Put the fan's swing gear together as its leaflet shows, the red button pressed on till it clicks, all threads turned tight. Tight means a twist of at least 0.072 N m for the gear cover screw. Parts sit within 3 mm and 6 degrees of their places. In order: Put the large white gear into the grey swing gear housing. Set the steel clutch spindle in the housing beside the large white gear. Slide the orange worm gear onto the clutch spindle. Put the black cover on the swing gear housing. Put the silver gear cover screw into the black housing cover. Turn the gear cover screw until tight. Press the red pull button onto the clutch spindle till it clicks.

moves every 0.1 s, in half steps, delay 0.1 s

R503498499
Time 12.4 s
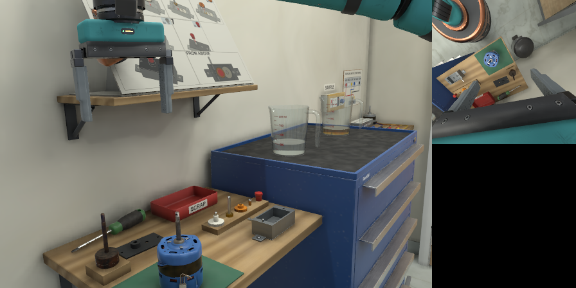C512 R468515378500600500417500445110

E508510
E526535
E551568
E573597
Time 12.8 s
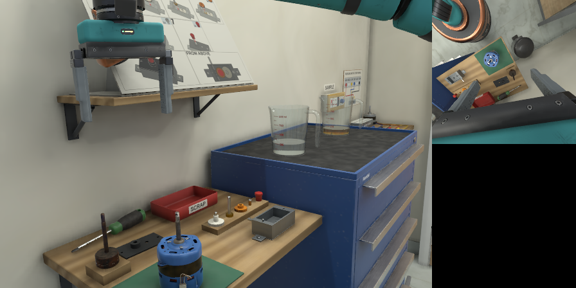C512 R468515378500600500417500445110

E583610
E577602
E556575
hold
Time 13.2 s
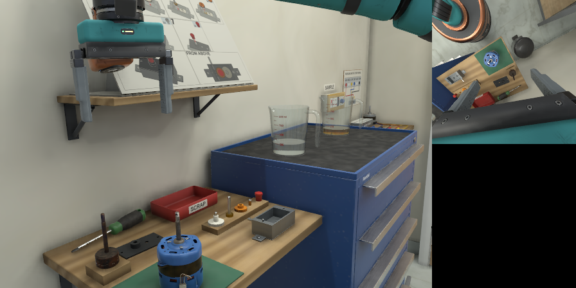C512 R468515378500600500417500445110

hold
hold
hold
hold
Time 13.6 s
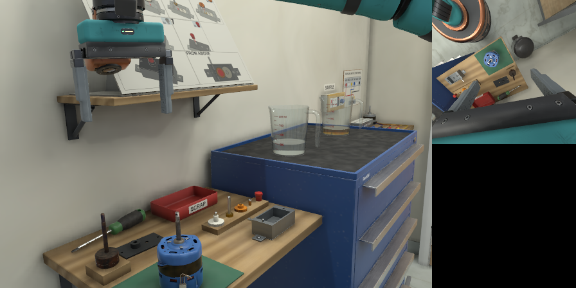C512 R468515378500600500417500445110

hold
R506498502500500500460
R519510511
R537524524
R558544543
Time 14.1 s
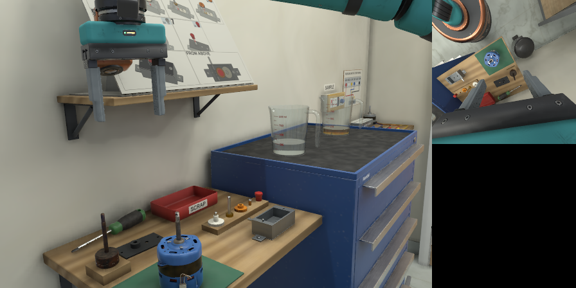C512 R470517379500600500417500444070

R574560559
R584570573504496505500
R584572580507490507500
R583572585511486509500
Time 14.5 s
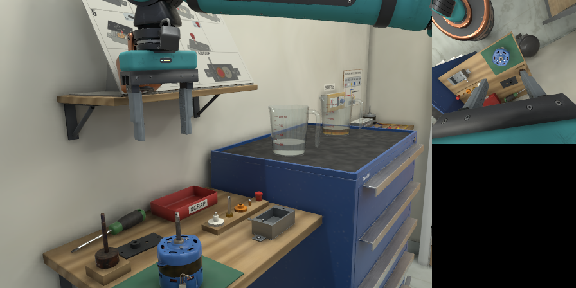C512 R482528390499600501418499443070

R579572589512484508500
R574570596513484509500
R570570599513486510500
R564568603512486510500
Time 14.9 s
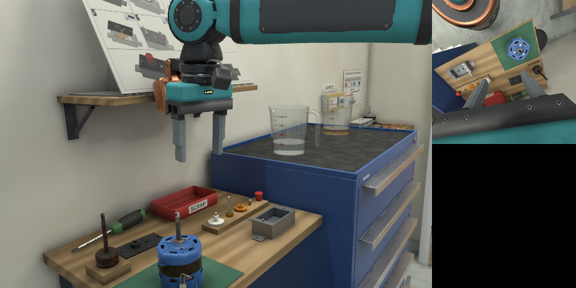C512 R494540406493600506423499436070

R560568605512484510500
R556566610512484510500
R552564612513484509500
R546564614513486510500
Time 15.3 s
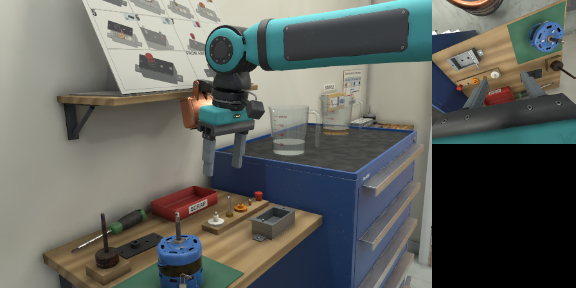C512 R503552424486598511429498429070

R541562609513486510500
R532554591511488509500
R522542569510490505500
R513524539507494502500
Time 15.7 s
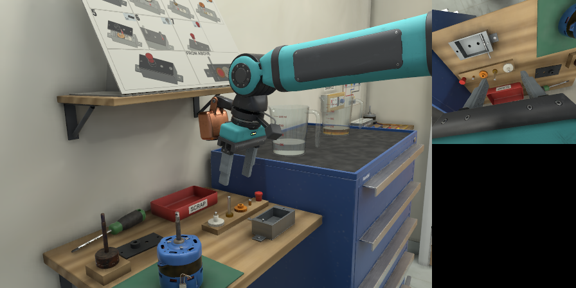C512 R509562440481597515435499424070

hold
hold
hold
hold
hold
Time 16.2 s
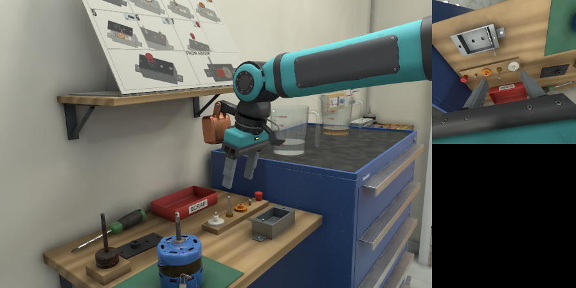C512 R510563442480597517436500423070

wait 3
R482508500500500500460
R460522502500500500460
R436548504500500500466
R427568506
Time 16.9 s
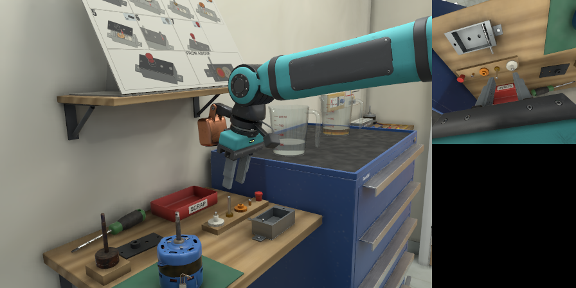C512 R505566443481597517436500423026

R440574503
R463566502
R486542499
hold
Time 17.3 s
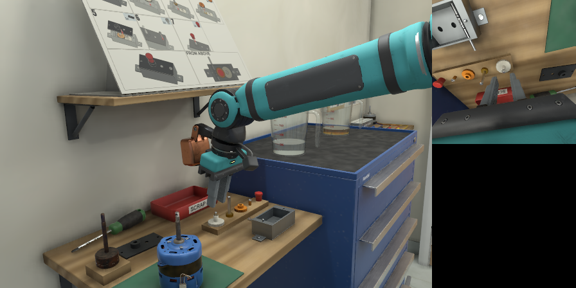C512 R496578443481597517436500423026

hold
hold
hold
R500512500
R500528500
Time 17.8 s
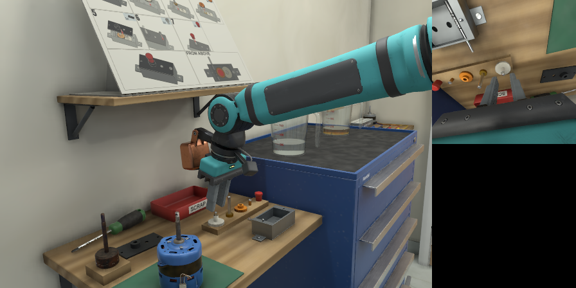C512 R496579443480597517436500423026

R500540500
R502538499
R502524499
R503512497
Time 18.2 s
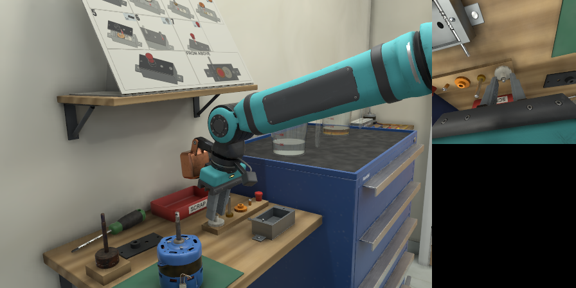C512 R496585443480597517436500423026

hold
hold
R502498499500500500474
hold
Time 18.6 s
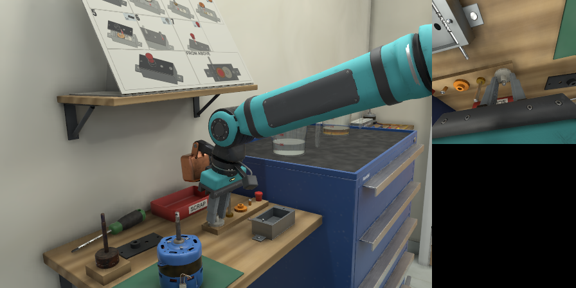C512 R496586443480597517436500423015

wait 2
R502496499
R502484499
R503470500
R514460501
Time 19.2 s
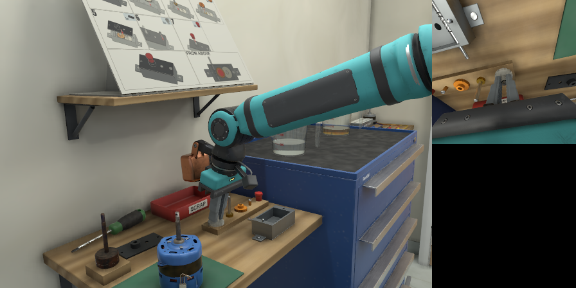C512 R496585443481597517436500423011

R531458500
R562462500
R592468501
R615476500
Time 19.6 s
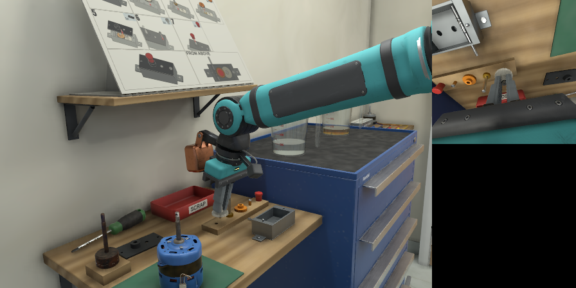C512 R502579444480597516436500423011

R625484503500500500500
R625492503
R619500502
R592512501
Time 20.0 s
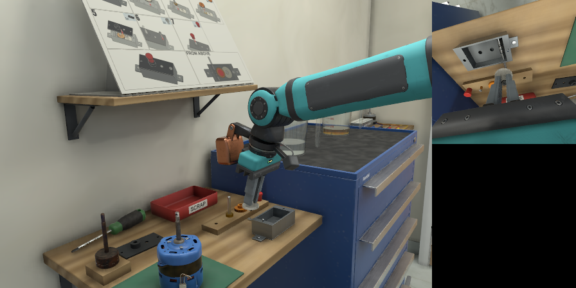C512 R522576444480597516436499423011

R564522499
R533520499
hold
R504502499
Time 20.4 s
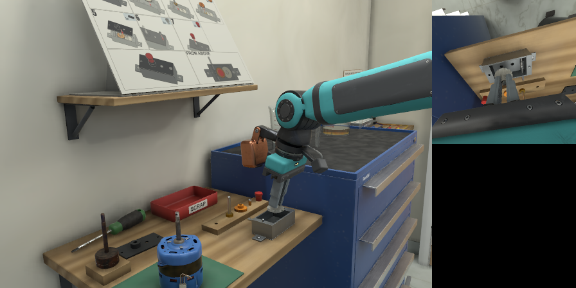C512 R533580444480597516436500423011

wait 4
R503500500
R504504499
R503508497
R502510499
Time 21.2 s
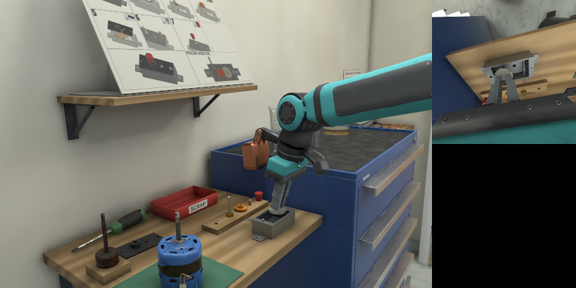C512 R533580445480597516436500423011

R500510497
R502512499
R502512499
R502512499
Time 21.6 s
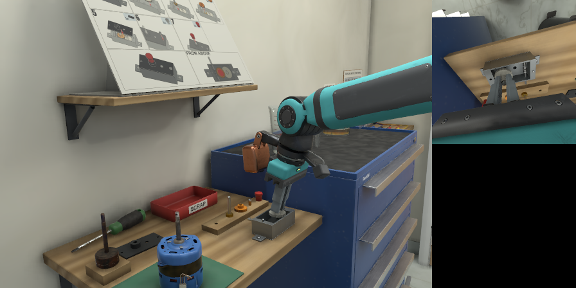C512 R533582444480597516436500423011

R502510499
R502510499
R502510499
R502512499
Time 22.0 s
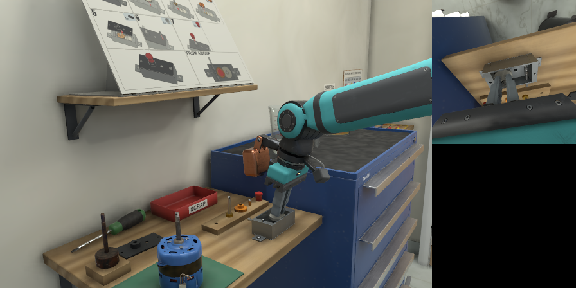C512 R533585444480597516436500423011

R502510499
hold
hold
hold
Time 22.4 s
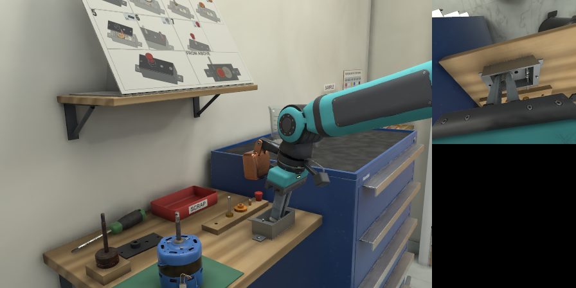C512 R533586444480597516436500423011

R502498499501500502510
R502498499501500502506
hold
hold
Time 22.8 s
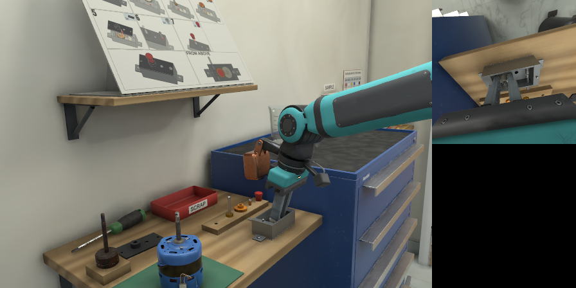C512 R533586444480596517436500423017

R499496498
R500478497
R497460500
R483442504
R461436512
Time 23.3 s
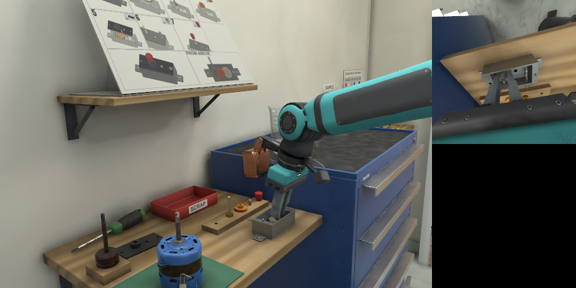C512 R533583444479596517436500423017

R430444522
R404456531
R389468535
R387478537500500500505
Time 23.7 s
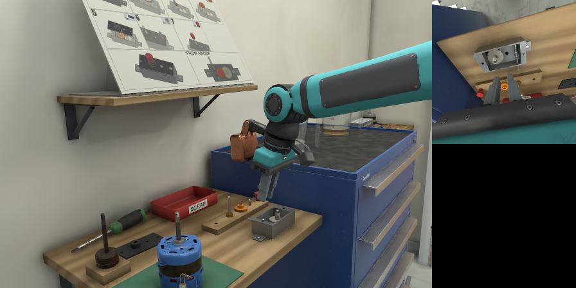C512 R521574448480596517436500423017

R407488529
R431498521
R462502511
hold
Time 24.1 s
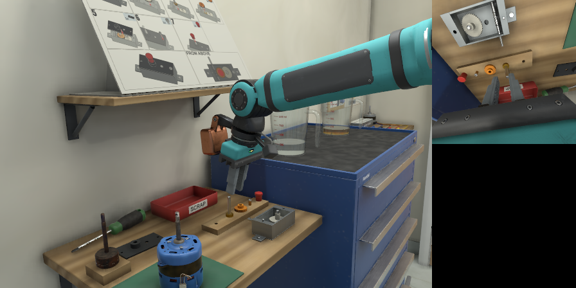C512 R506573453480597517436500423022

hold
hold
R499508498
R497520500
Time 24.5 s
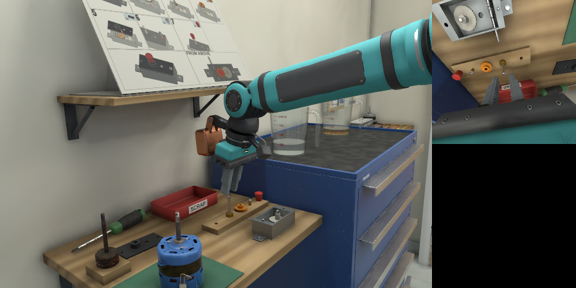C512 R505573454480596517436500423022

R497530500
R499534498
R502534499
R502530499
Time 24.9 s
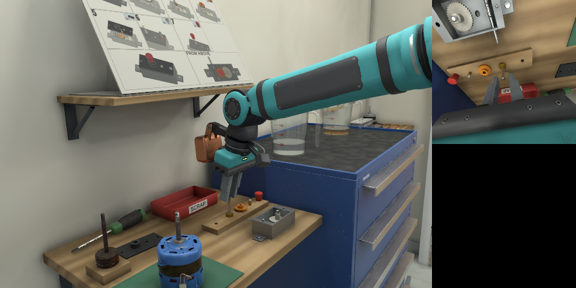C512 R504579454480597517436500423022

R502520499
hold
hold
hold
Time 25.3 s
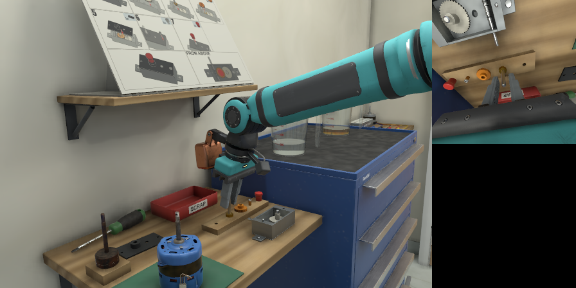C512 R504581454480596517436500423022

R502498499500500500478
hold
hold
hold
R502488499
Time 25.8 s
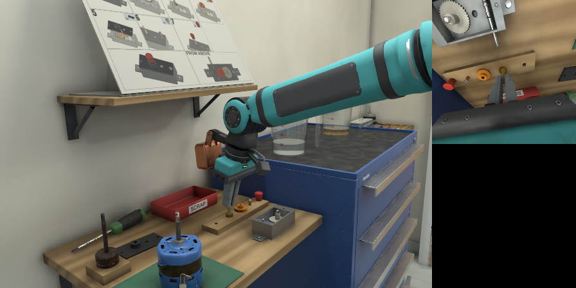C512 R504582454480597517436500423007

R502474499
R507454496
R517440489
R539440475
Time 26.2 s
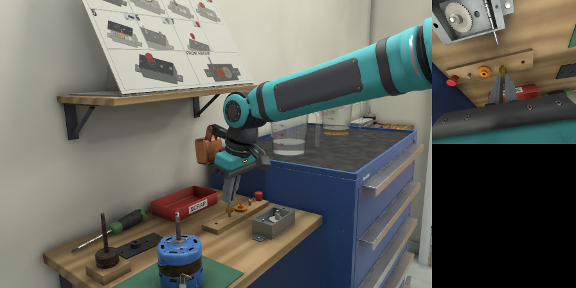C512 R505576453480597517436500423006

R571452457
R598478439
R613504432
R601526439
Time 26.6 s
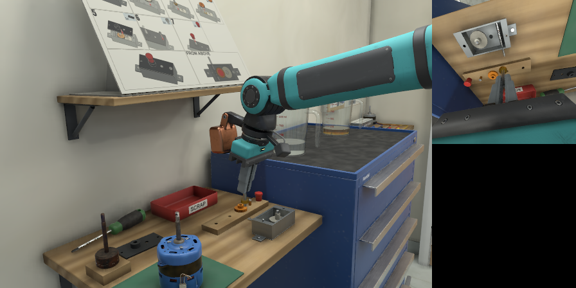C512 R518571445479596517436500423006

R572540455
R541538474499500498500
R518526487
hold
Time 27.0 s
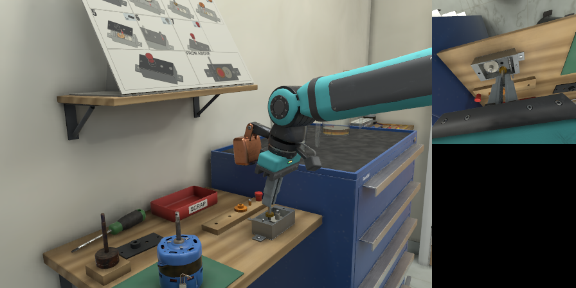C512 R528577439480597516436500423006

hold
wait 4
R502500499
R502504499
R502508499
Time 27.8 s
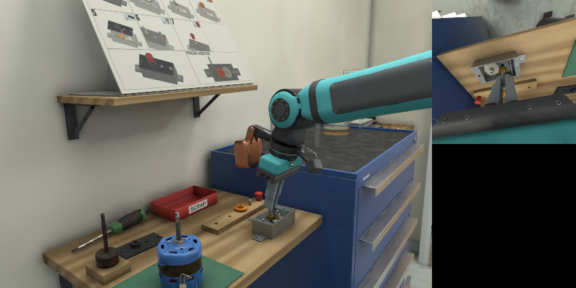C512 R528578439480597516436500423006

R502510499
R502510499
R502512499
R502512499
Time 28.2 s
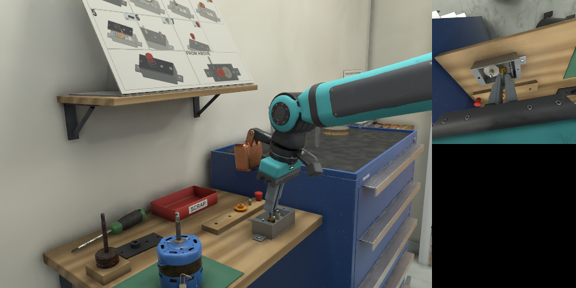C512 R528580439480597516436500423006

R502512499
R502510499
hold
hold
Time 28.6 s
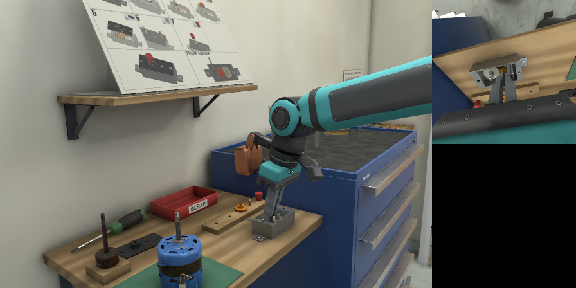C512 R528582439480597516436500423006

hold
R500498497500500500510
hold
hold
R502498499
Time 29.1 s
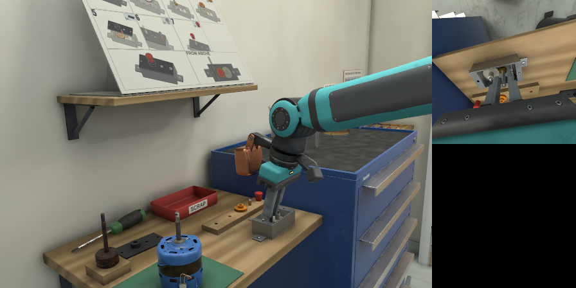C512 R528582439480597516436500423016

R502486499
R502466499
R497450505
R490448513
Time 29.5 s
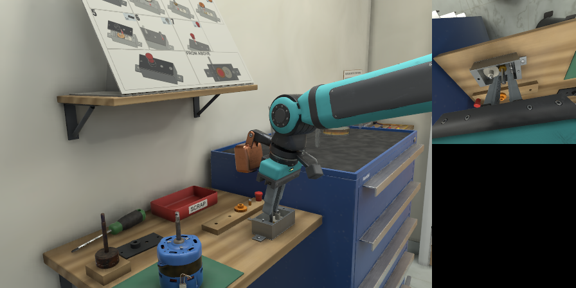C512 R528578439480597516436500423016

R474464537
R456492566
R439516590
R431534602
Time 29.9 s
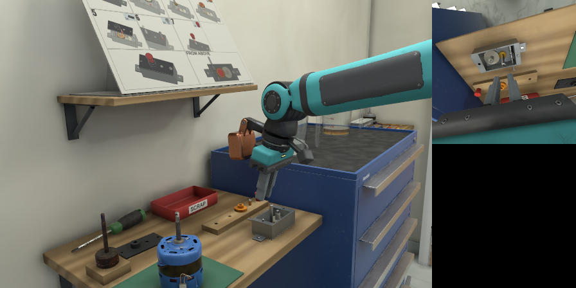C512 R522575448480597516436500423016

R438538591500500500511
R450536571
R469528544
R485516523
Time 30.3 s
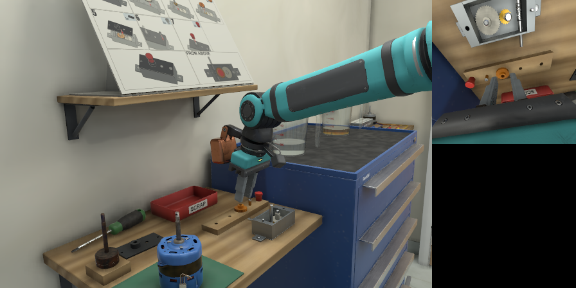C512 R512581462480597516436500423027

hold
hold
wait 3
R500506497
R500512497
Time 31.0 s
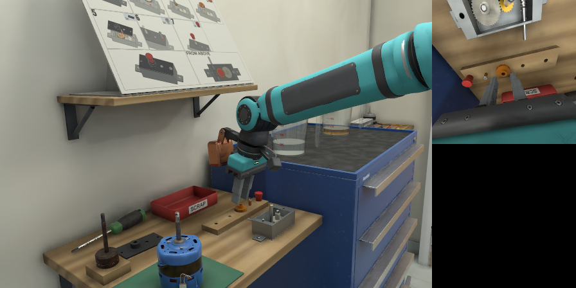C512 R512582463480597516436500423027

R500518497
R500518500
hold
hold
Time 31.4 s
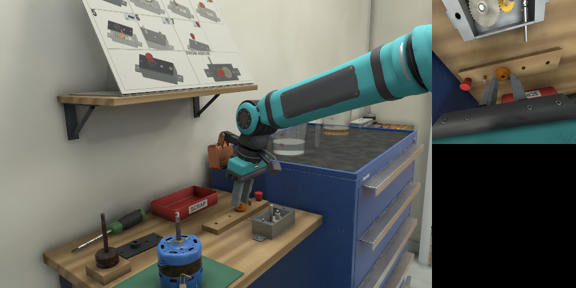C512 R511585463480597516436500423027

hold
R502498499500500500472
hold
hold
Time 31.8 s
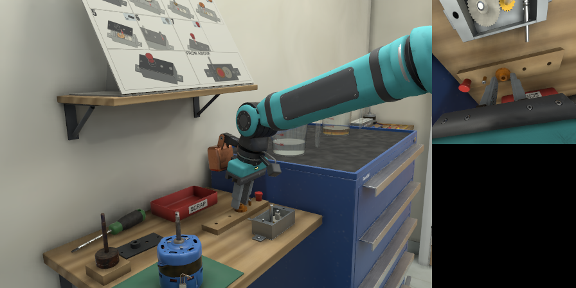C512 R511586463480597516436500423015

hold
R503494497
R508480491
R516462479
R534444451
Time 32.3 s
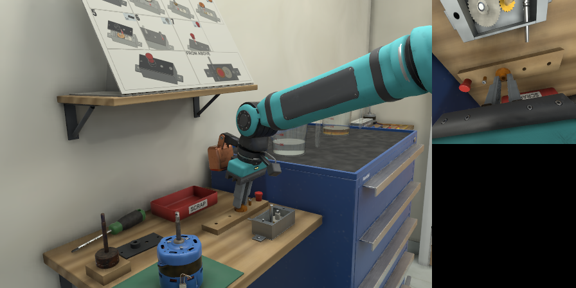C512 R512584462480597516436500423015

R551436424
R567436402
R570444397
R561464410
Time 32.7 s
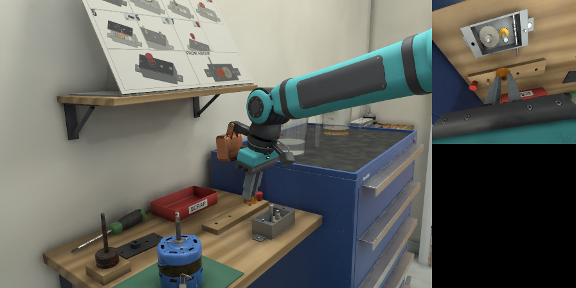C512 R520575450480597517436500423015

R546484433
R526498460
hold
hold
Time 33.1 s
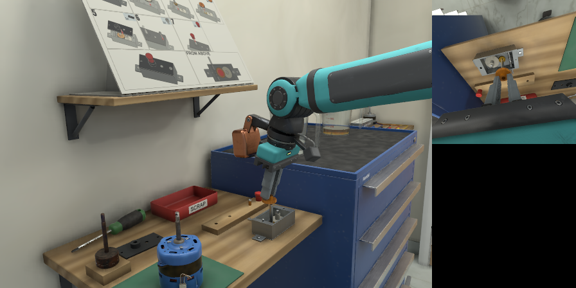C512 R527572440480597516436500423015

R503498497
hold
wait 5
R502502499
R502506499
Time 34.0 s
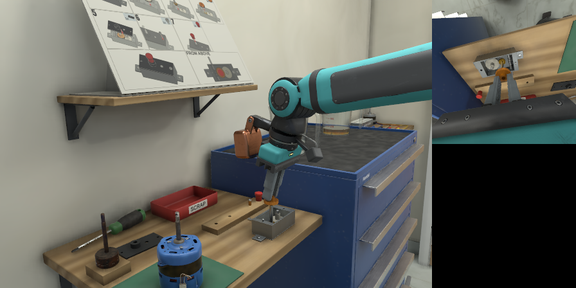C512 R528572439480597516436500423015

R502510499
R502512499
R502512499
R502512499
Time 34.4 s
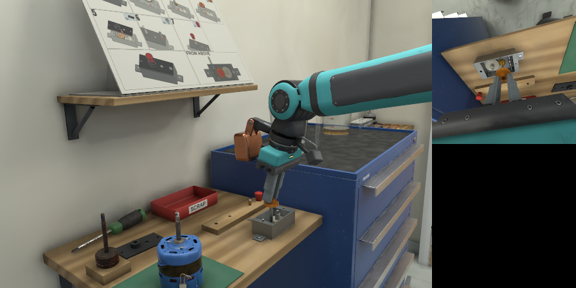C512 R528574439480597516436500423015

R500512497
R500512497
R500512497
R502512499
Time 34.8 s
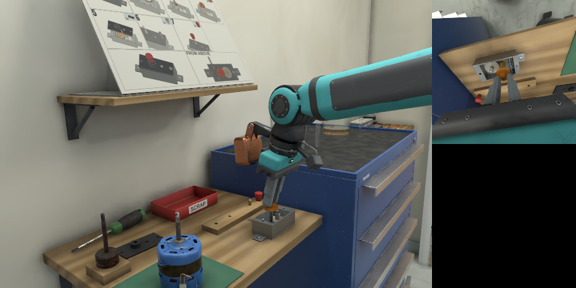C512 R528576439480597516436500423015

R502512499
R502510499
R502510499
R500510500
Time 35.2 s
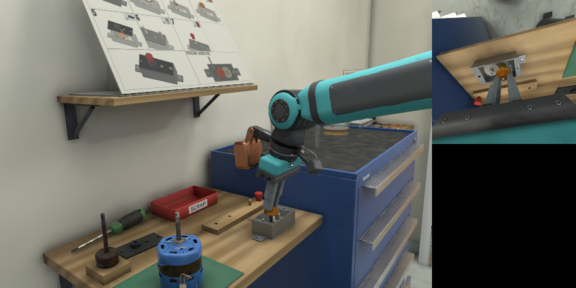C512 R528578439480597516436500423015

R500512500
R502512499
R500512497
R500512497
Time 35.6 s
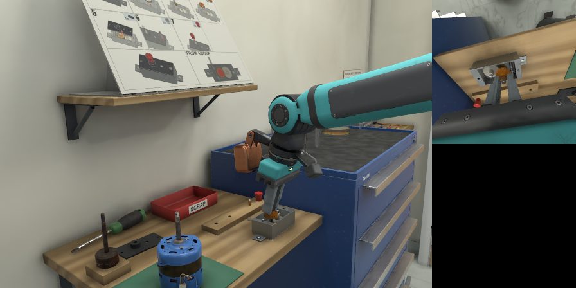C512 R528581440480597516436500423015

R500512497
R502512499
R502512499
R502510499
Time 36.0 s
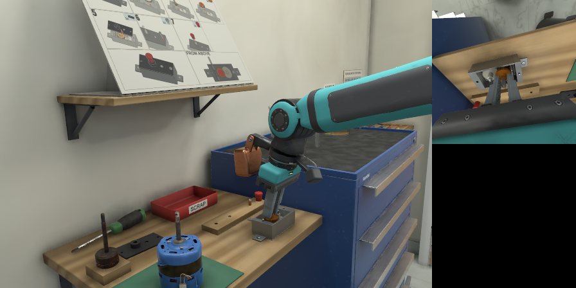C512 R528583439480597516436500423015

R502506499
R502502499
hold
hold
R502500499500500500510
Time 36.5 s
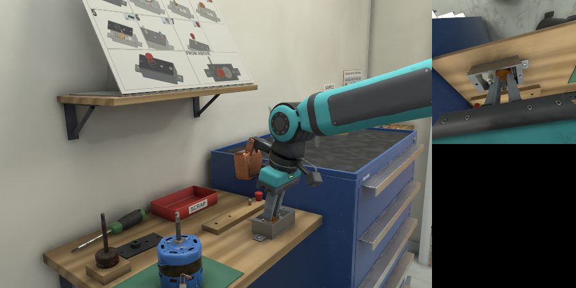C512 R528584439480597516436500423015

R502500499500500500505
hold
hold
R502486499
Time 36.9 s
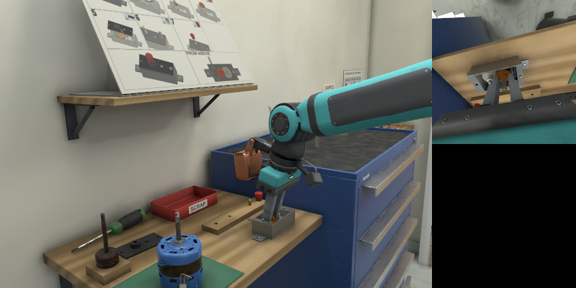C512 R528585439480597516436500423020

R502462499
R496444498
R489440496
R465454493
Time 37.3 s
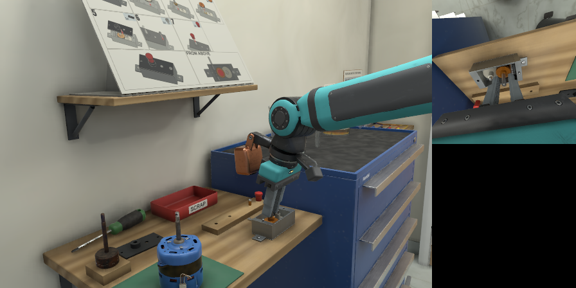C512 R528579439480597516436500423020

R430476485
R398498478
R376516473
R365526469500500500514
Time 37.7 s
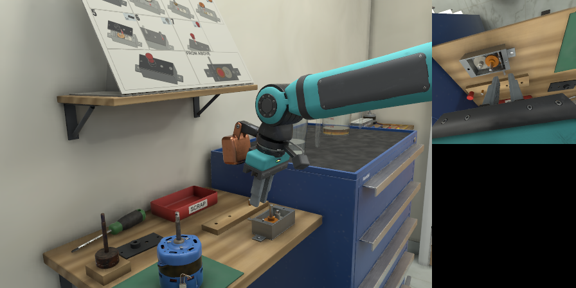C512 R516575437480597516436500423020

R362530466
R361532465
R363534464
R362530466
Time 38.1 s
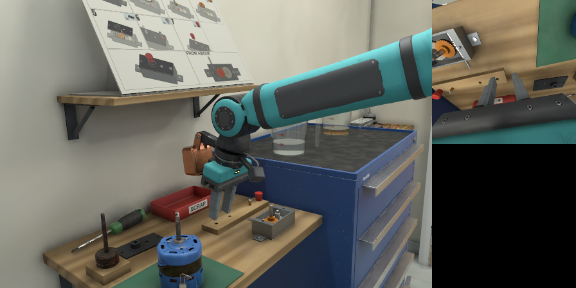C512 R493580432481597517436501423034

R361526465
R361516468
R359510469
R373506473
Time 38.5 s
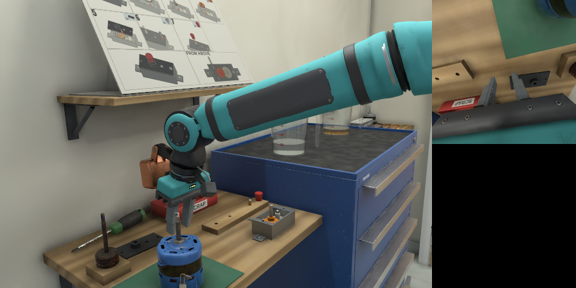C512 R470585426481597517436501423034

R398504478
R433502485
R465498493
hold
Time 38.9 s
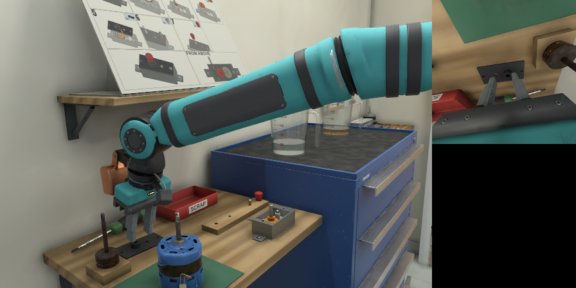C512 R453586423481597516436500423034

hold
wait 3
R503498500
R504498502
hold
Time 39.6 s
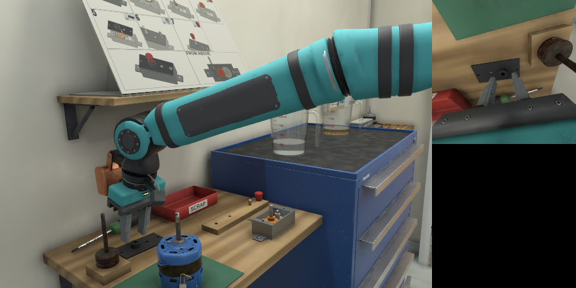C512 R452586423480597516436500423034

hold
hold
R502506499
R502514499
R503522500
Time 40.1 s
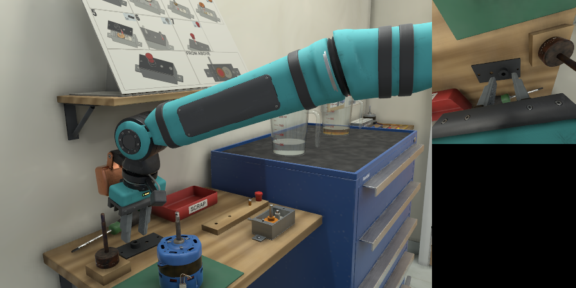C512 R452586423480597516436500423034

R504522499
R504514499
hold
R502500499
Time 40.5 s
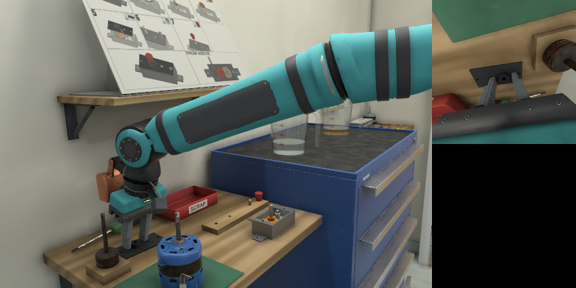C512 R453590423480597516436500423034

R502498499501500502466
hold
hold
hold
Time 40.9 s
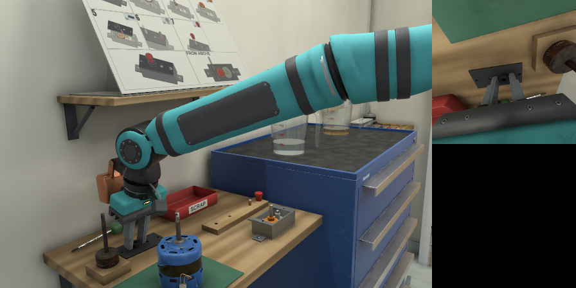C512 R453590423480597517436500423021

R504496502
R513486503
R528474505500498500500
R561464511
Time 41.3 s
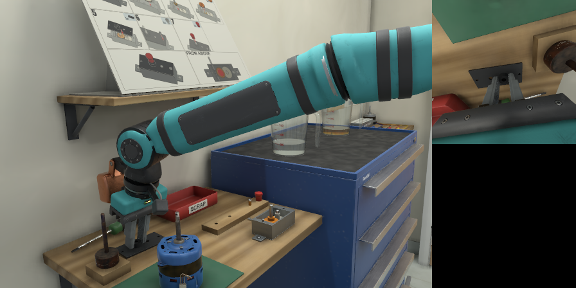C512 R454589423480597517436500423021

R593460519500496500500
R621460525500496500500
R632462526500496500500
R638464528500496500500
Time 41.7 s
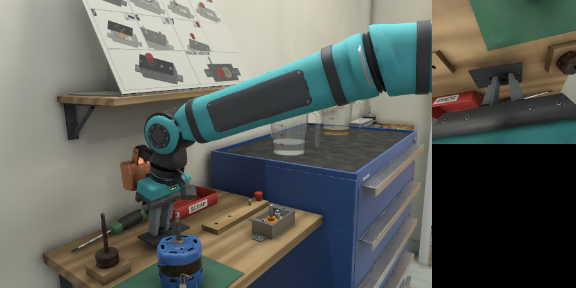C512 R471583427479596516438499422021

R640466529
R642466529500496497500
R642466530500496497500
R642468527500494497500
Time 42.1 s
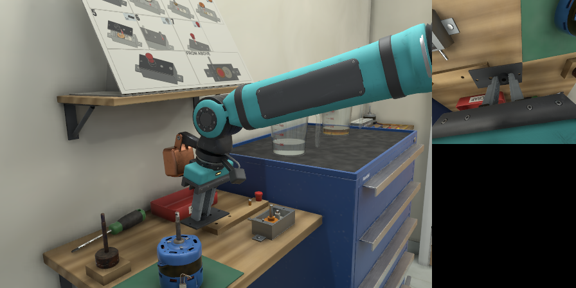C512 R494577432479597515440499420021

R642470529
R640472528502496499500
R634476528502496499500
R615486523
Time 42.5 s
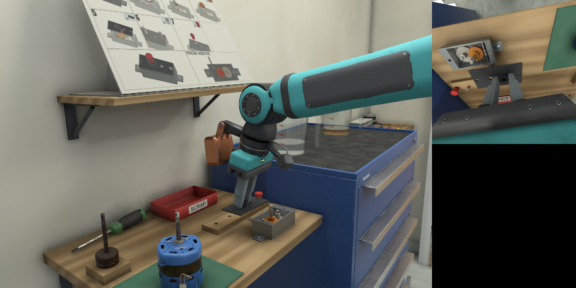C512 R517573437478596515442499418021

R586496517
R551500510
hold
R507500500500498500500
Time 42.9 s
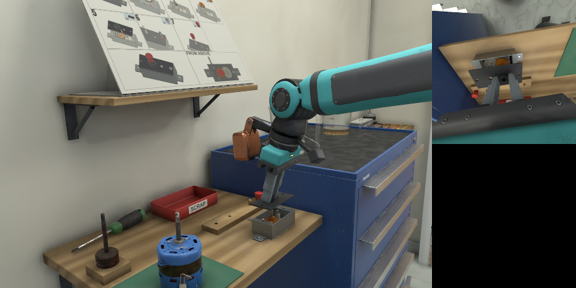C512 R528573439479597515443500418021

hold
R502498499
R502496499500500500500
hold
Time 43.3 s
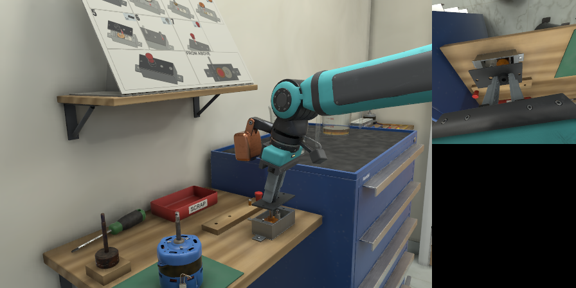C512 R528573439478597515443500418021

R501498497500502500500
R501502497
R501506497
R502510499
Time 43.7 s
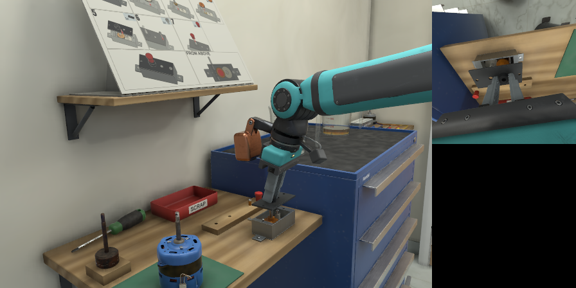C512 R528573439479597515443500418021

R502512499
R502512499
R502512499
R502512499
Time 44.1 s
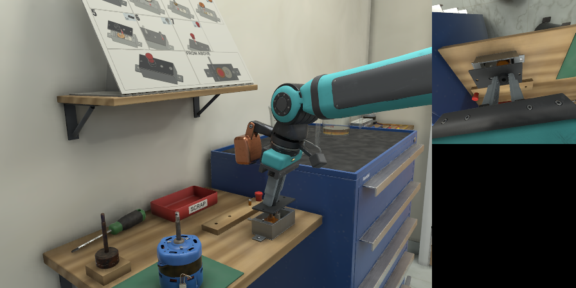C512 R528575439479597515443500418021

R502512499
R500512497
R500512497
R499514498
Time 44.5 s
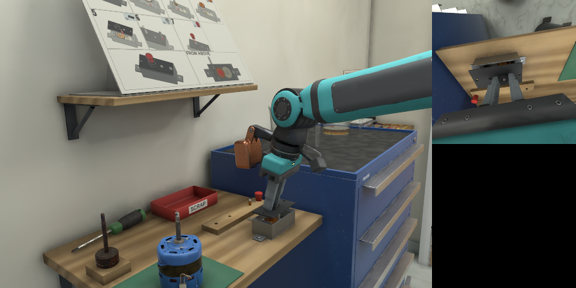C512 R528578439479597515443500418021

R500514500
R500512500
R502512499
R502510499
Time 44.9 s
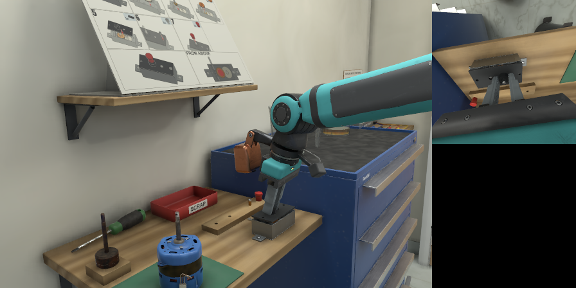C512 R528580439479597515443500418021

hold
hold
hold
R502498499
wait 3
R502498499500500500510
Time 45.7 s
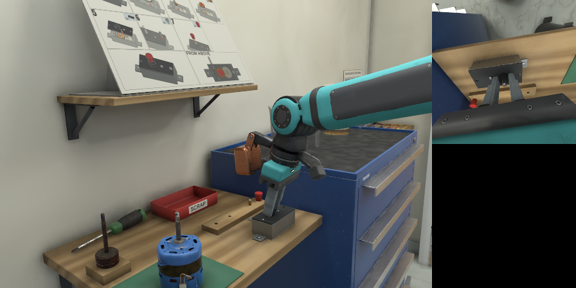C512 R528581439479597515443500418021

R502498499500500500507
hold
hold
R500492497
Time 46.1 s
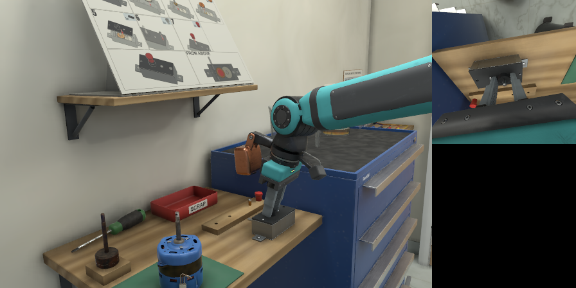C512 R528581439479597515443500418028

R500476497
R500460500
R499450508499500498500
R494456526498502497500
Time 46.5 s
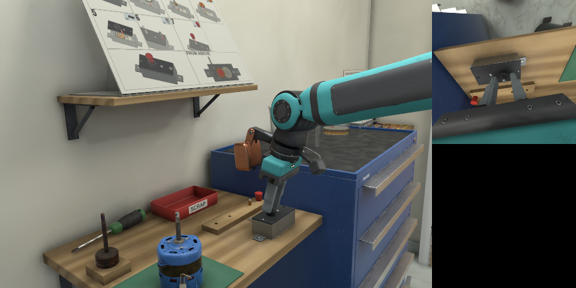C512 R528576440479597515443500418028

R485476555497504495500
R476498580495506493500
R470516600494508492500
R469526607493508490487
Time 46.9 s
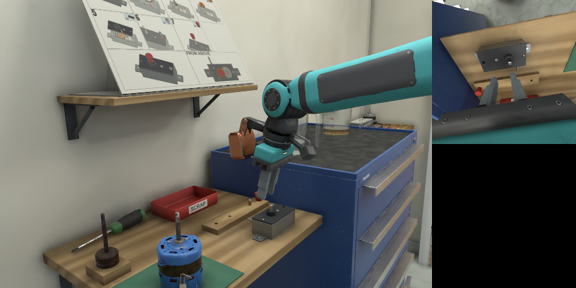C512 R525574451482598512440499420028

R470530607493508490500
R473532596494508492500
R478530573495506494500
R486524547
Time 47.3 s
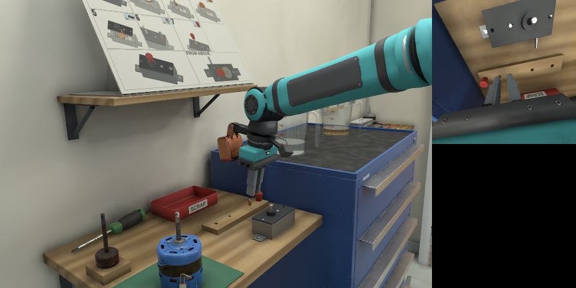C512 R520580468488599509437499423015

R493514524500502497500
hold
hold
hold
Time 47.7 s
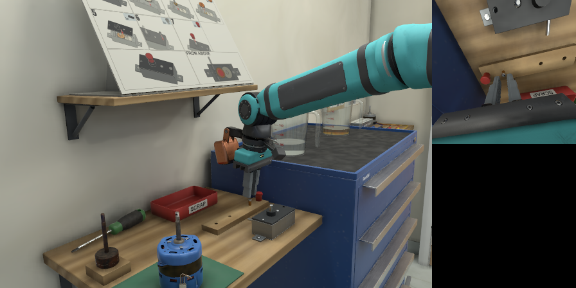C512 R519582471489599509436500423015

hold
hold
hold
R499498498
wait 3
R502504499
R502512499
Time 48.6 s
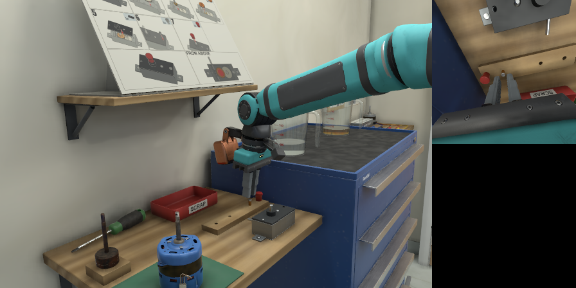C512 R518582471489599509436500423015

R502518499
R502518499
hold
hold
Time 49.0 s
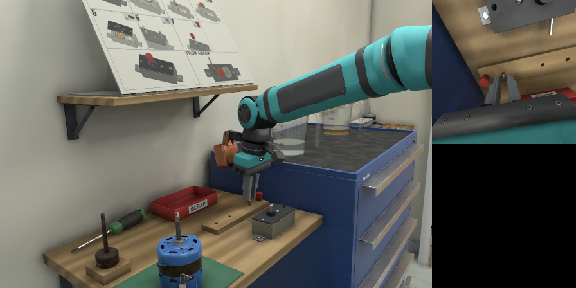C512 R519585471489599509436500423015

R502500499
R502498499500500500485
hold
R502498499
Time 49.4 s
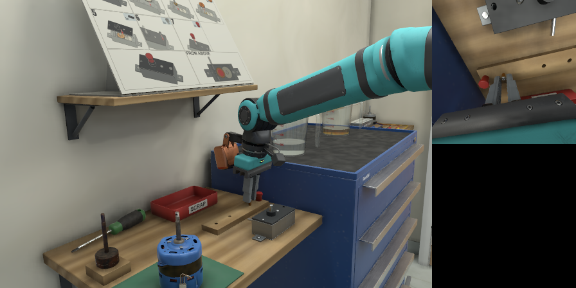C512 R519585471489599509436500423008

hold
R502496499
R502484499
R503470497
R511460488
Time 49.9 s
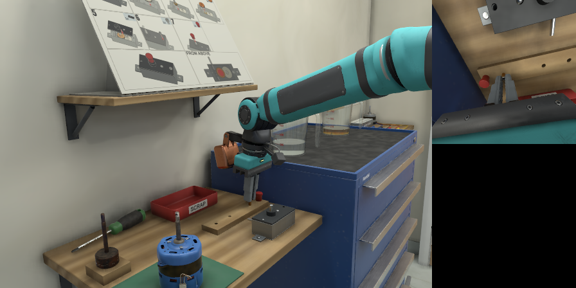C512 R519584471489599509436500423008

R521458475
R543466451
R563474429
R577486415
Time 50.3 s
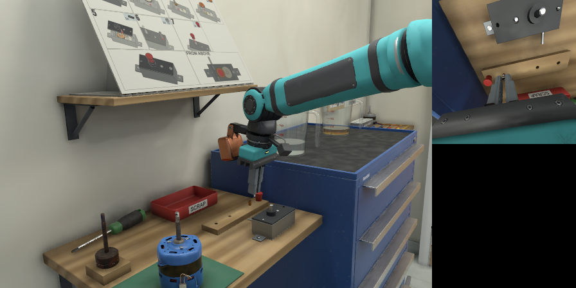C512 R524578464489599509436500423008

R580492412
R566502426
R549506446
R528508469
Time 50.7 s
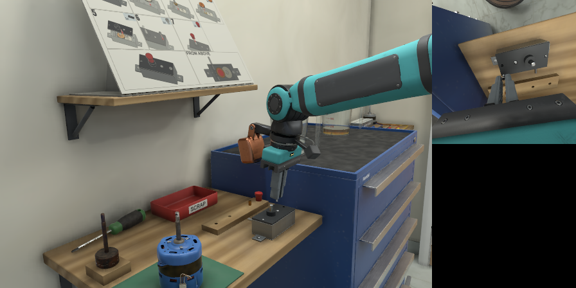C512 R536578452489599509436500423008

hold
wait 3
R502496499
hold
R503498500501500502500
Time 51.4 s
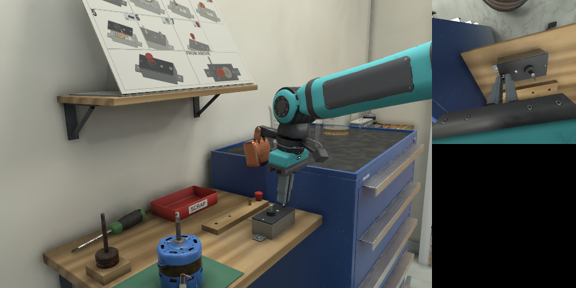C512 R538579450489599509436500423008

R501502502
R500506500
R502508499
R500510497
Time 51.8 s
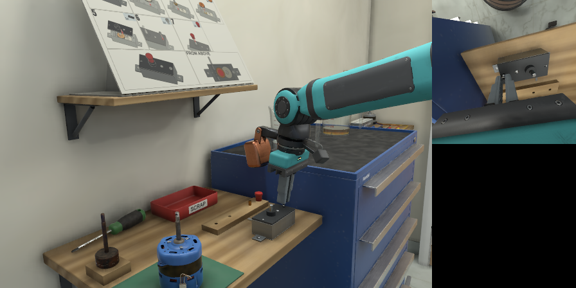C512 R538580450489599509436500423008

R502510499
hold
R502504499
hold
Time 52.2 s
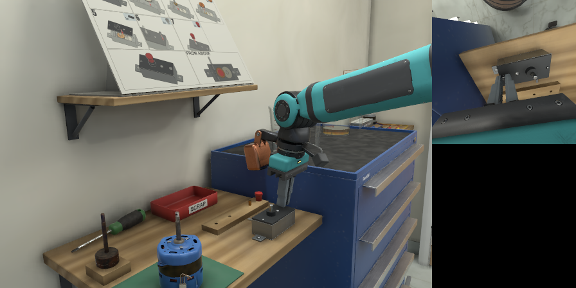C512 R537581450489599509436500423008

hold
R502500499502500499510
R502500499502500499508
hold
R502498499500500500500
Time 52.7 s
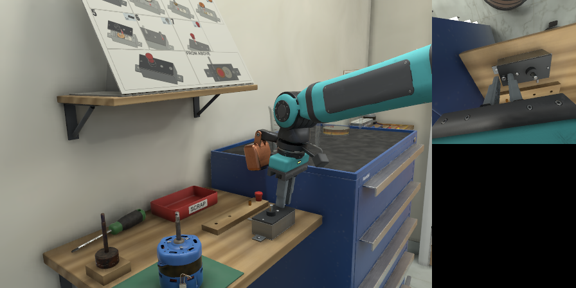C512 R538581450489599510436501423016

R502498499497500497500
R503498497492500491500
R503498497487500485500
R503498497483500483500
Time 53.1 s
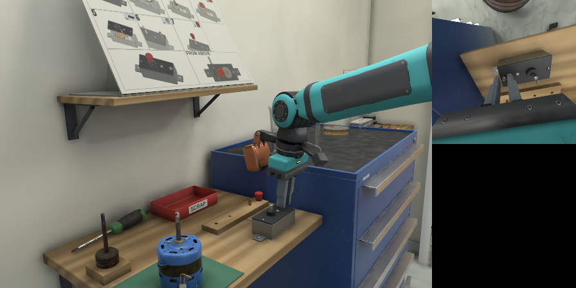C512 R538581450493600506436501423016

R503496497487478485500
R503496497491438489500
R502498496498400494500
R501498497499380498500
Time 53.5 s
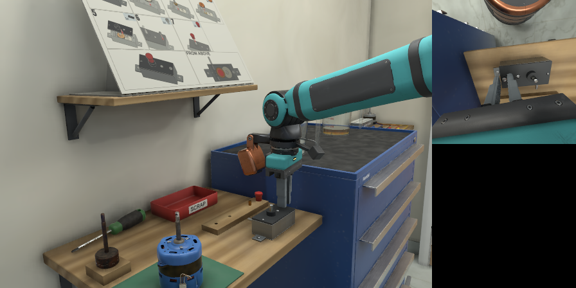C512 R538581450500600500459500409016

R499498498500374500500
R500498500500372500500
R500498500500372500500
R500498500500372500500
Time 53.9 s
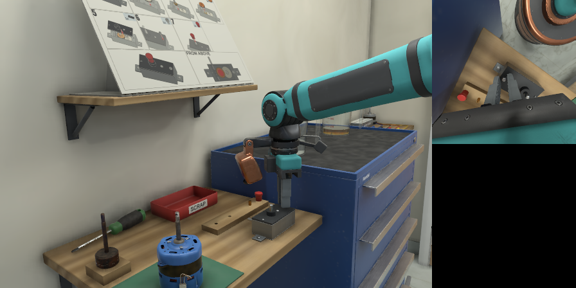C512 R538581450500600500531500405016

R501496498500372500500
R501498498500372500500
R501498498500372500500
R502498499500372500500
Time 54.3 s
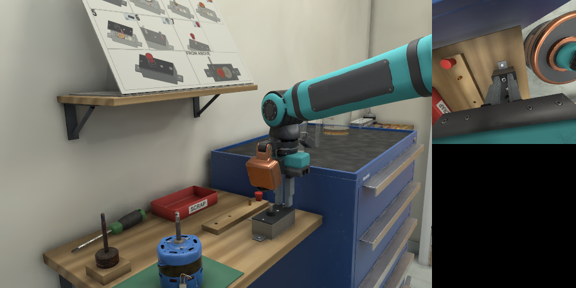C512 R538581450500600500587500451016

R502498499500372500500
R502498499500372500500
R502498498500394500500
R500498498500432500500
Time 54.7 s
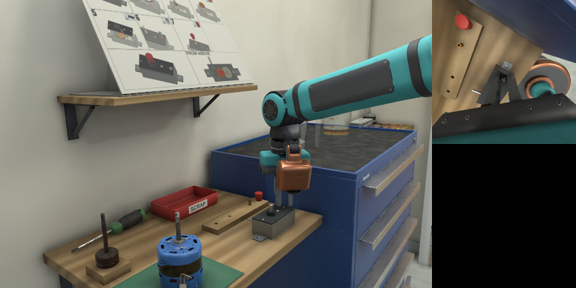C512 R538581450500600500598500521016

hold
hold
hold
hold
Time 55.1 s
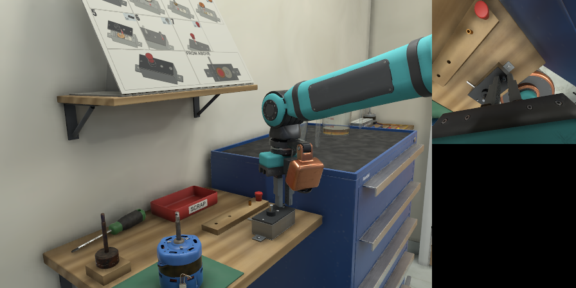C512 R538581450500600500594500534016

R501498498500546500484
R501500498500592500500
R501500498500630500500
R502500498500642500500
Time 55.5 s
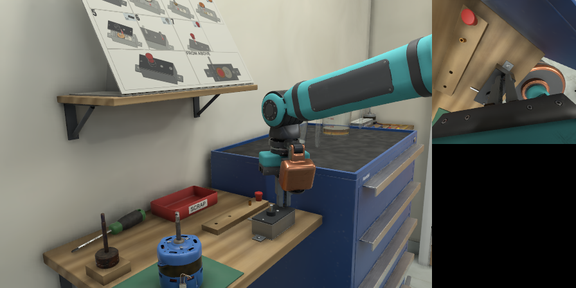C512 R538581450500600500600500494007

R502500500500644500500
R502500499500644500500
R502500499500642500500
R502500499500642500500
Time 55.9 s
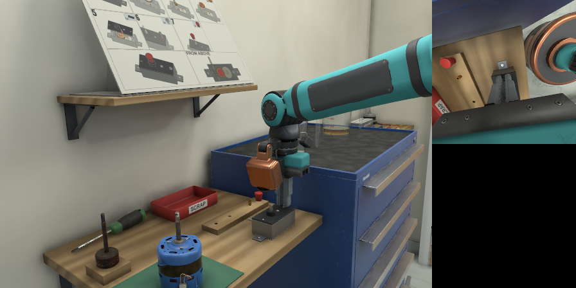C512 R538581450500600500563500422007

R501500498500642500500
R501500498500644500500
R502500499500644500500
R502500500500644500500
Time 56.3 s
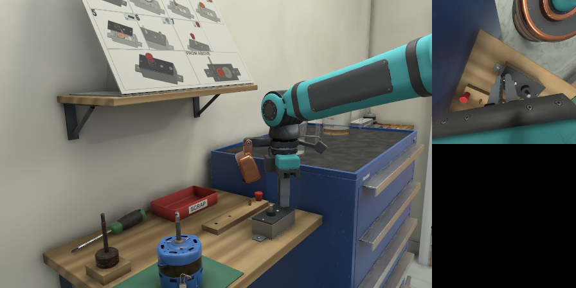C512 R538581450500600499486499401007

R502500500502644500500
R502500499502644499500
R502500499502642499500
R501500499500642500500
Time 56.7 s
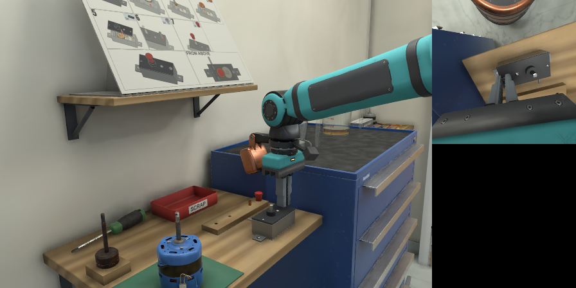C512 R538581450500600500417499444007

R501500498500642500500
R503500499500644500500
R502500498500644498500
R502500500500644498500
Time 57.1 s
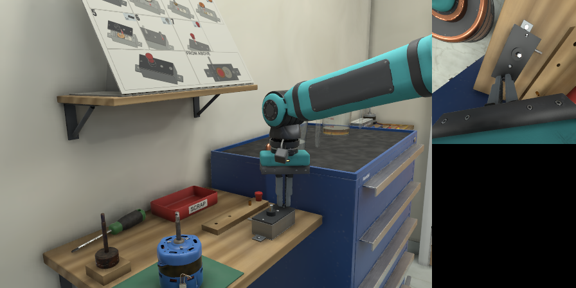C512 R538581450499600500403499523007

R502500500500642498500
R502500499499642498500
R502500499500642500500
R501500498500644500500
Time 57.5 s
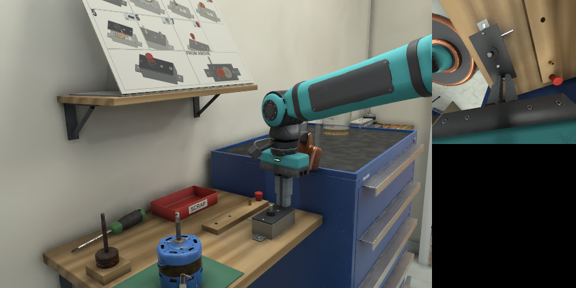C512 R538581450500600500451500587007

R501500498500644500500
R503500499498644499500
R502500498498642500500
R502500500498636500500
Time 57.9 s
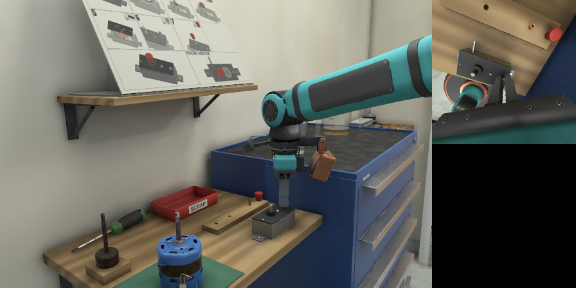C512 R538581450500600500531500595007

R502498499500598500500
R502498499500554500510
R502498499500518500509
hold
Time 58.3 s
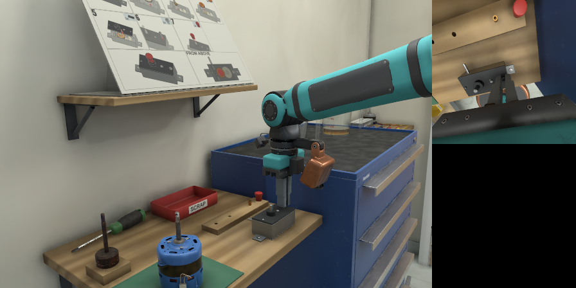C512 R538581450500600500568500573016

hold
R501498499500492500500
R501498499500452500500
R501498499500408500500
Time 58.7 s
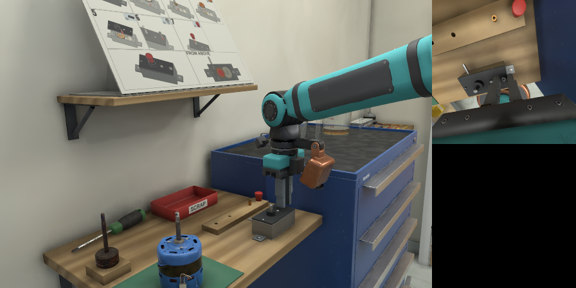C512 R538581450500600500564500577016

R502498499500374500500
R499498498500362500500
R499498498500358500500
R500498498500356500500
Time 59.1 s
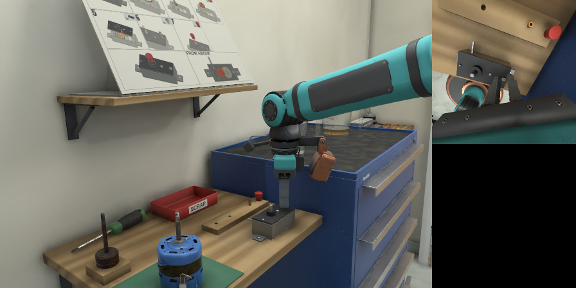C512 R538581450500600499494501600016

R502498498502356500500
R502498499502356501500
R501498498502358501500
R501498498500358500500
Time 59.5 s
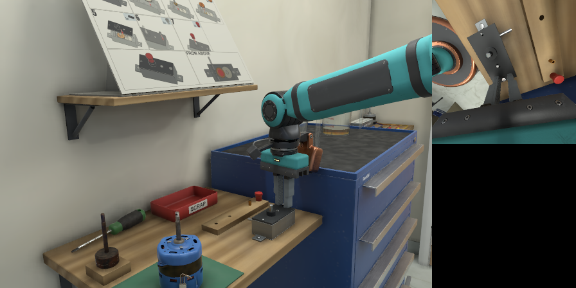C512 R538581450500600500422500563016

R502498499500358500500
R502498499500356500500
R501498498501356502500
R500498498500356502500
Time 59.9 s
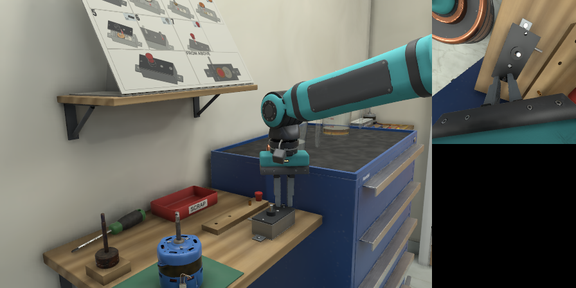C512 R538581450500600500401500485016

R500498498500358502500
R501498498500358500500
R501498498500358500500
R501498499500356500500
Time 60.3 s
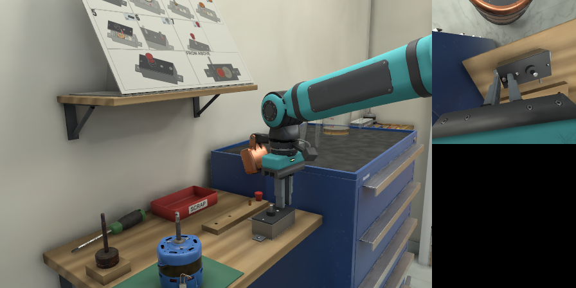C512 R538581450500600500444500417016

R502498499500356500500
R502498499500356500500
R502498500500358502500
R500498498500358502500
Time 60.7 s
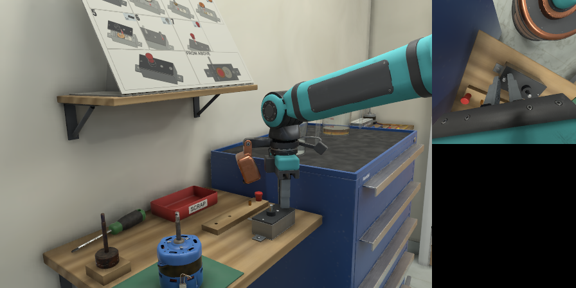C512 R538581450500600500524500403016

R500498498500358500500
R501498498500356500500
R501498498500356500500
R502498499500356500500
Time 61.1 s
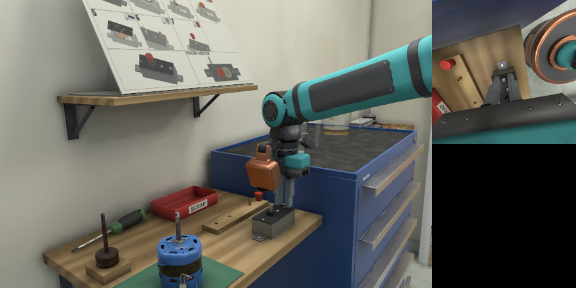C512 R538581450499600500588501452016

R500498500500358500500
R500498500500366500500
R500498500500404498500
R502498498500446498500
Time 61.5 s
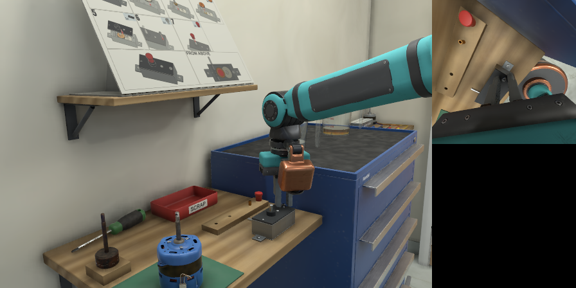C512 R538582450500600500596500529016

hold
R501496498500496500500
hold
hold
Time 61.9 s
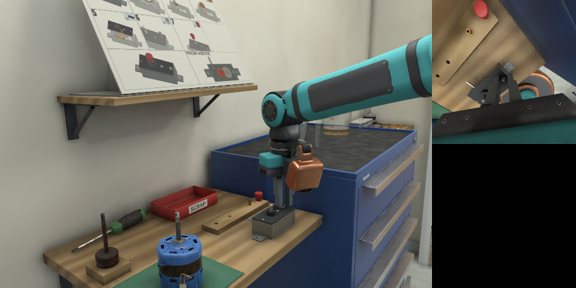C512 R538581450500600500594500534016

R501498498500546500484
R501498498500592500500
R501498498500630500500
R500498498500640500500
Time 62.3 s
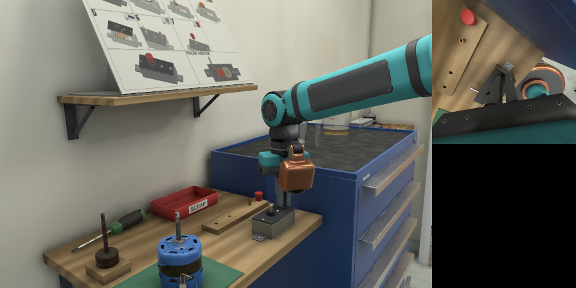C512 R538581450500600500600500494007

R500498498500644500500
R499498498500644500500
R501498497500644500500
R500498497501642502500
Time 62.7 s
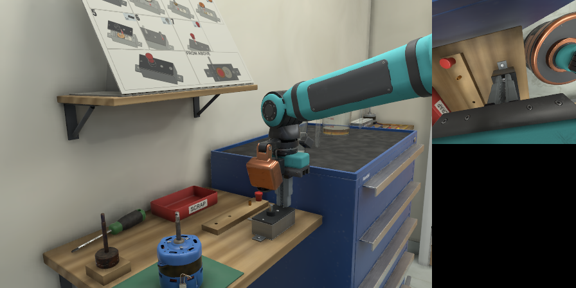C512 R538581450500600499563499422007

R500498497502642501500
R499498497502642501500
R501498498500644500500
R500498498500644500500
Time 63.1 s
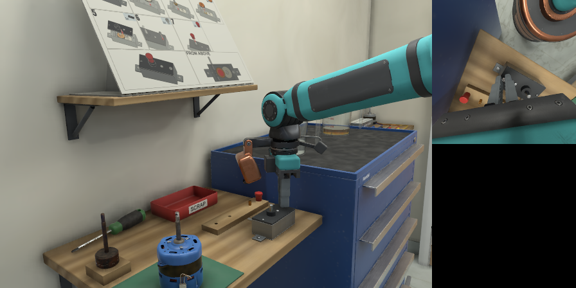C512 R538581450500600500486500401007

R500498498500644500500
R499498498500642500500
R500498500500642500500
R500498500500642500500
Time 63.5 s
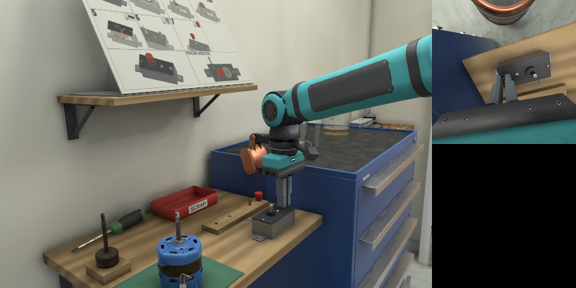C512 R538581450500600499417499444007

R500498500501644498500
R500498500501644498500
R500498500500644498500
R500498500500644500500
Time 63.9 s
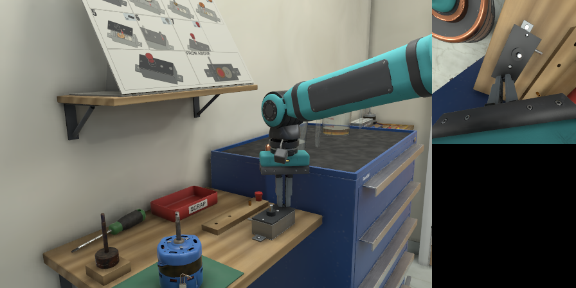C512 R538581450500600499403500523007

R500498500502642500500
R502498499502642499500
R502498499500642500500
R501498498500644500500
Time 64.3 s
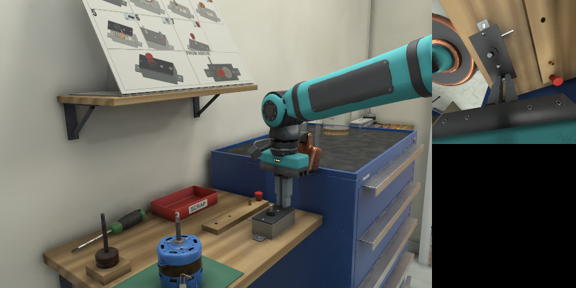C512 R538581450500600500451500587007

R501498498498644499500
R501498498498644499500
R502498498498642500500
R502498498500636500500
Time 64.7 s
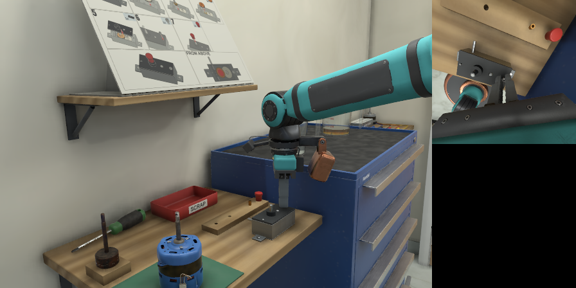C512 R538581450500600500531500595007

R501498497500596500500
R502498499500552500510
R502498499498518501509
hold
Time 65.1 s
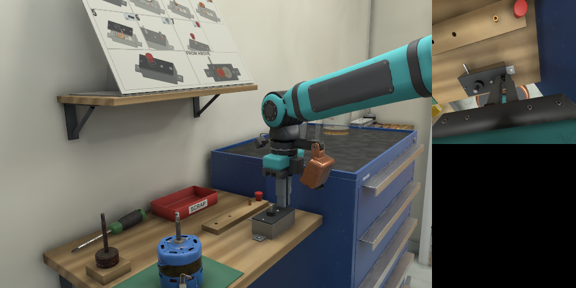C512 R538581450500600500568500573016

hold
R500498497500492500500
R500498497501454499500
R501498499501408499500
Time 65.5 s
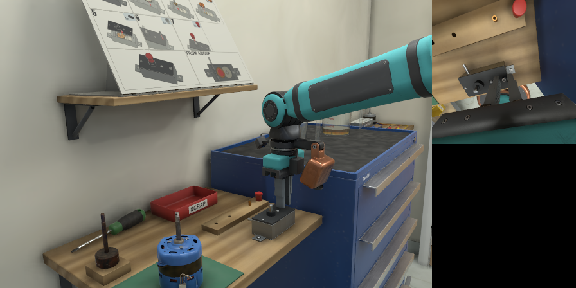C512 R538581450500600500564500577016

R502498499500374500500
R502498499500360500500
R499498498500358500500
R500498498500358500500
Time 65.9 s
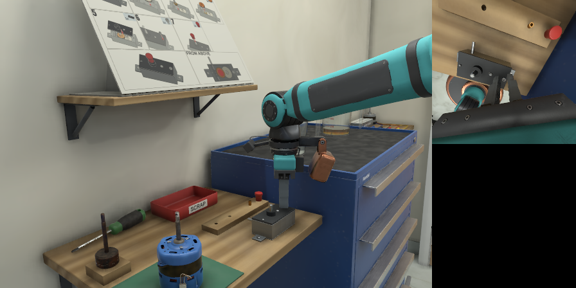C512 R538582450500600500494500600016

R500498498500358500500
R502498499502356501500
R501496498502356501500
R501496498502356501500
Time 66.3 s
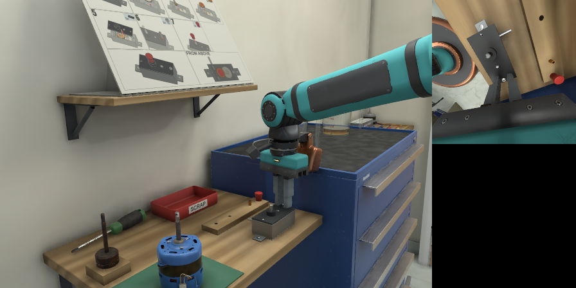C512 R538581450500600500422500563016

R502498499500358500500
R502498499500358500500
R501498498501358502500
R500498498500356502500
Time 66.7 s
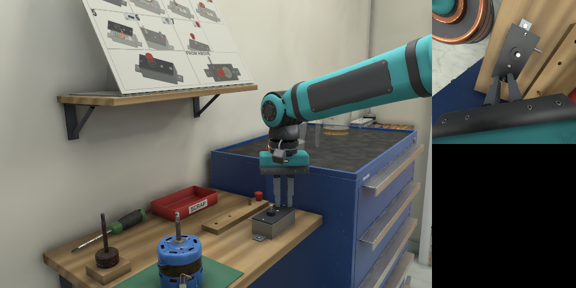C512 R538581450500600500401500485016

R500498498500356502500
R501498498500356500500
R501498498500358500500
R501498499501358501500
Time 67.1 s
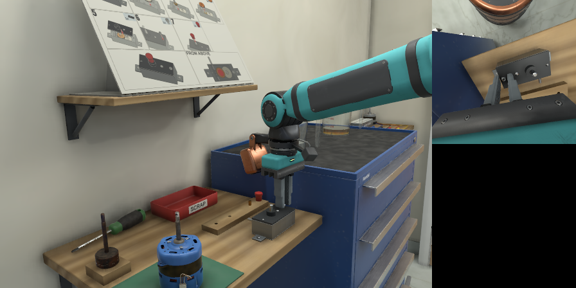C512 R538581450500600500444500417016

R502498499501358502500
R502498499500356500500
R502498500500356500500
R500498500500356500500
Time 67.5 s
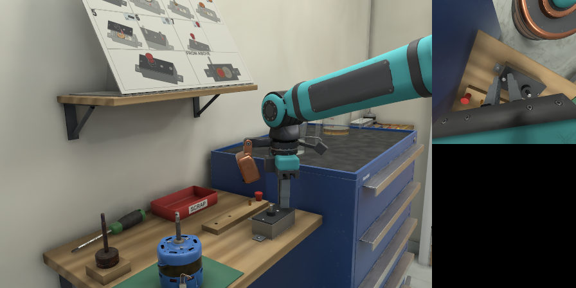C512 R538581450500600500523500403016

R500498498500358500500
R501498498500358500500
R501498498500358500500
R502498499500356500500
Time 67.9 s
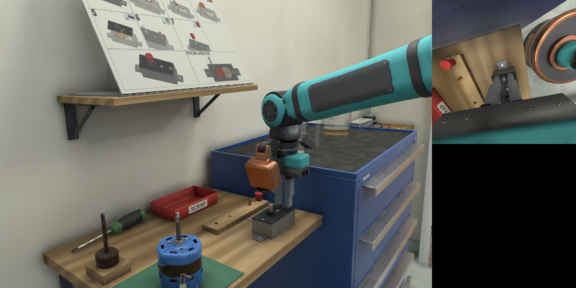C512 R538581450500600500587500451016

R502498499500356500500
R501498497500364500500
R500498498500404500500
R500498498500448500500
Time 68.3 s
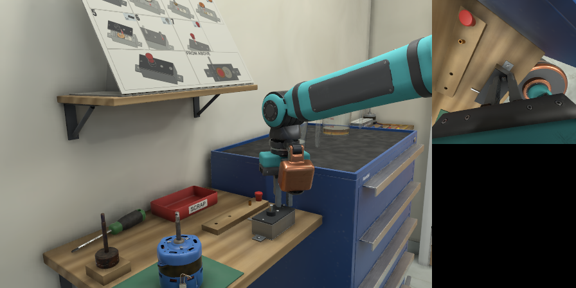C512 R538581450499600500597501526016

hold
hold
hold
hold
R502498501501546498484
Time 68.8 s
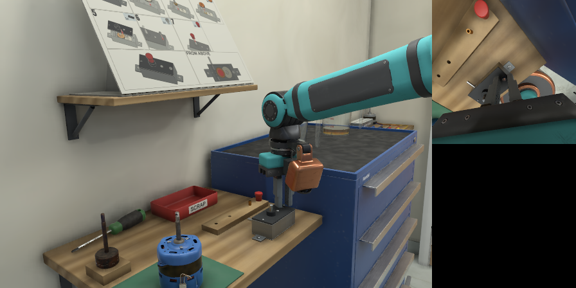C512 R538581450499600500594501533016

R502498501500592500500
R502498501500630500500
R502498500500640500500
R502498500500644500500
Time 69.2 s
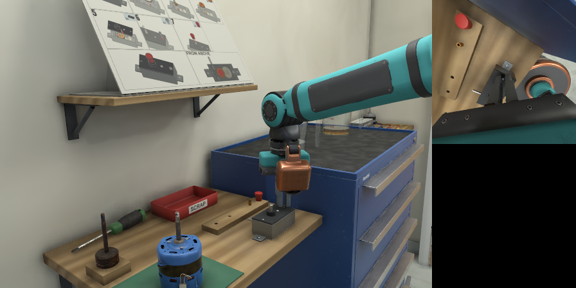C512 R538581450500600500599500484008

R502498499500644500500
R502498499500644500500
R502498499500644500500
R501498498500644500500
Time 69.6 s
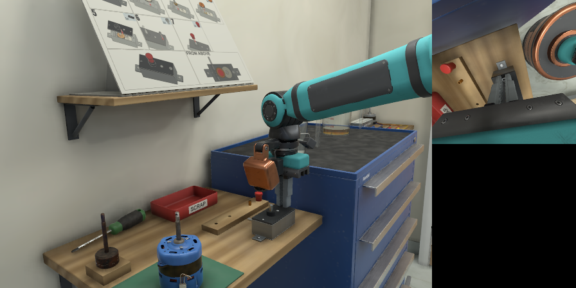C512 R538581450500600499555499416007

R503498499500644500500
R502498501502642501500
R502498500502642500500
R502498500502642498500
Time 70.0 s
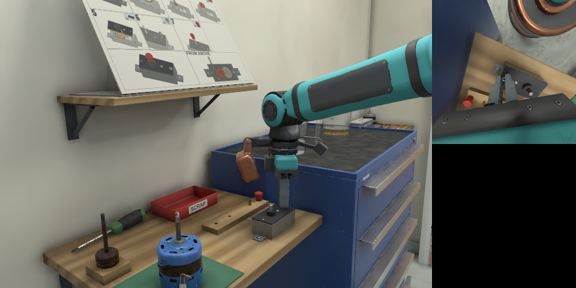C512 R538581450499600499475499403007

R502498499499644498500
R502498499500644500500
R501498499501644499500
R503498499501642498500
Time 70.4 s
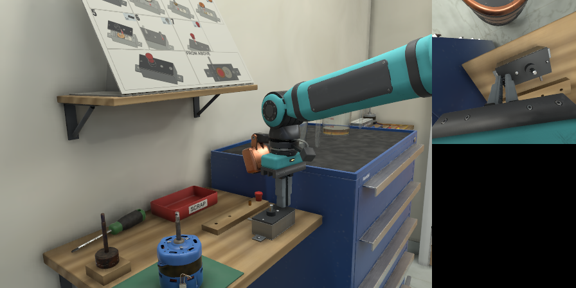C512 R538582450499600499412499453007

R503498499501642498500
R502498500500642498500
R502498500500644498500
R502498500500644498500
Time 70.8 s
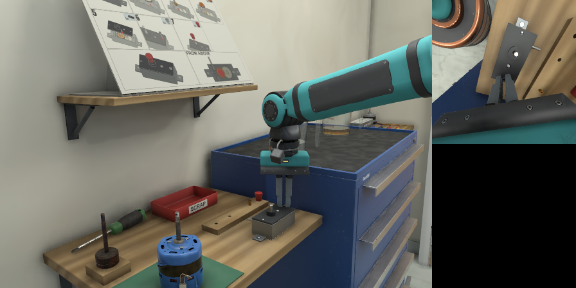C512 R538582450499600500405499533007

R502498499499644498500
R502498499500642500500
R501498498500642500500
R503498499500642500500
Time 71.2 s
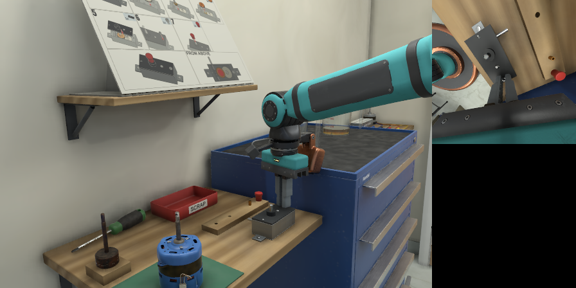C512 R538582450499600500460500592007

R502498501498644499500
R502498500498644500500
R502498500498636498500
R502498499499598498500
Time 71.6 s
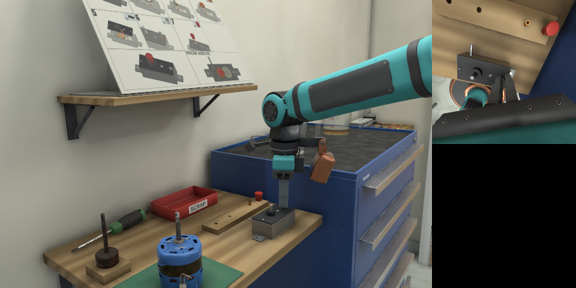C512 R538582450499600500541500591007

R502498499500552500510
R502498499500518500508
hold
hold
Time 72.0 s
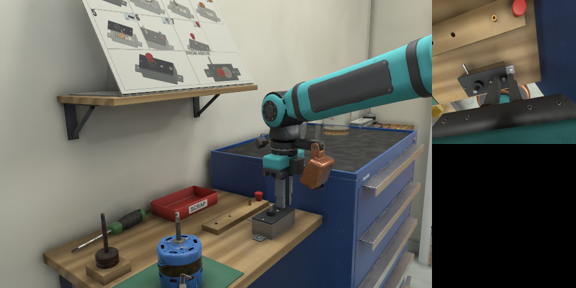C512 R538582450500600500568500573015

R500498500500492500500
R501498499500454500500
R501498499501408501500
R502498499501374502500
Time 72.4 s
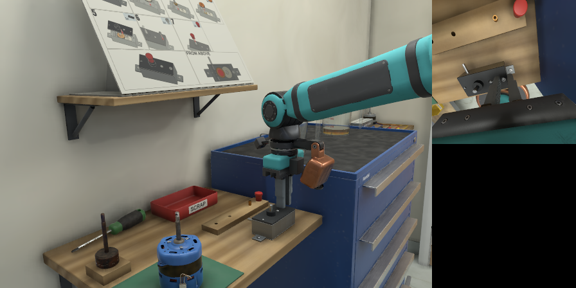C512 R538582450500600499559500581015

R501498497501360502500
R499498498500358500500
R500498498502358500500
R500498498502358500500
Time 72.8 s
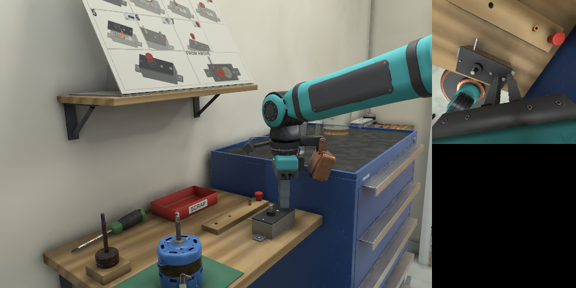C512 R538582450500600499483501599015

R502498499502356501500
R503498499500356500500
R501498498500356500500
R502498499500358500500
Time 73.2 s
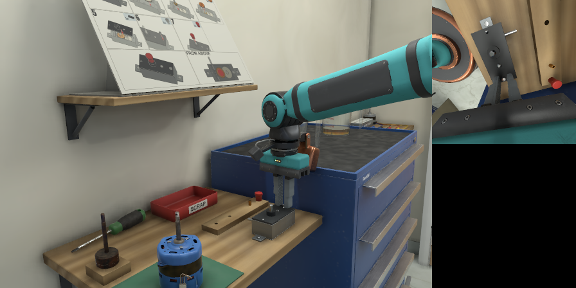C512 R538582450500600500416500554015

R501498497501358502500
R501496498501358502500
R500498498500356502500
R500498500500356500500
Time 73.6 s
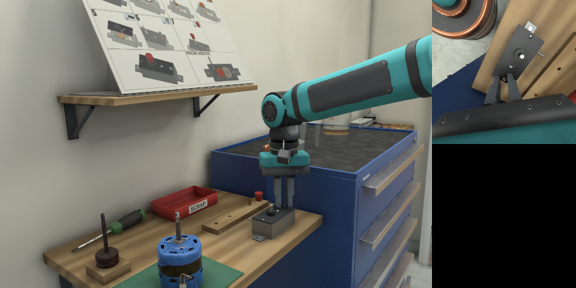C512 R538582450500600500403500475015

R500498500502356501500
R501498498502358501500
R501496499501358501500
R502498499500358500500
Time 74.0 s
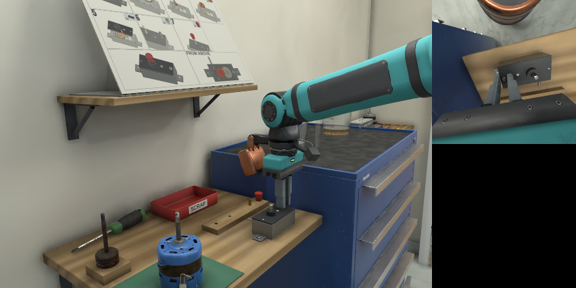C512 R538582450500600500453500412015

R502498499500356500500
R502498498498356500500
R502498498498356500500
R500498498500358500500
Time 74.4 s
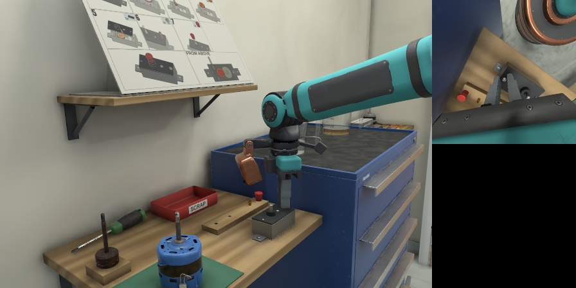C512 R538582450500600500533500406015

R500498500500358500500
R501498498500358500500
R502498499500356500500
R502498499500356500500
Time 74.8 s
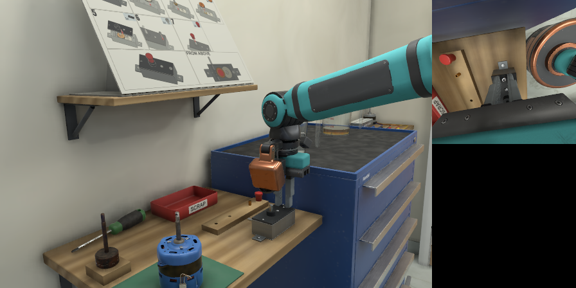C512 R538582450500600500592500460015

R501498497500364500500
R500498498500402500500
hold
hold
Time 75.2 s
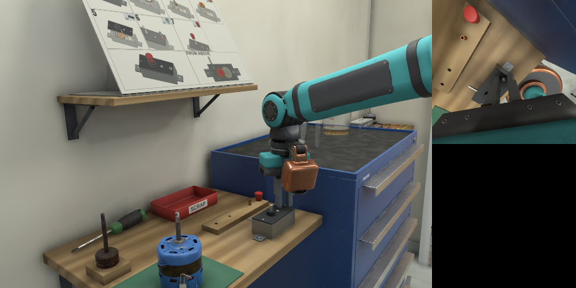C512 R538582450500600500595500530015

hold
hold
R503498499500546500484
R503498499500592500500
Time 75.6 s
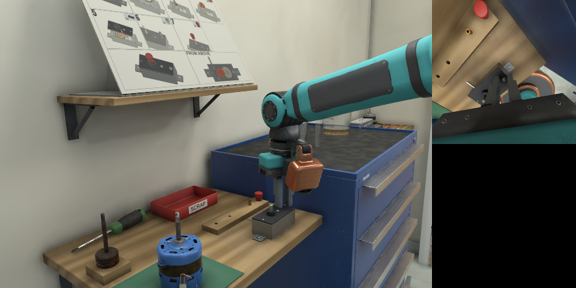C512 R538582450500600500595500533015

R502498499500630500500
R502498498500640500500
R502498498500644500500
R502498499500644500500
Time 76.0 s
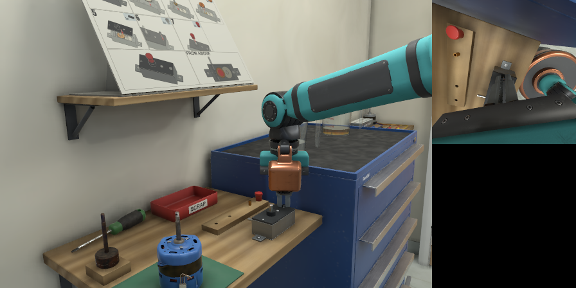C512 R538582450500600500593500464008

R502498499500644500500
R502498499500644500500
R501498498500642500500
R501498498500642500500
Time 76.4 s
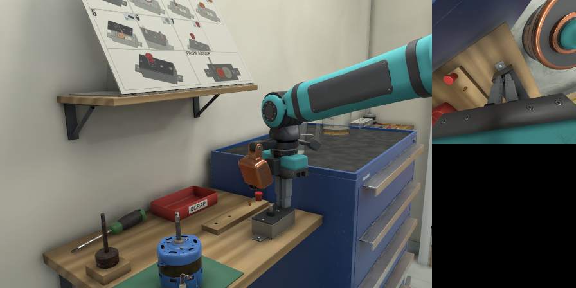C512 R538582450500600499536500407007

R502498499500642500500
R502498500500644500500
R502498500502644500500
R502498499501644497500
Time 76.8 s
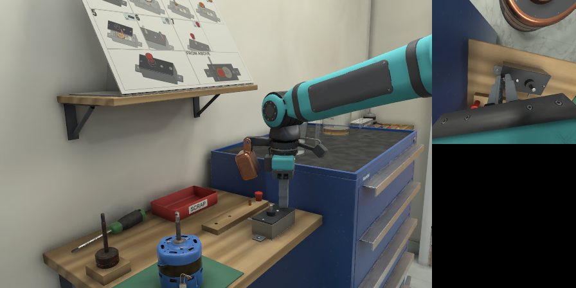C512 R538582450499600499456499410007

R502498499501642497500
R501498499500642500500
R501498498500642500500
R503498499501644498500
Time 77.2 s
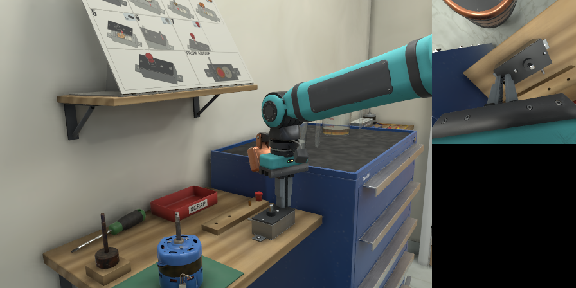C512 R538582450499600500404499472007

R502498500500644498500
R502498500500644498500
R502498500500642498500
R502498499499642498500
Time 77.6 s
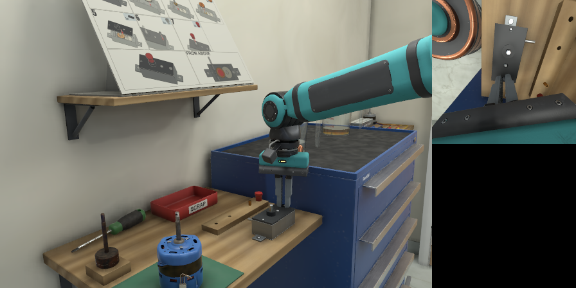C512 R538582450499600500414500552007

R502498499499642498500
R503498500500644500500
R503498499500644500500
R503498499500644500500
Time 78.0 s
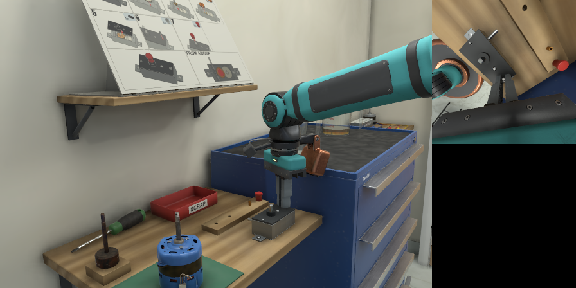C512 R538582450499600500480500598007

R502498498498644498500
R502498500498636498500
R502498499497596499500
R502498499500552500510
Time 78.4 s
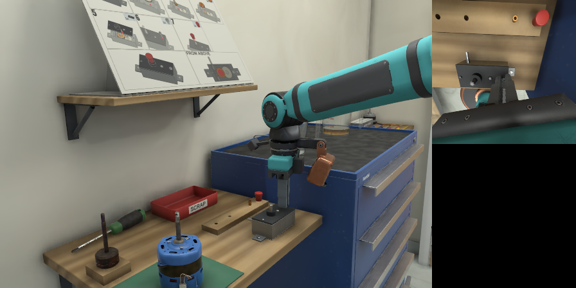C512 R538582450500600500557500582007

R502498499500518500508
hold
hold
R501498499500492500500
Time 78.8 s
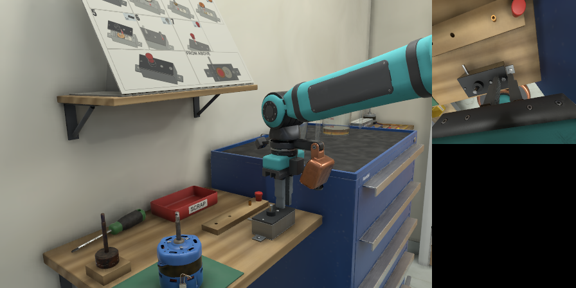C512 R538582450500600500569500573017

R501498499500452500500
R501498499500408500500
R502498499501374502500
R501498497501362502500
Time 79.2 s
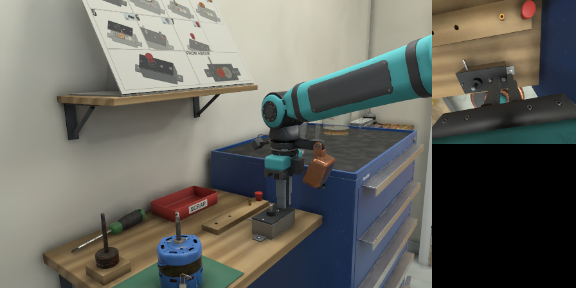C512 R538582450500600500543500590015

R501498497501358502500
R500498498500358500500
R500498500502356500500
R501498498502356501500
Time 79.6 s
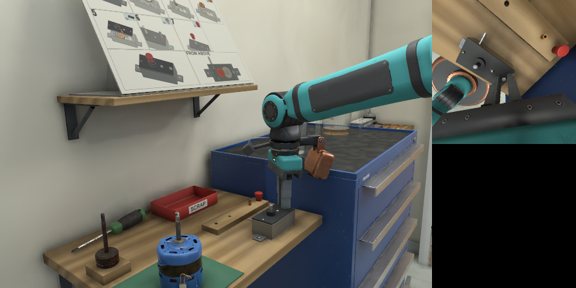C512 R538582450500600499464501593015

R501496498502356501500
R501496498500358500500
R502498499500358500500
R502498499500358500500
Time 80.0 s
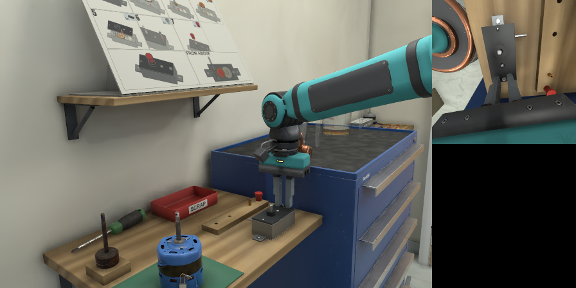C512 R538582450500600500407500536015

R501498498501356502500
R502498498500356502500
R500498498502356502500
R501498498502358501500
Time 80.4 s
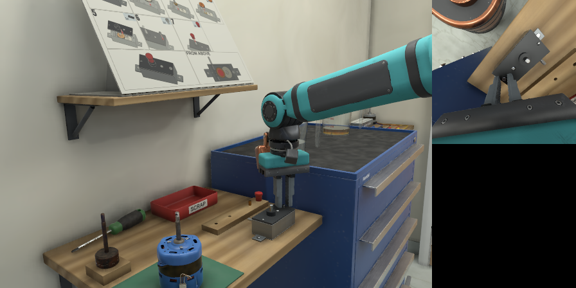C512 R538582450500600500410500455015

R501498498502358501500
R501498499500358500500
R502498499500356500500
R502498499500356500500
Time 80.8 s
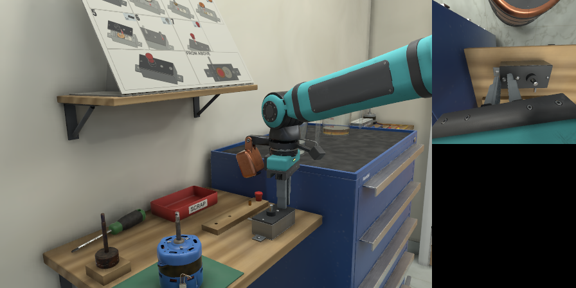C512 R538582450500600500472500404015

R502498500500356500500
R500498498500358500500
R500498498500358500500
R501498498500358500500
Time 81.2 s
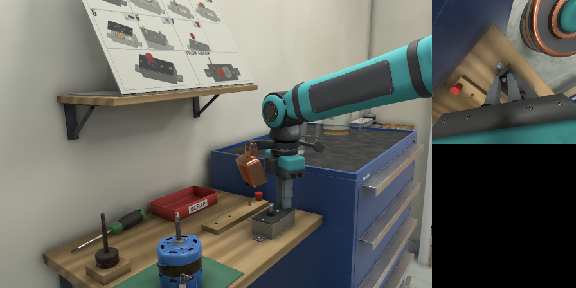C512 R538582450500600500552500414015

R501498498500356500500
R500498500500356500500
R500498500500356500500
R500498500500364500500
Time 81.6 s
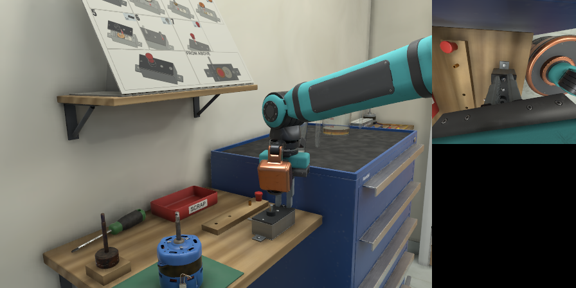C512 R538582450499600500598501481015

R502498498500404498500
R502498498500448498500
hold
R501498498500496500500
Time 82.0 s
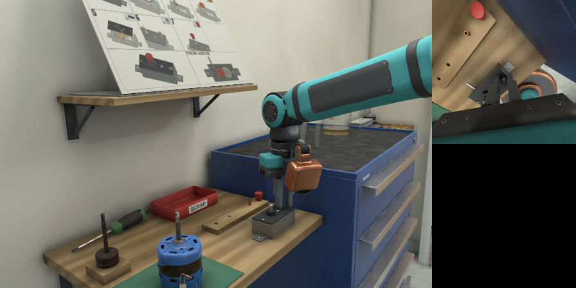C512 R538582450500600500595500533015

hold
hold
R501498498500546500484
R499498497500592500500
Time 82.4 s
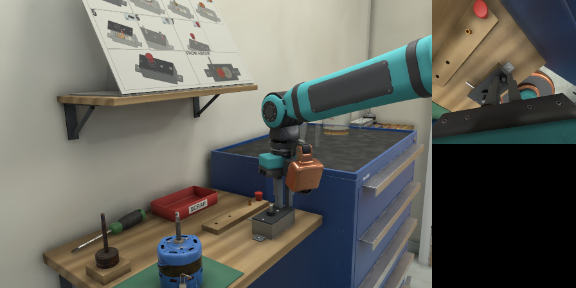C512 R538582450500600500596500529014

R499498498500630500500
R500498498500640500500
R500498498500644500500
R499498498500644500500
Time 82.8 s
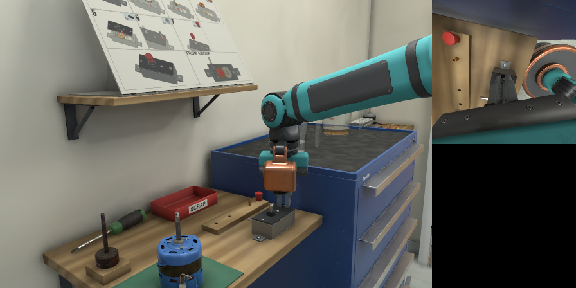C512 R538582450500600500589500455007

R501498497500644500500
R502498499501642502500
R501498498502642501500
R501498498502642501500
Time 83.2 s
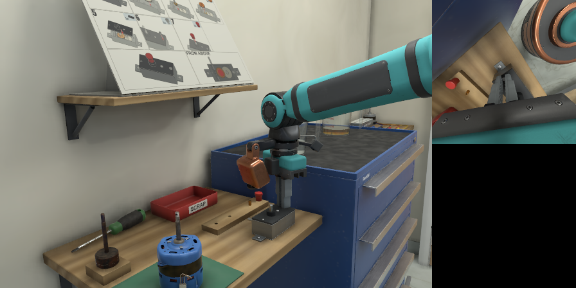C512 R538582450500600500527500404007

R501498498500644500500
R500498498500644500500
R500498498500644500500
R499498498500642500500
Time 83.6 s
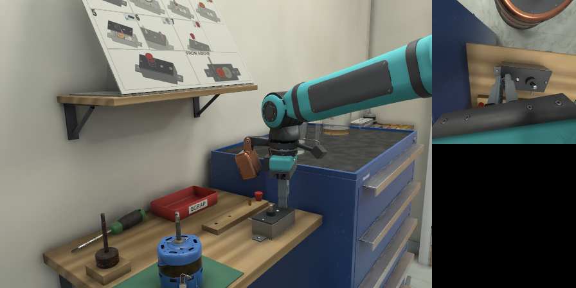C512 R538582450500600500447500415007

R501498497500642500500
R501498499500642500500
R501498498500644500500
R501498498500644500500
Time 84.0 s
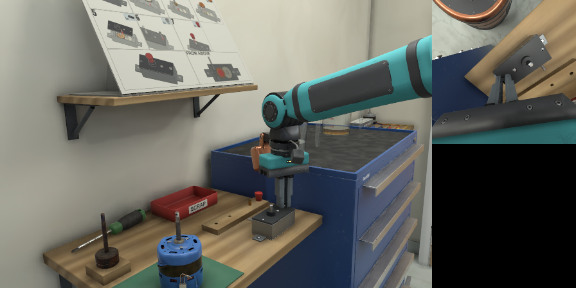C512 R538582450499600500402499482007

R500498498500644498500
R500498498500642498500
R500498498500642498500
R501498497500642500500
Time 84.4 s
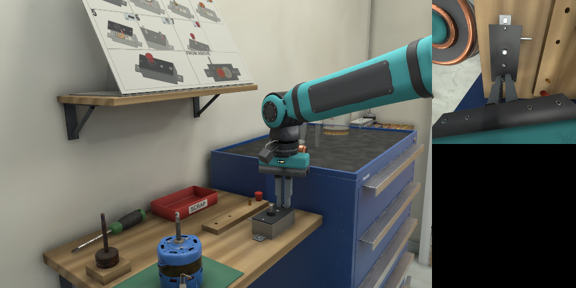C512 R538582450500600500420500560007

R500498497500644500500
R501498498500644500500
R501498498497644501500
R501498498497642501500
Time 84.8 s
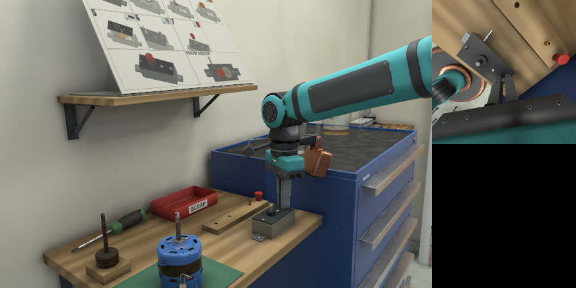C512 R538582450500600500491500600007

R500498498498642500500
R500498498500636500500
R499498498500598500500
R501498497500554500510
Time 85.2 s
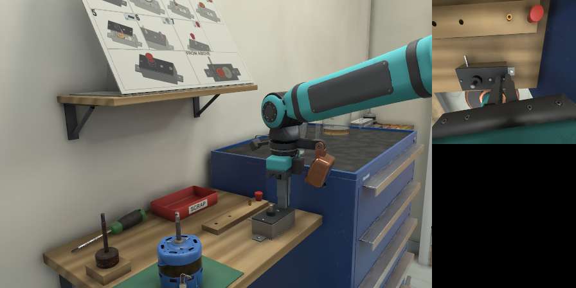C512 R538582450500600500562500578007

R500498497498518501508
hold
hold
R501498499500492500500
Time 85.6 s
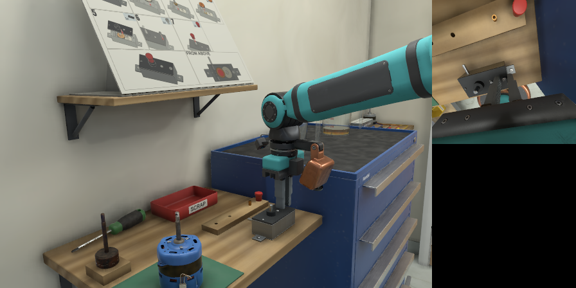C512 R538582450500600500568500573015

R501498499500454500500
R500498500500408500500
R500496500500374500500
R502498499501360502500
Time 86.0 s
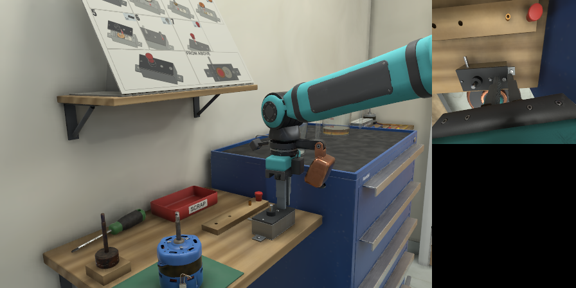C512 R538582450500600499534501594015

R501498497503358501500
R502498498502358502500
R500498498502358500500
R501498498500356500500
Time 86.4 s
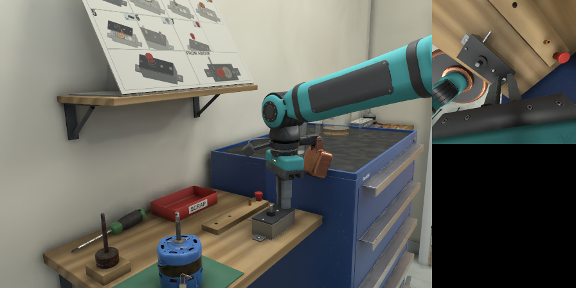C512 R538582450500600500454500589015

R501498498500356500500
R501498498500356500500
R502496499501358502500
R502498499501358502500
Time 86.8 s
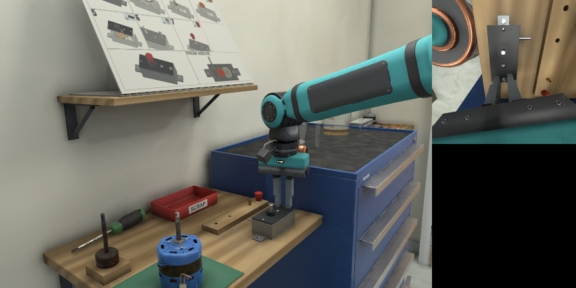C512 R538582450500600499403500526015

R502498499501358502500
R502498498502356500500
R500498498502356500500
R501496498502356501500
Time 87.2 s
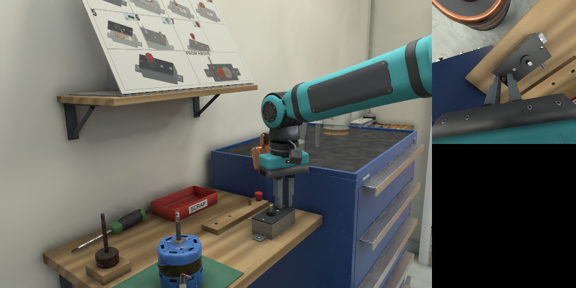C512 R538582450500600500415500447015

R501498498499358502500
R501498499499358501500
R502498499500358500500
R502498499500356500500
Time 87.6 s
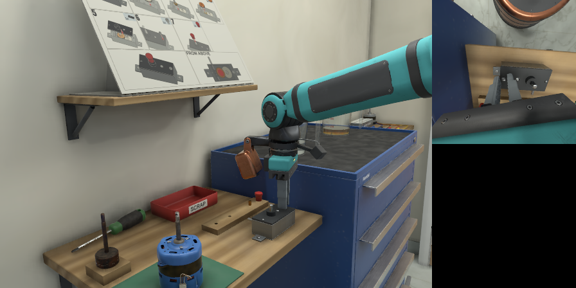C512 R538582450500600500482500402015

R500498500500356500500
R500498498500356500500
R500498498500358500500
R501498498500358500500
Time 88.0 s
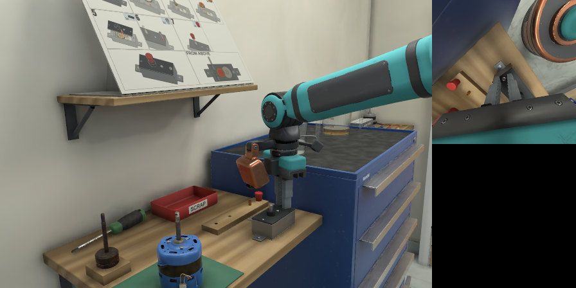C512 R538582450500600500561500420015

R501498498500358500500
R500498500500356500500
R502498499500356500500
R502498499500364500500
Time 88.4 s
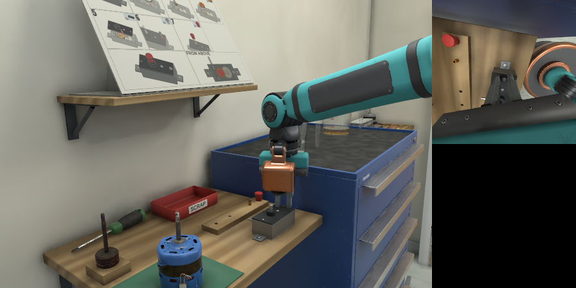C512 R538582450500600500600500491015

R502498498500402500500
R500498498
hold
hold
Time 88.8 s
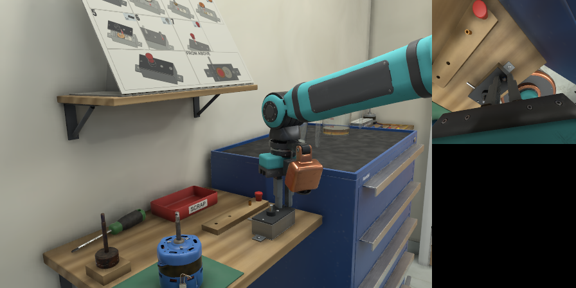C512 R538582450500600500594500533015

hold
R501498498500500500485
hold
R501498498
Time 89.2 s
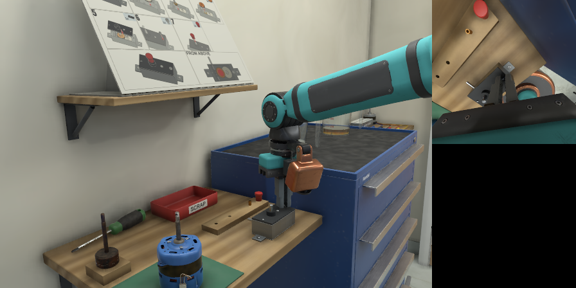C512 R538582450500600500594500533007

hold
R500498500500508500500
R500498500500544500500
R500498500500588500500
R501498498500622500500
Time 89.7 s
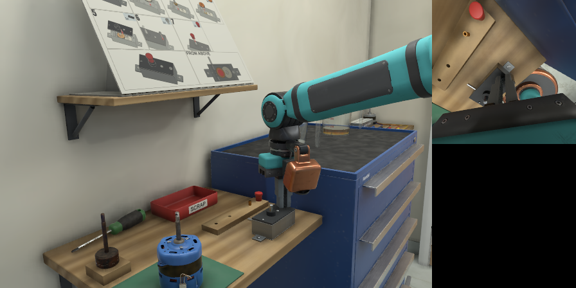C512 R538582450500600500599500514007

R500498500500636500500
R500498500500638500500
R502498500500638500500
R502498499501638502500
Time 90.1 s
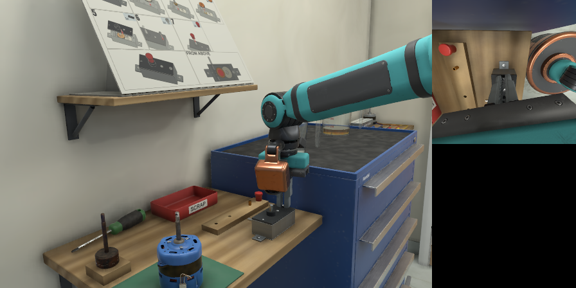C512 R538582450500600499580499440007

R502498499503638500500
R501498498503638500500
R501498498500638500500
R501498498500638500500
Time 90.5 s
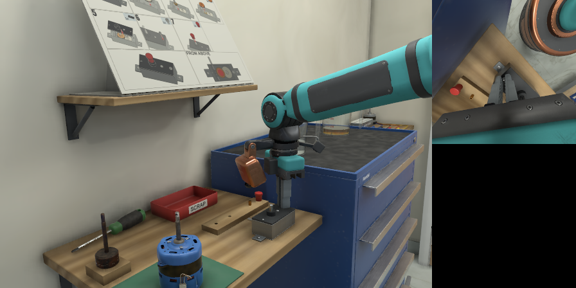C512 R538582450500600500512500401007

R500498500500638500500
R502498500500638500500
R502498499500638500500
R502498499502638499500
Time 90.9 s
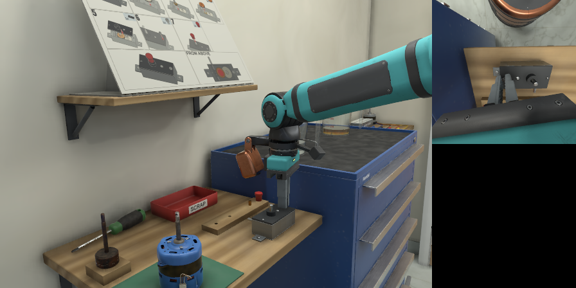C512 R538582450499600499437499422007

R502498499502640499500
R501498498501640498500
R501498498500636500500
R501498498500620500500
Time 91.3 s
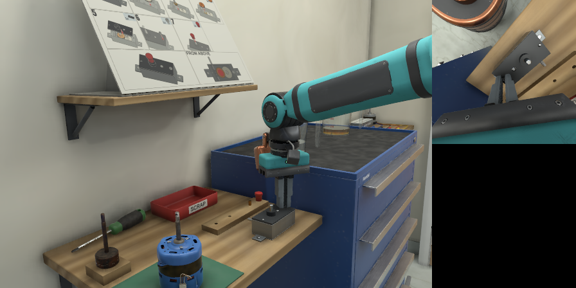C512 R538582450499600500400499491008

R500498498500600500500
R502498500500586498500
R502498500500580498500
R502498499500580500500
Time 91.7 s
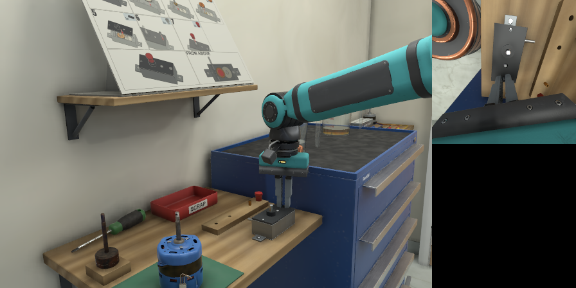C512 R538582450500600500410500544007

R501498497500580500500
R501498497500580500500
R500498497500578500500
R501498499500578500500
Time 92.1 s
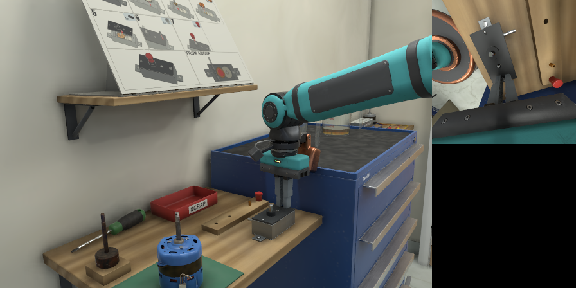C512 R538582450500600500439500580008

R501498498500578500500
R501498498498580499500
R501498498498580499500
R501498498500580500500
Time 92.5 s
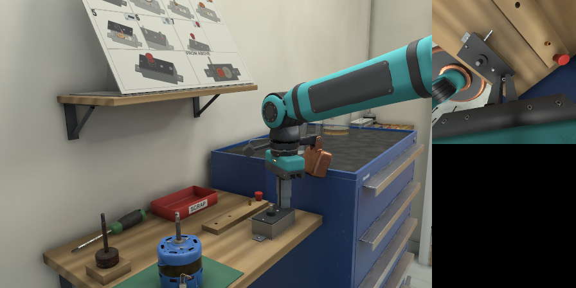C512 R538582450500600500481500598007

R500498500500574500500
R500498500500552500500
R500498500500528500500
hold
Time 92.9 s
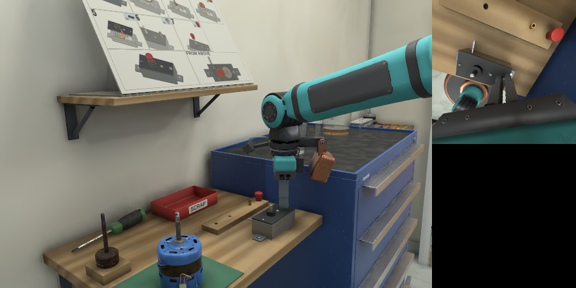C512 R538582450500600500514500599007

hold
hold
R502498500500500500510
R502498500500500500509
hold
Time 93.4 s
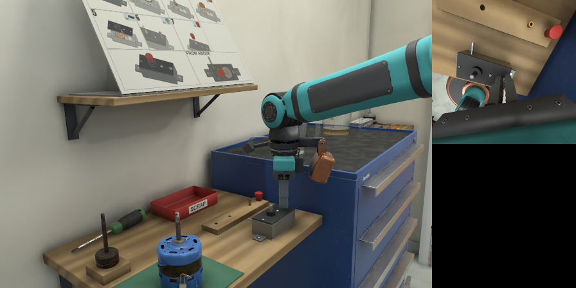C512 R538582450500600500516500599017

hold
R500498498500492500500
R500498498500458500500
R500498498500418500500
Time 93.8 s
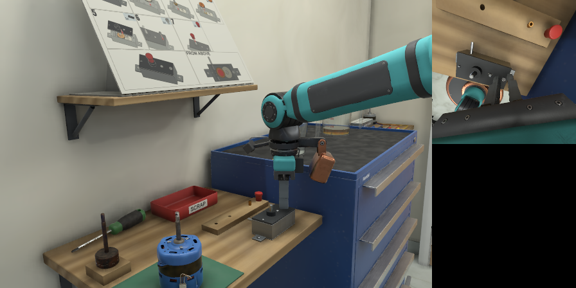C512 R538582450500600500510500599016

R502498498500388502500
R502498498500376502500
R502498498500372500500
R501496498502372501500
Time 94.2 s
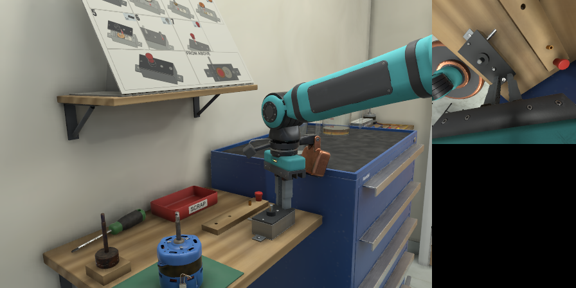C512 R538582450500600499446500584016

R501496498502372501500
R501496499501378501500
R502498499500412500500
R502498499500452500500
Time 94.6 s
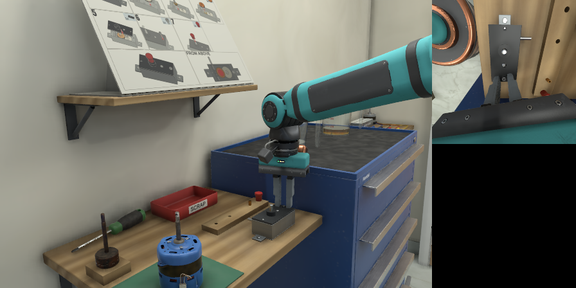C512 R538582450500600500405500530016

hold
R501498498
hold
hold
hold
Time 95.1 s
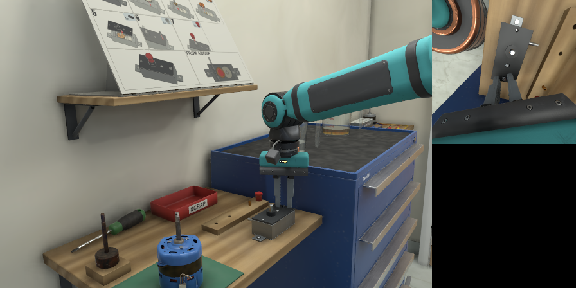C512 R538582450500600500403500524016

R500496500
R499484504506500499500
R497474511512500497500
R490472525525500494500
R484478543535500491500
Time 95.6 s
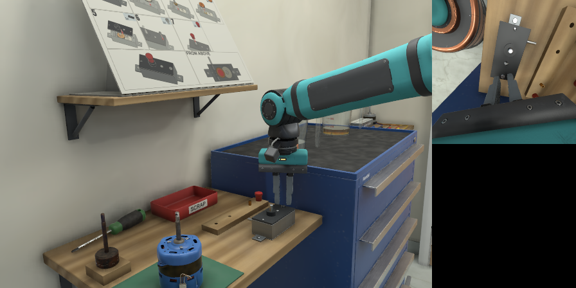C512 R537579452501600505403500524016

R478488555543500490500
R476492561545500489516
R474496562547500489500
R474498564547500491500
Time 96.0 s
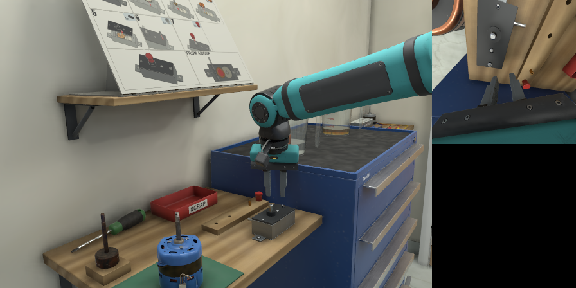C512 R533578462508595529403501524032

R474500564547500491500
R475502564547500490500
R476504562547500489500
R476508560545500489500
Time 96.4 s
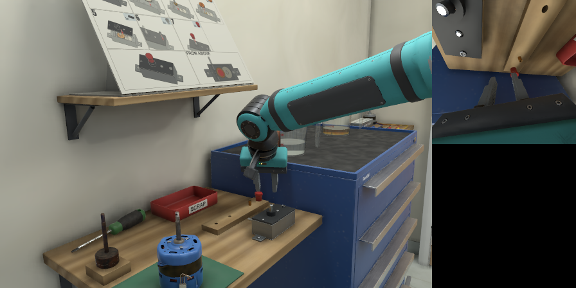C512 R529578472513584553403500524032

R481510548539500490500
R486510534530498495500
R492508518518498498500
hold
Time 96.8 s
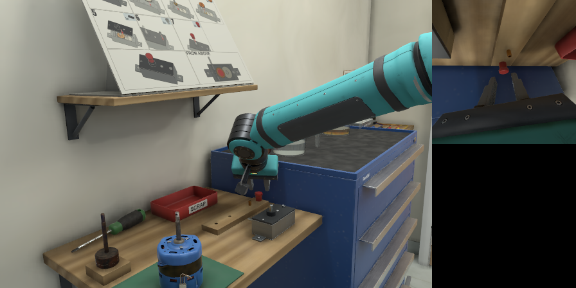C512 R526580479516572567403500524032

R500500500504500499500
hold
hold
hold
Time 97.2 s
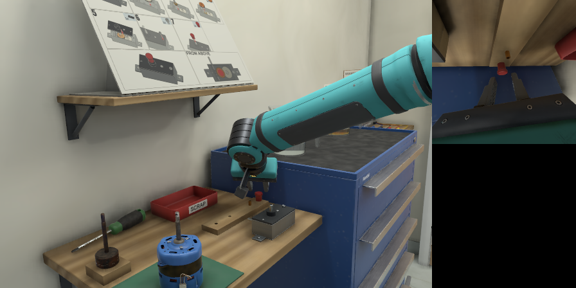C512 R526580479517571569403500524032

R502506500
R502514500
R502522500
R501522498
hold
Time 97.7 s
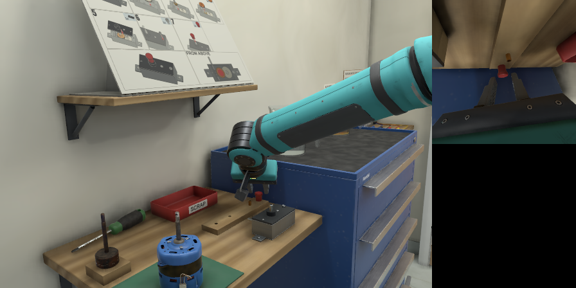C512 R526583480517571569403500524032

R501506498
hold
R502498500500500500468
hold
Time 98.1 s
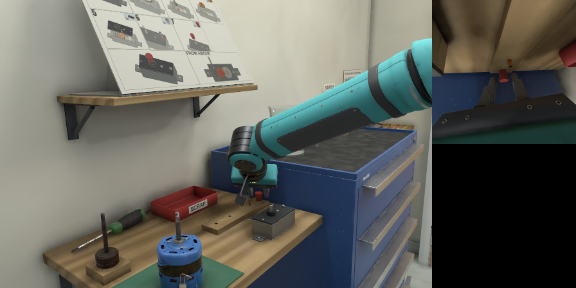C512 R526584479517571569403500524032

hold
hold
R501496498
R502482489
R503464477
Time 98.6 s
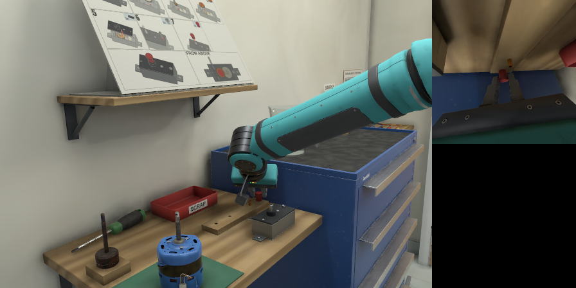C512 R526584479517571569403500524020

R505450443
R509446409
R511452382
R512456370
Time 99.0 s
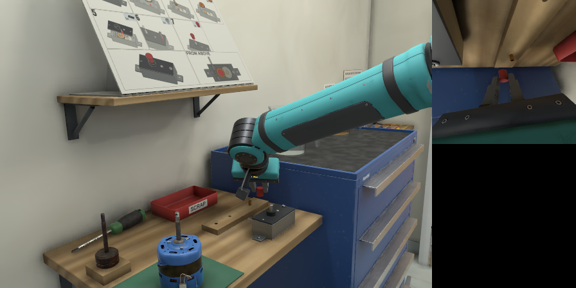C512 R527577470517571569403500524020

R511462368
R510468372
R509478393
R507490418
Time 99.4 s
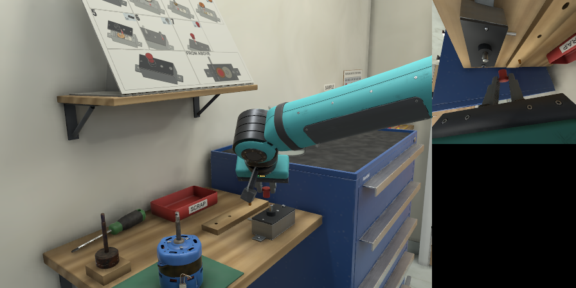C512 R528571448516570569403500523020

R505498452
R503500477
hold
hold
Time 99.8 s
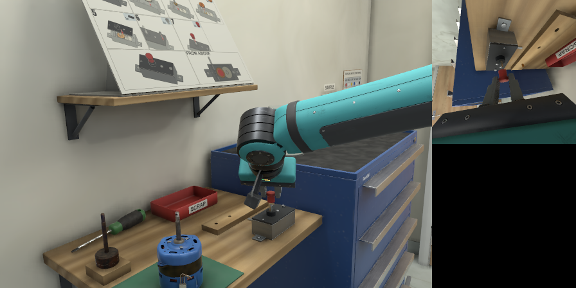C512 R529570440517571569403500524020

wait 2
R501498498
R501498496
R501502496
R501506496
R500510498
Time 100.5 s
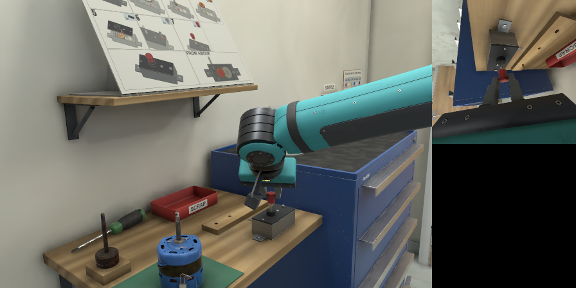C512 R529571440517571569403500524020

R500510498
R502510500
R502510500
R502510500
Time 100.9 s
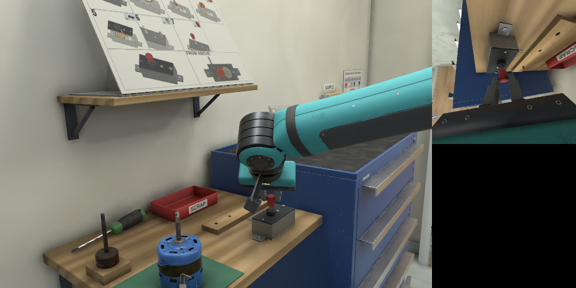C512 R529573440517571569403500524020

R501510498
R501510498
R501510498
hold
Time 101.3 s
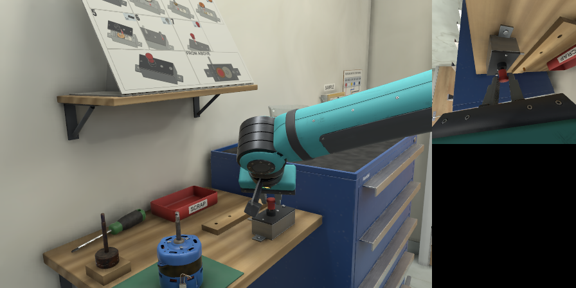C512 R529574440517570569403500524020

hold
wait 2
R501504498
R501498498
R501494498
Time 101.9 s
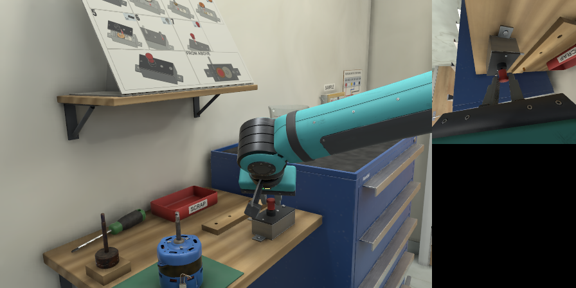C512 R529574440516570569403500524020

R501490498
R501488498
hold
hold
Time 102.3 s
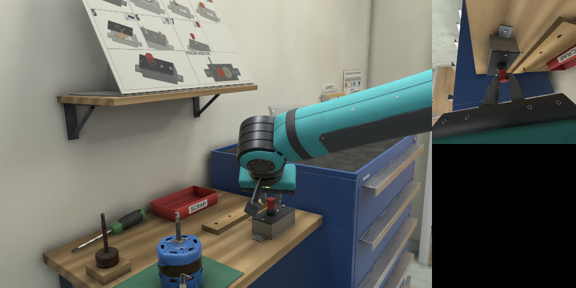C512 R529574440517571568403500524020

R501496498
R501500498
hold
R501502498500500500510
hold
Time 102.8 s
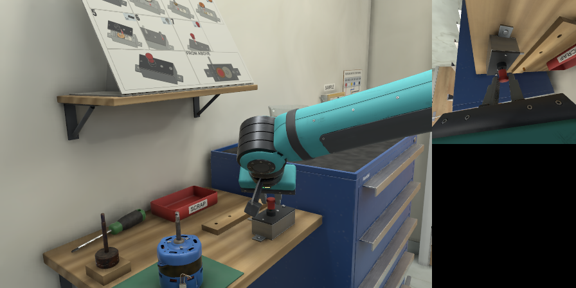C512 R529574440516571569403500524031

R501498498
R502482500
R503464497
R512440491
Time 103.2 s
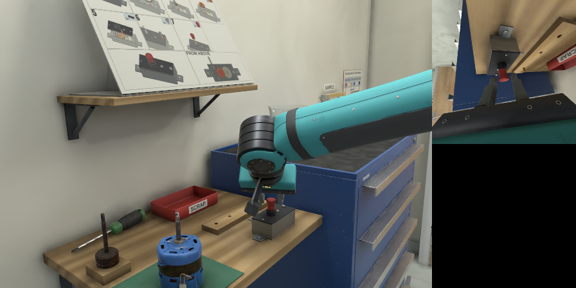C512 R529572440516571569403500524030

R524426480
R536418469
R542422463500500500529
R540442468
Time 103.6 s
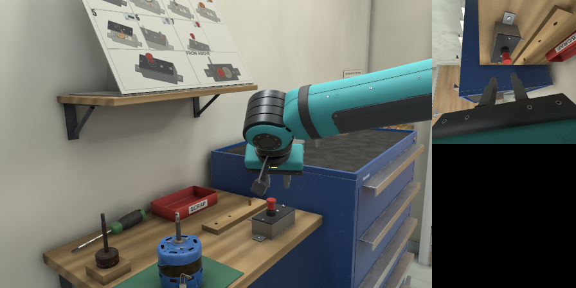C512 R534560436516571568403500524043

R531464476
R519484485
hold
hold
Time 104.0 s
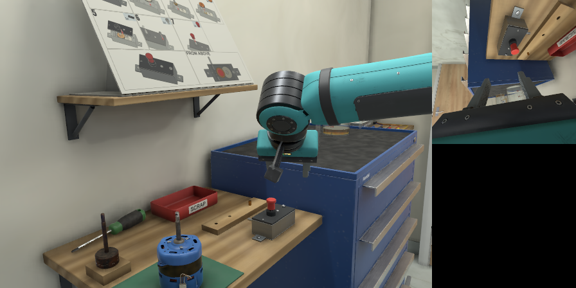C512 R538556433516571569403500523059

hold
hold
hold
hold
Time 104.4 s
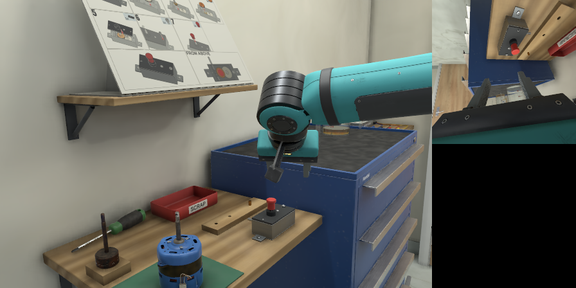C512 R538556433516571568403500523059

hold
hold
hold
hold
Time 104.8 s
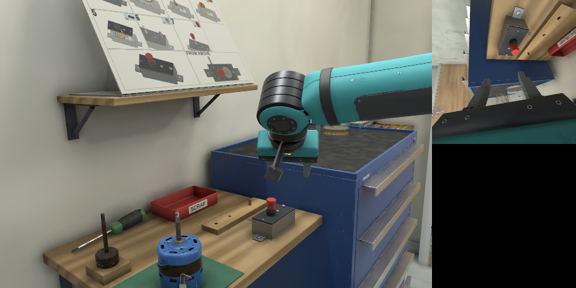C512 R538556433516571568403500524059

done
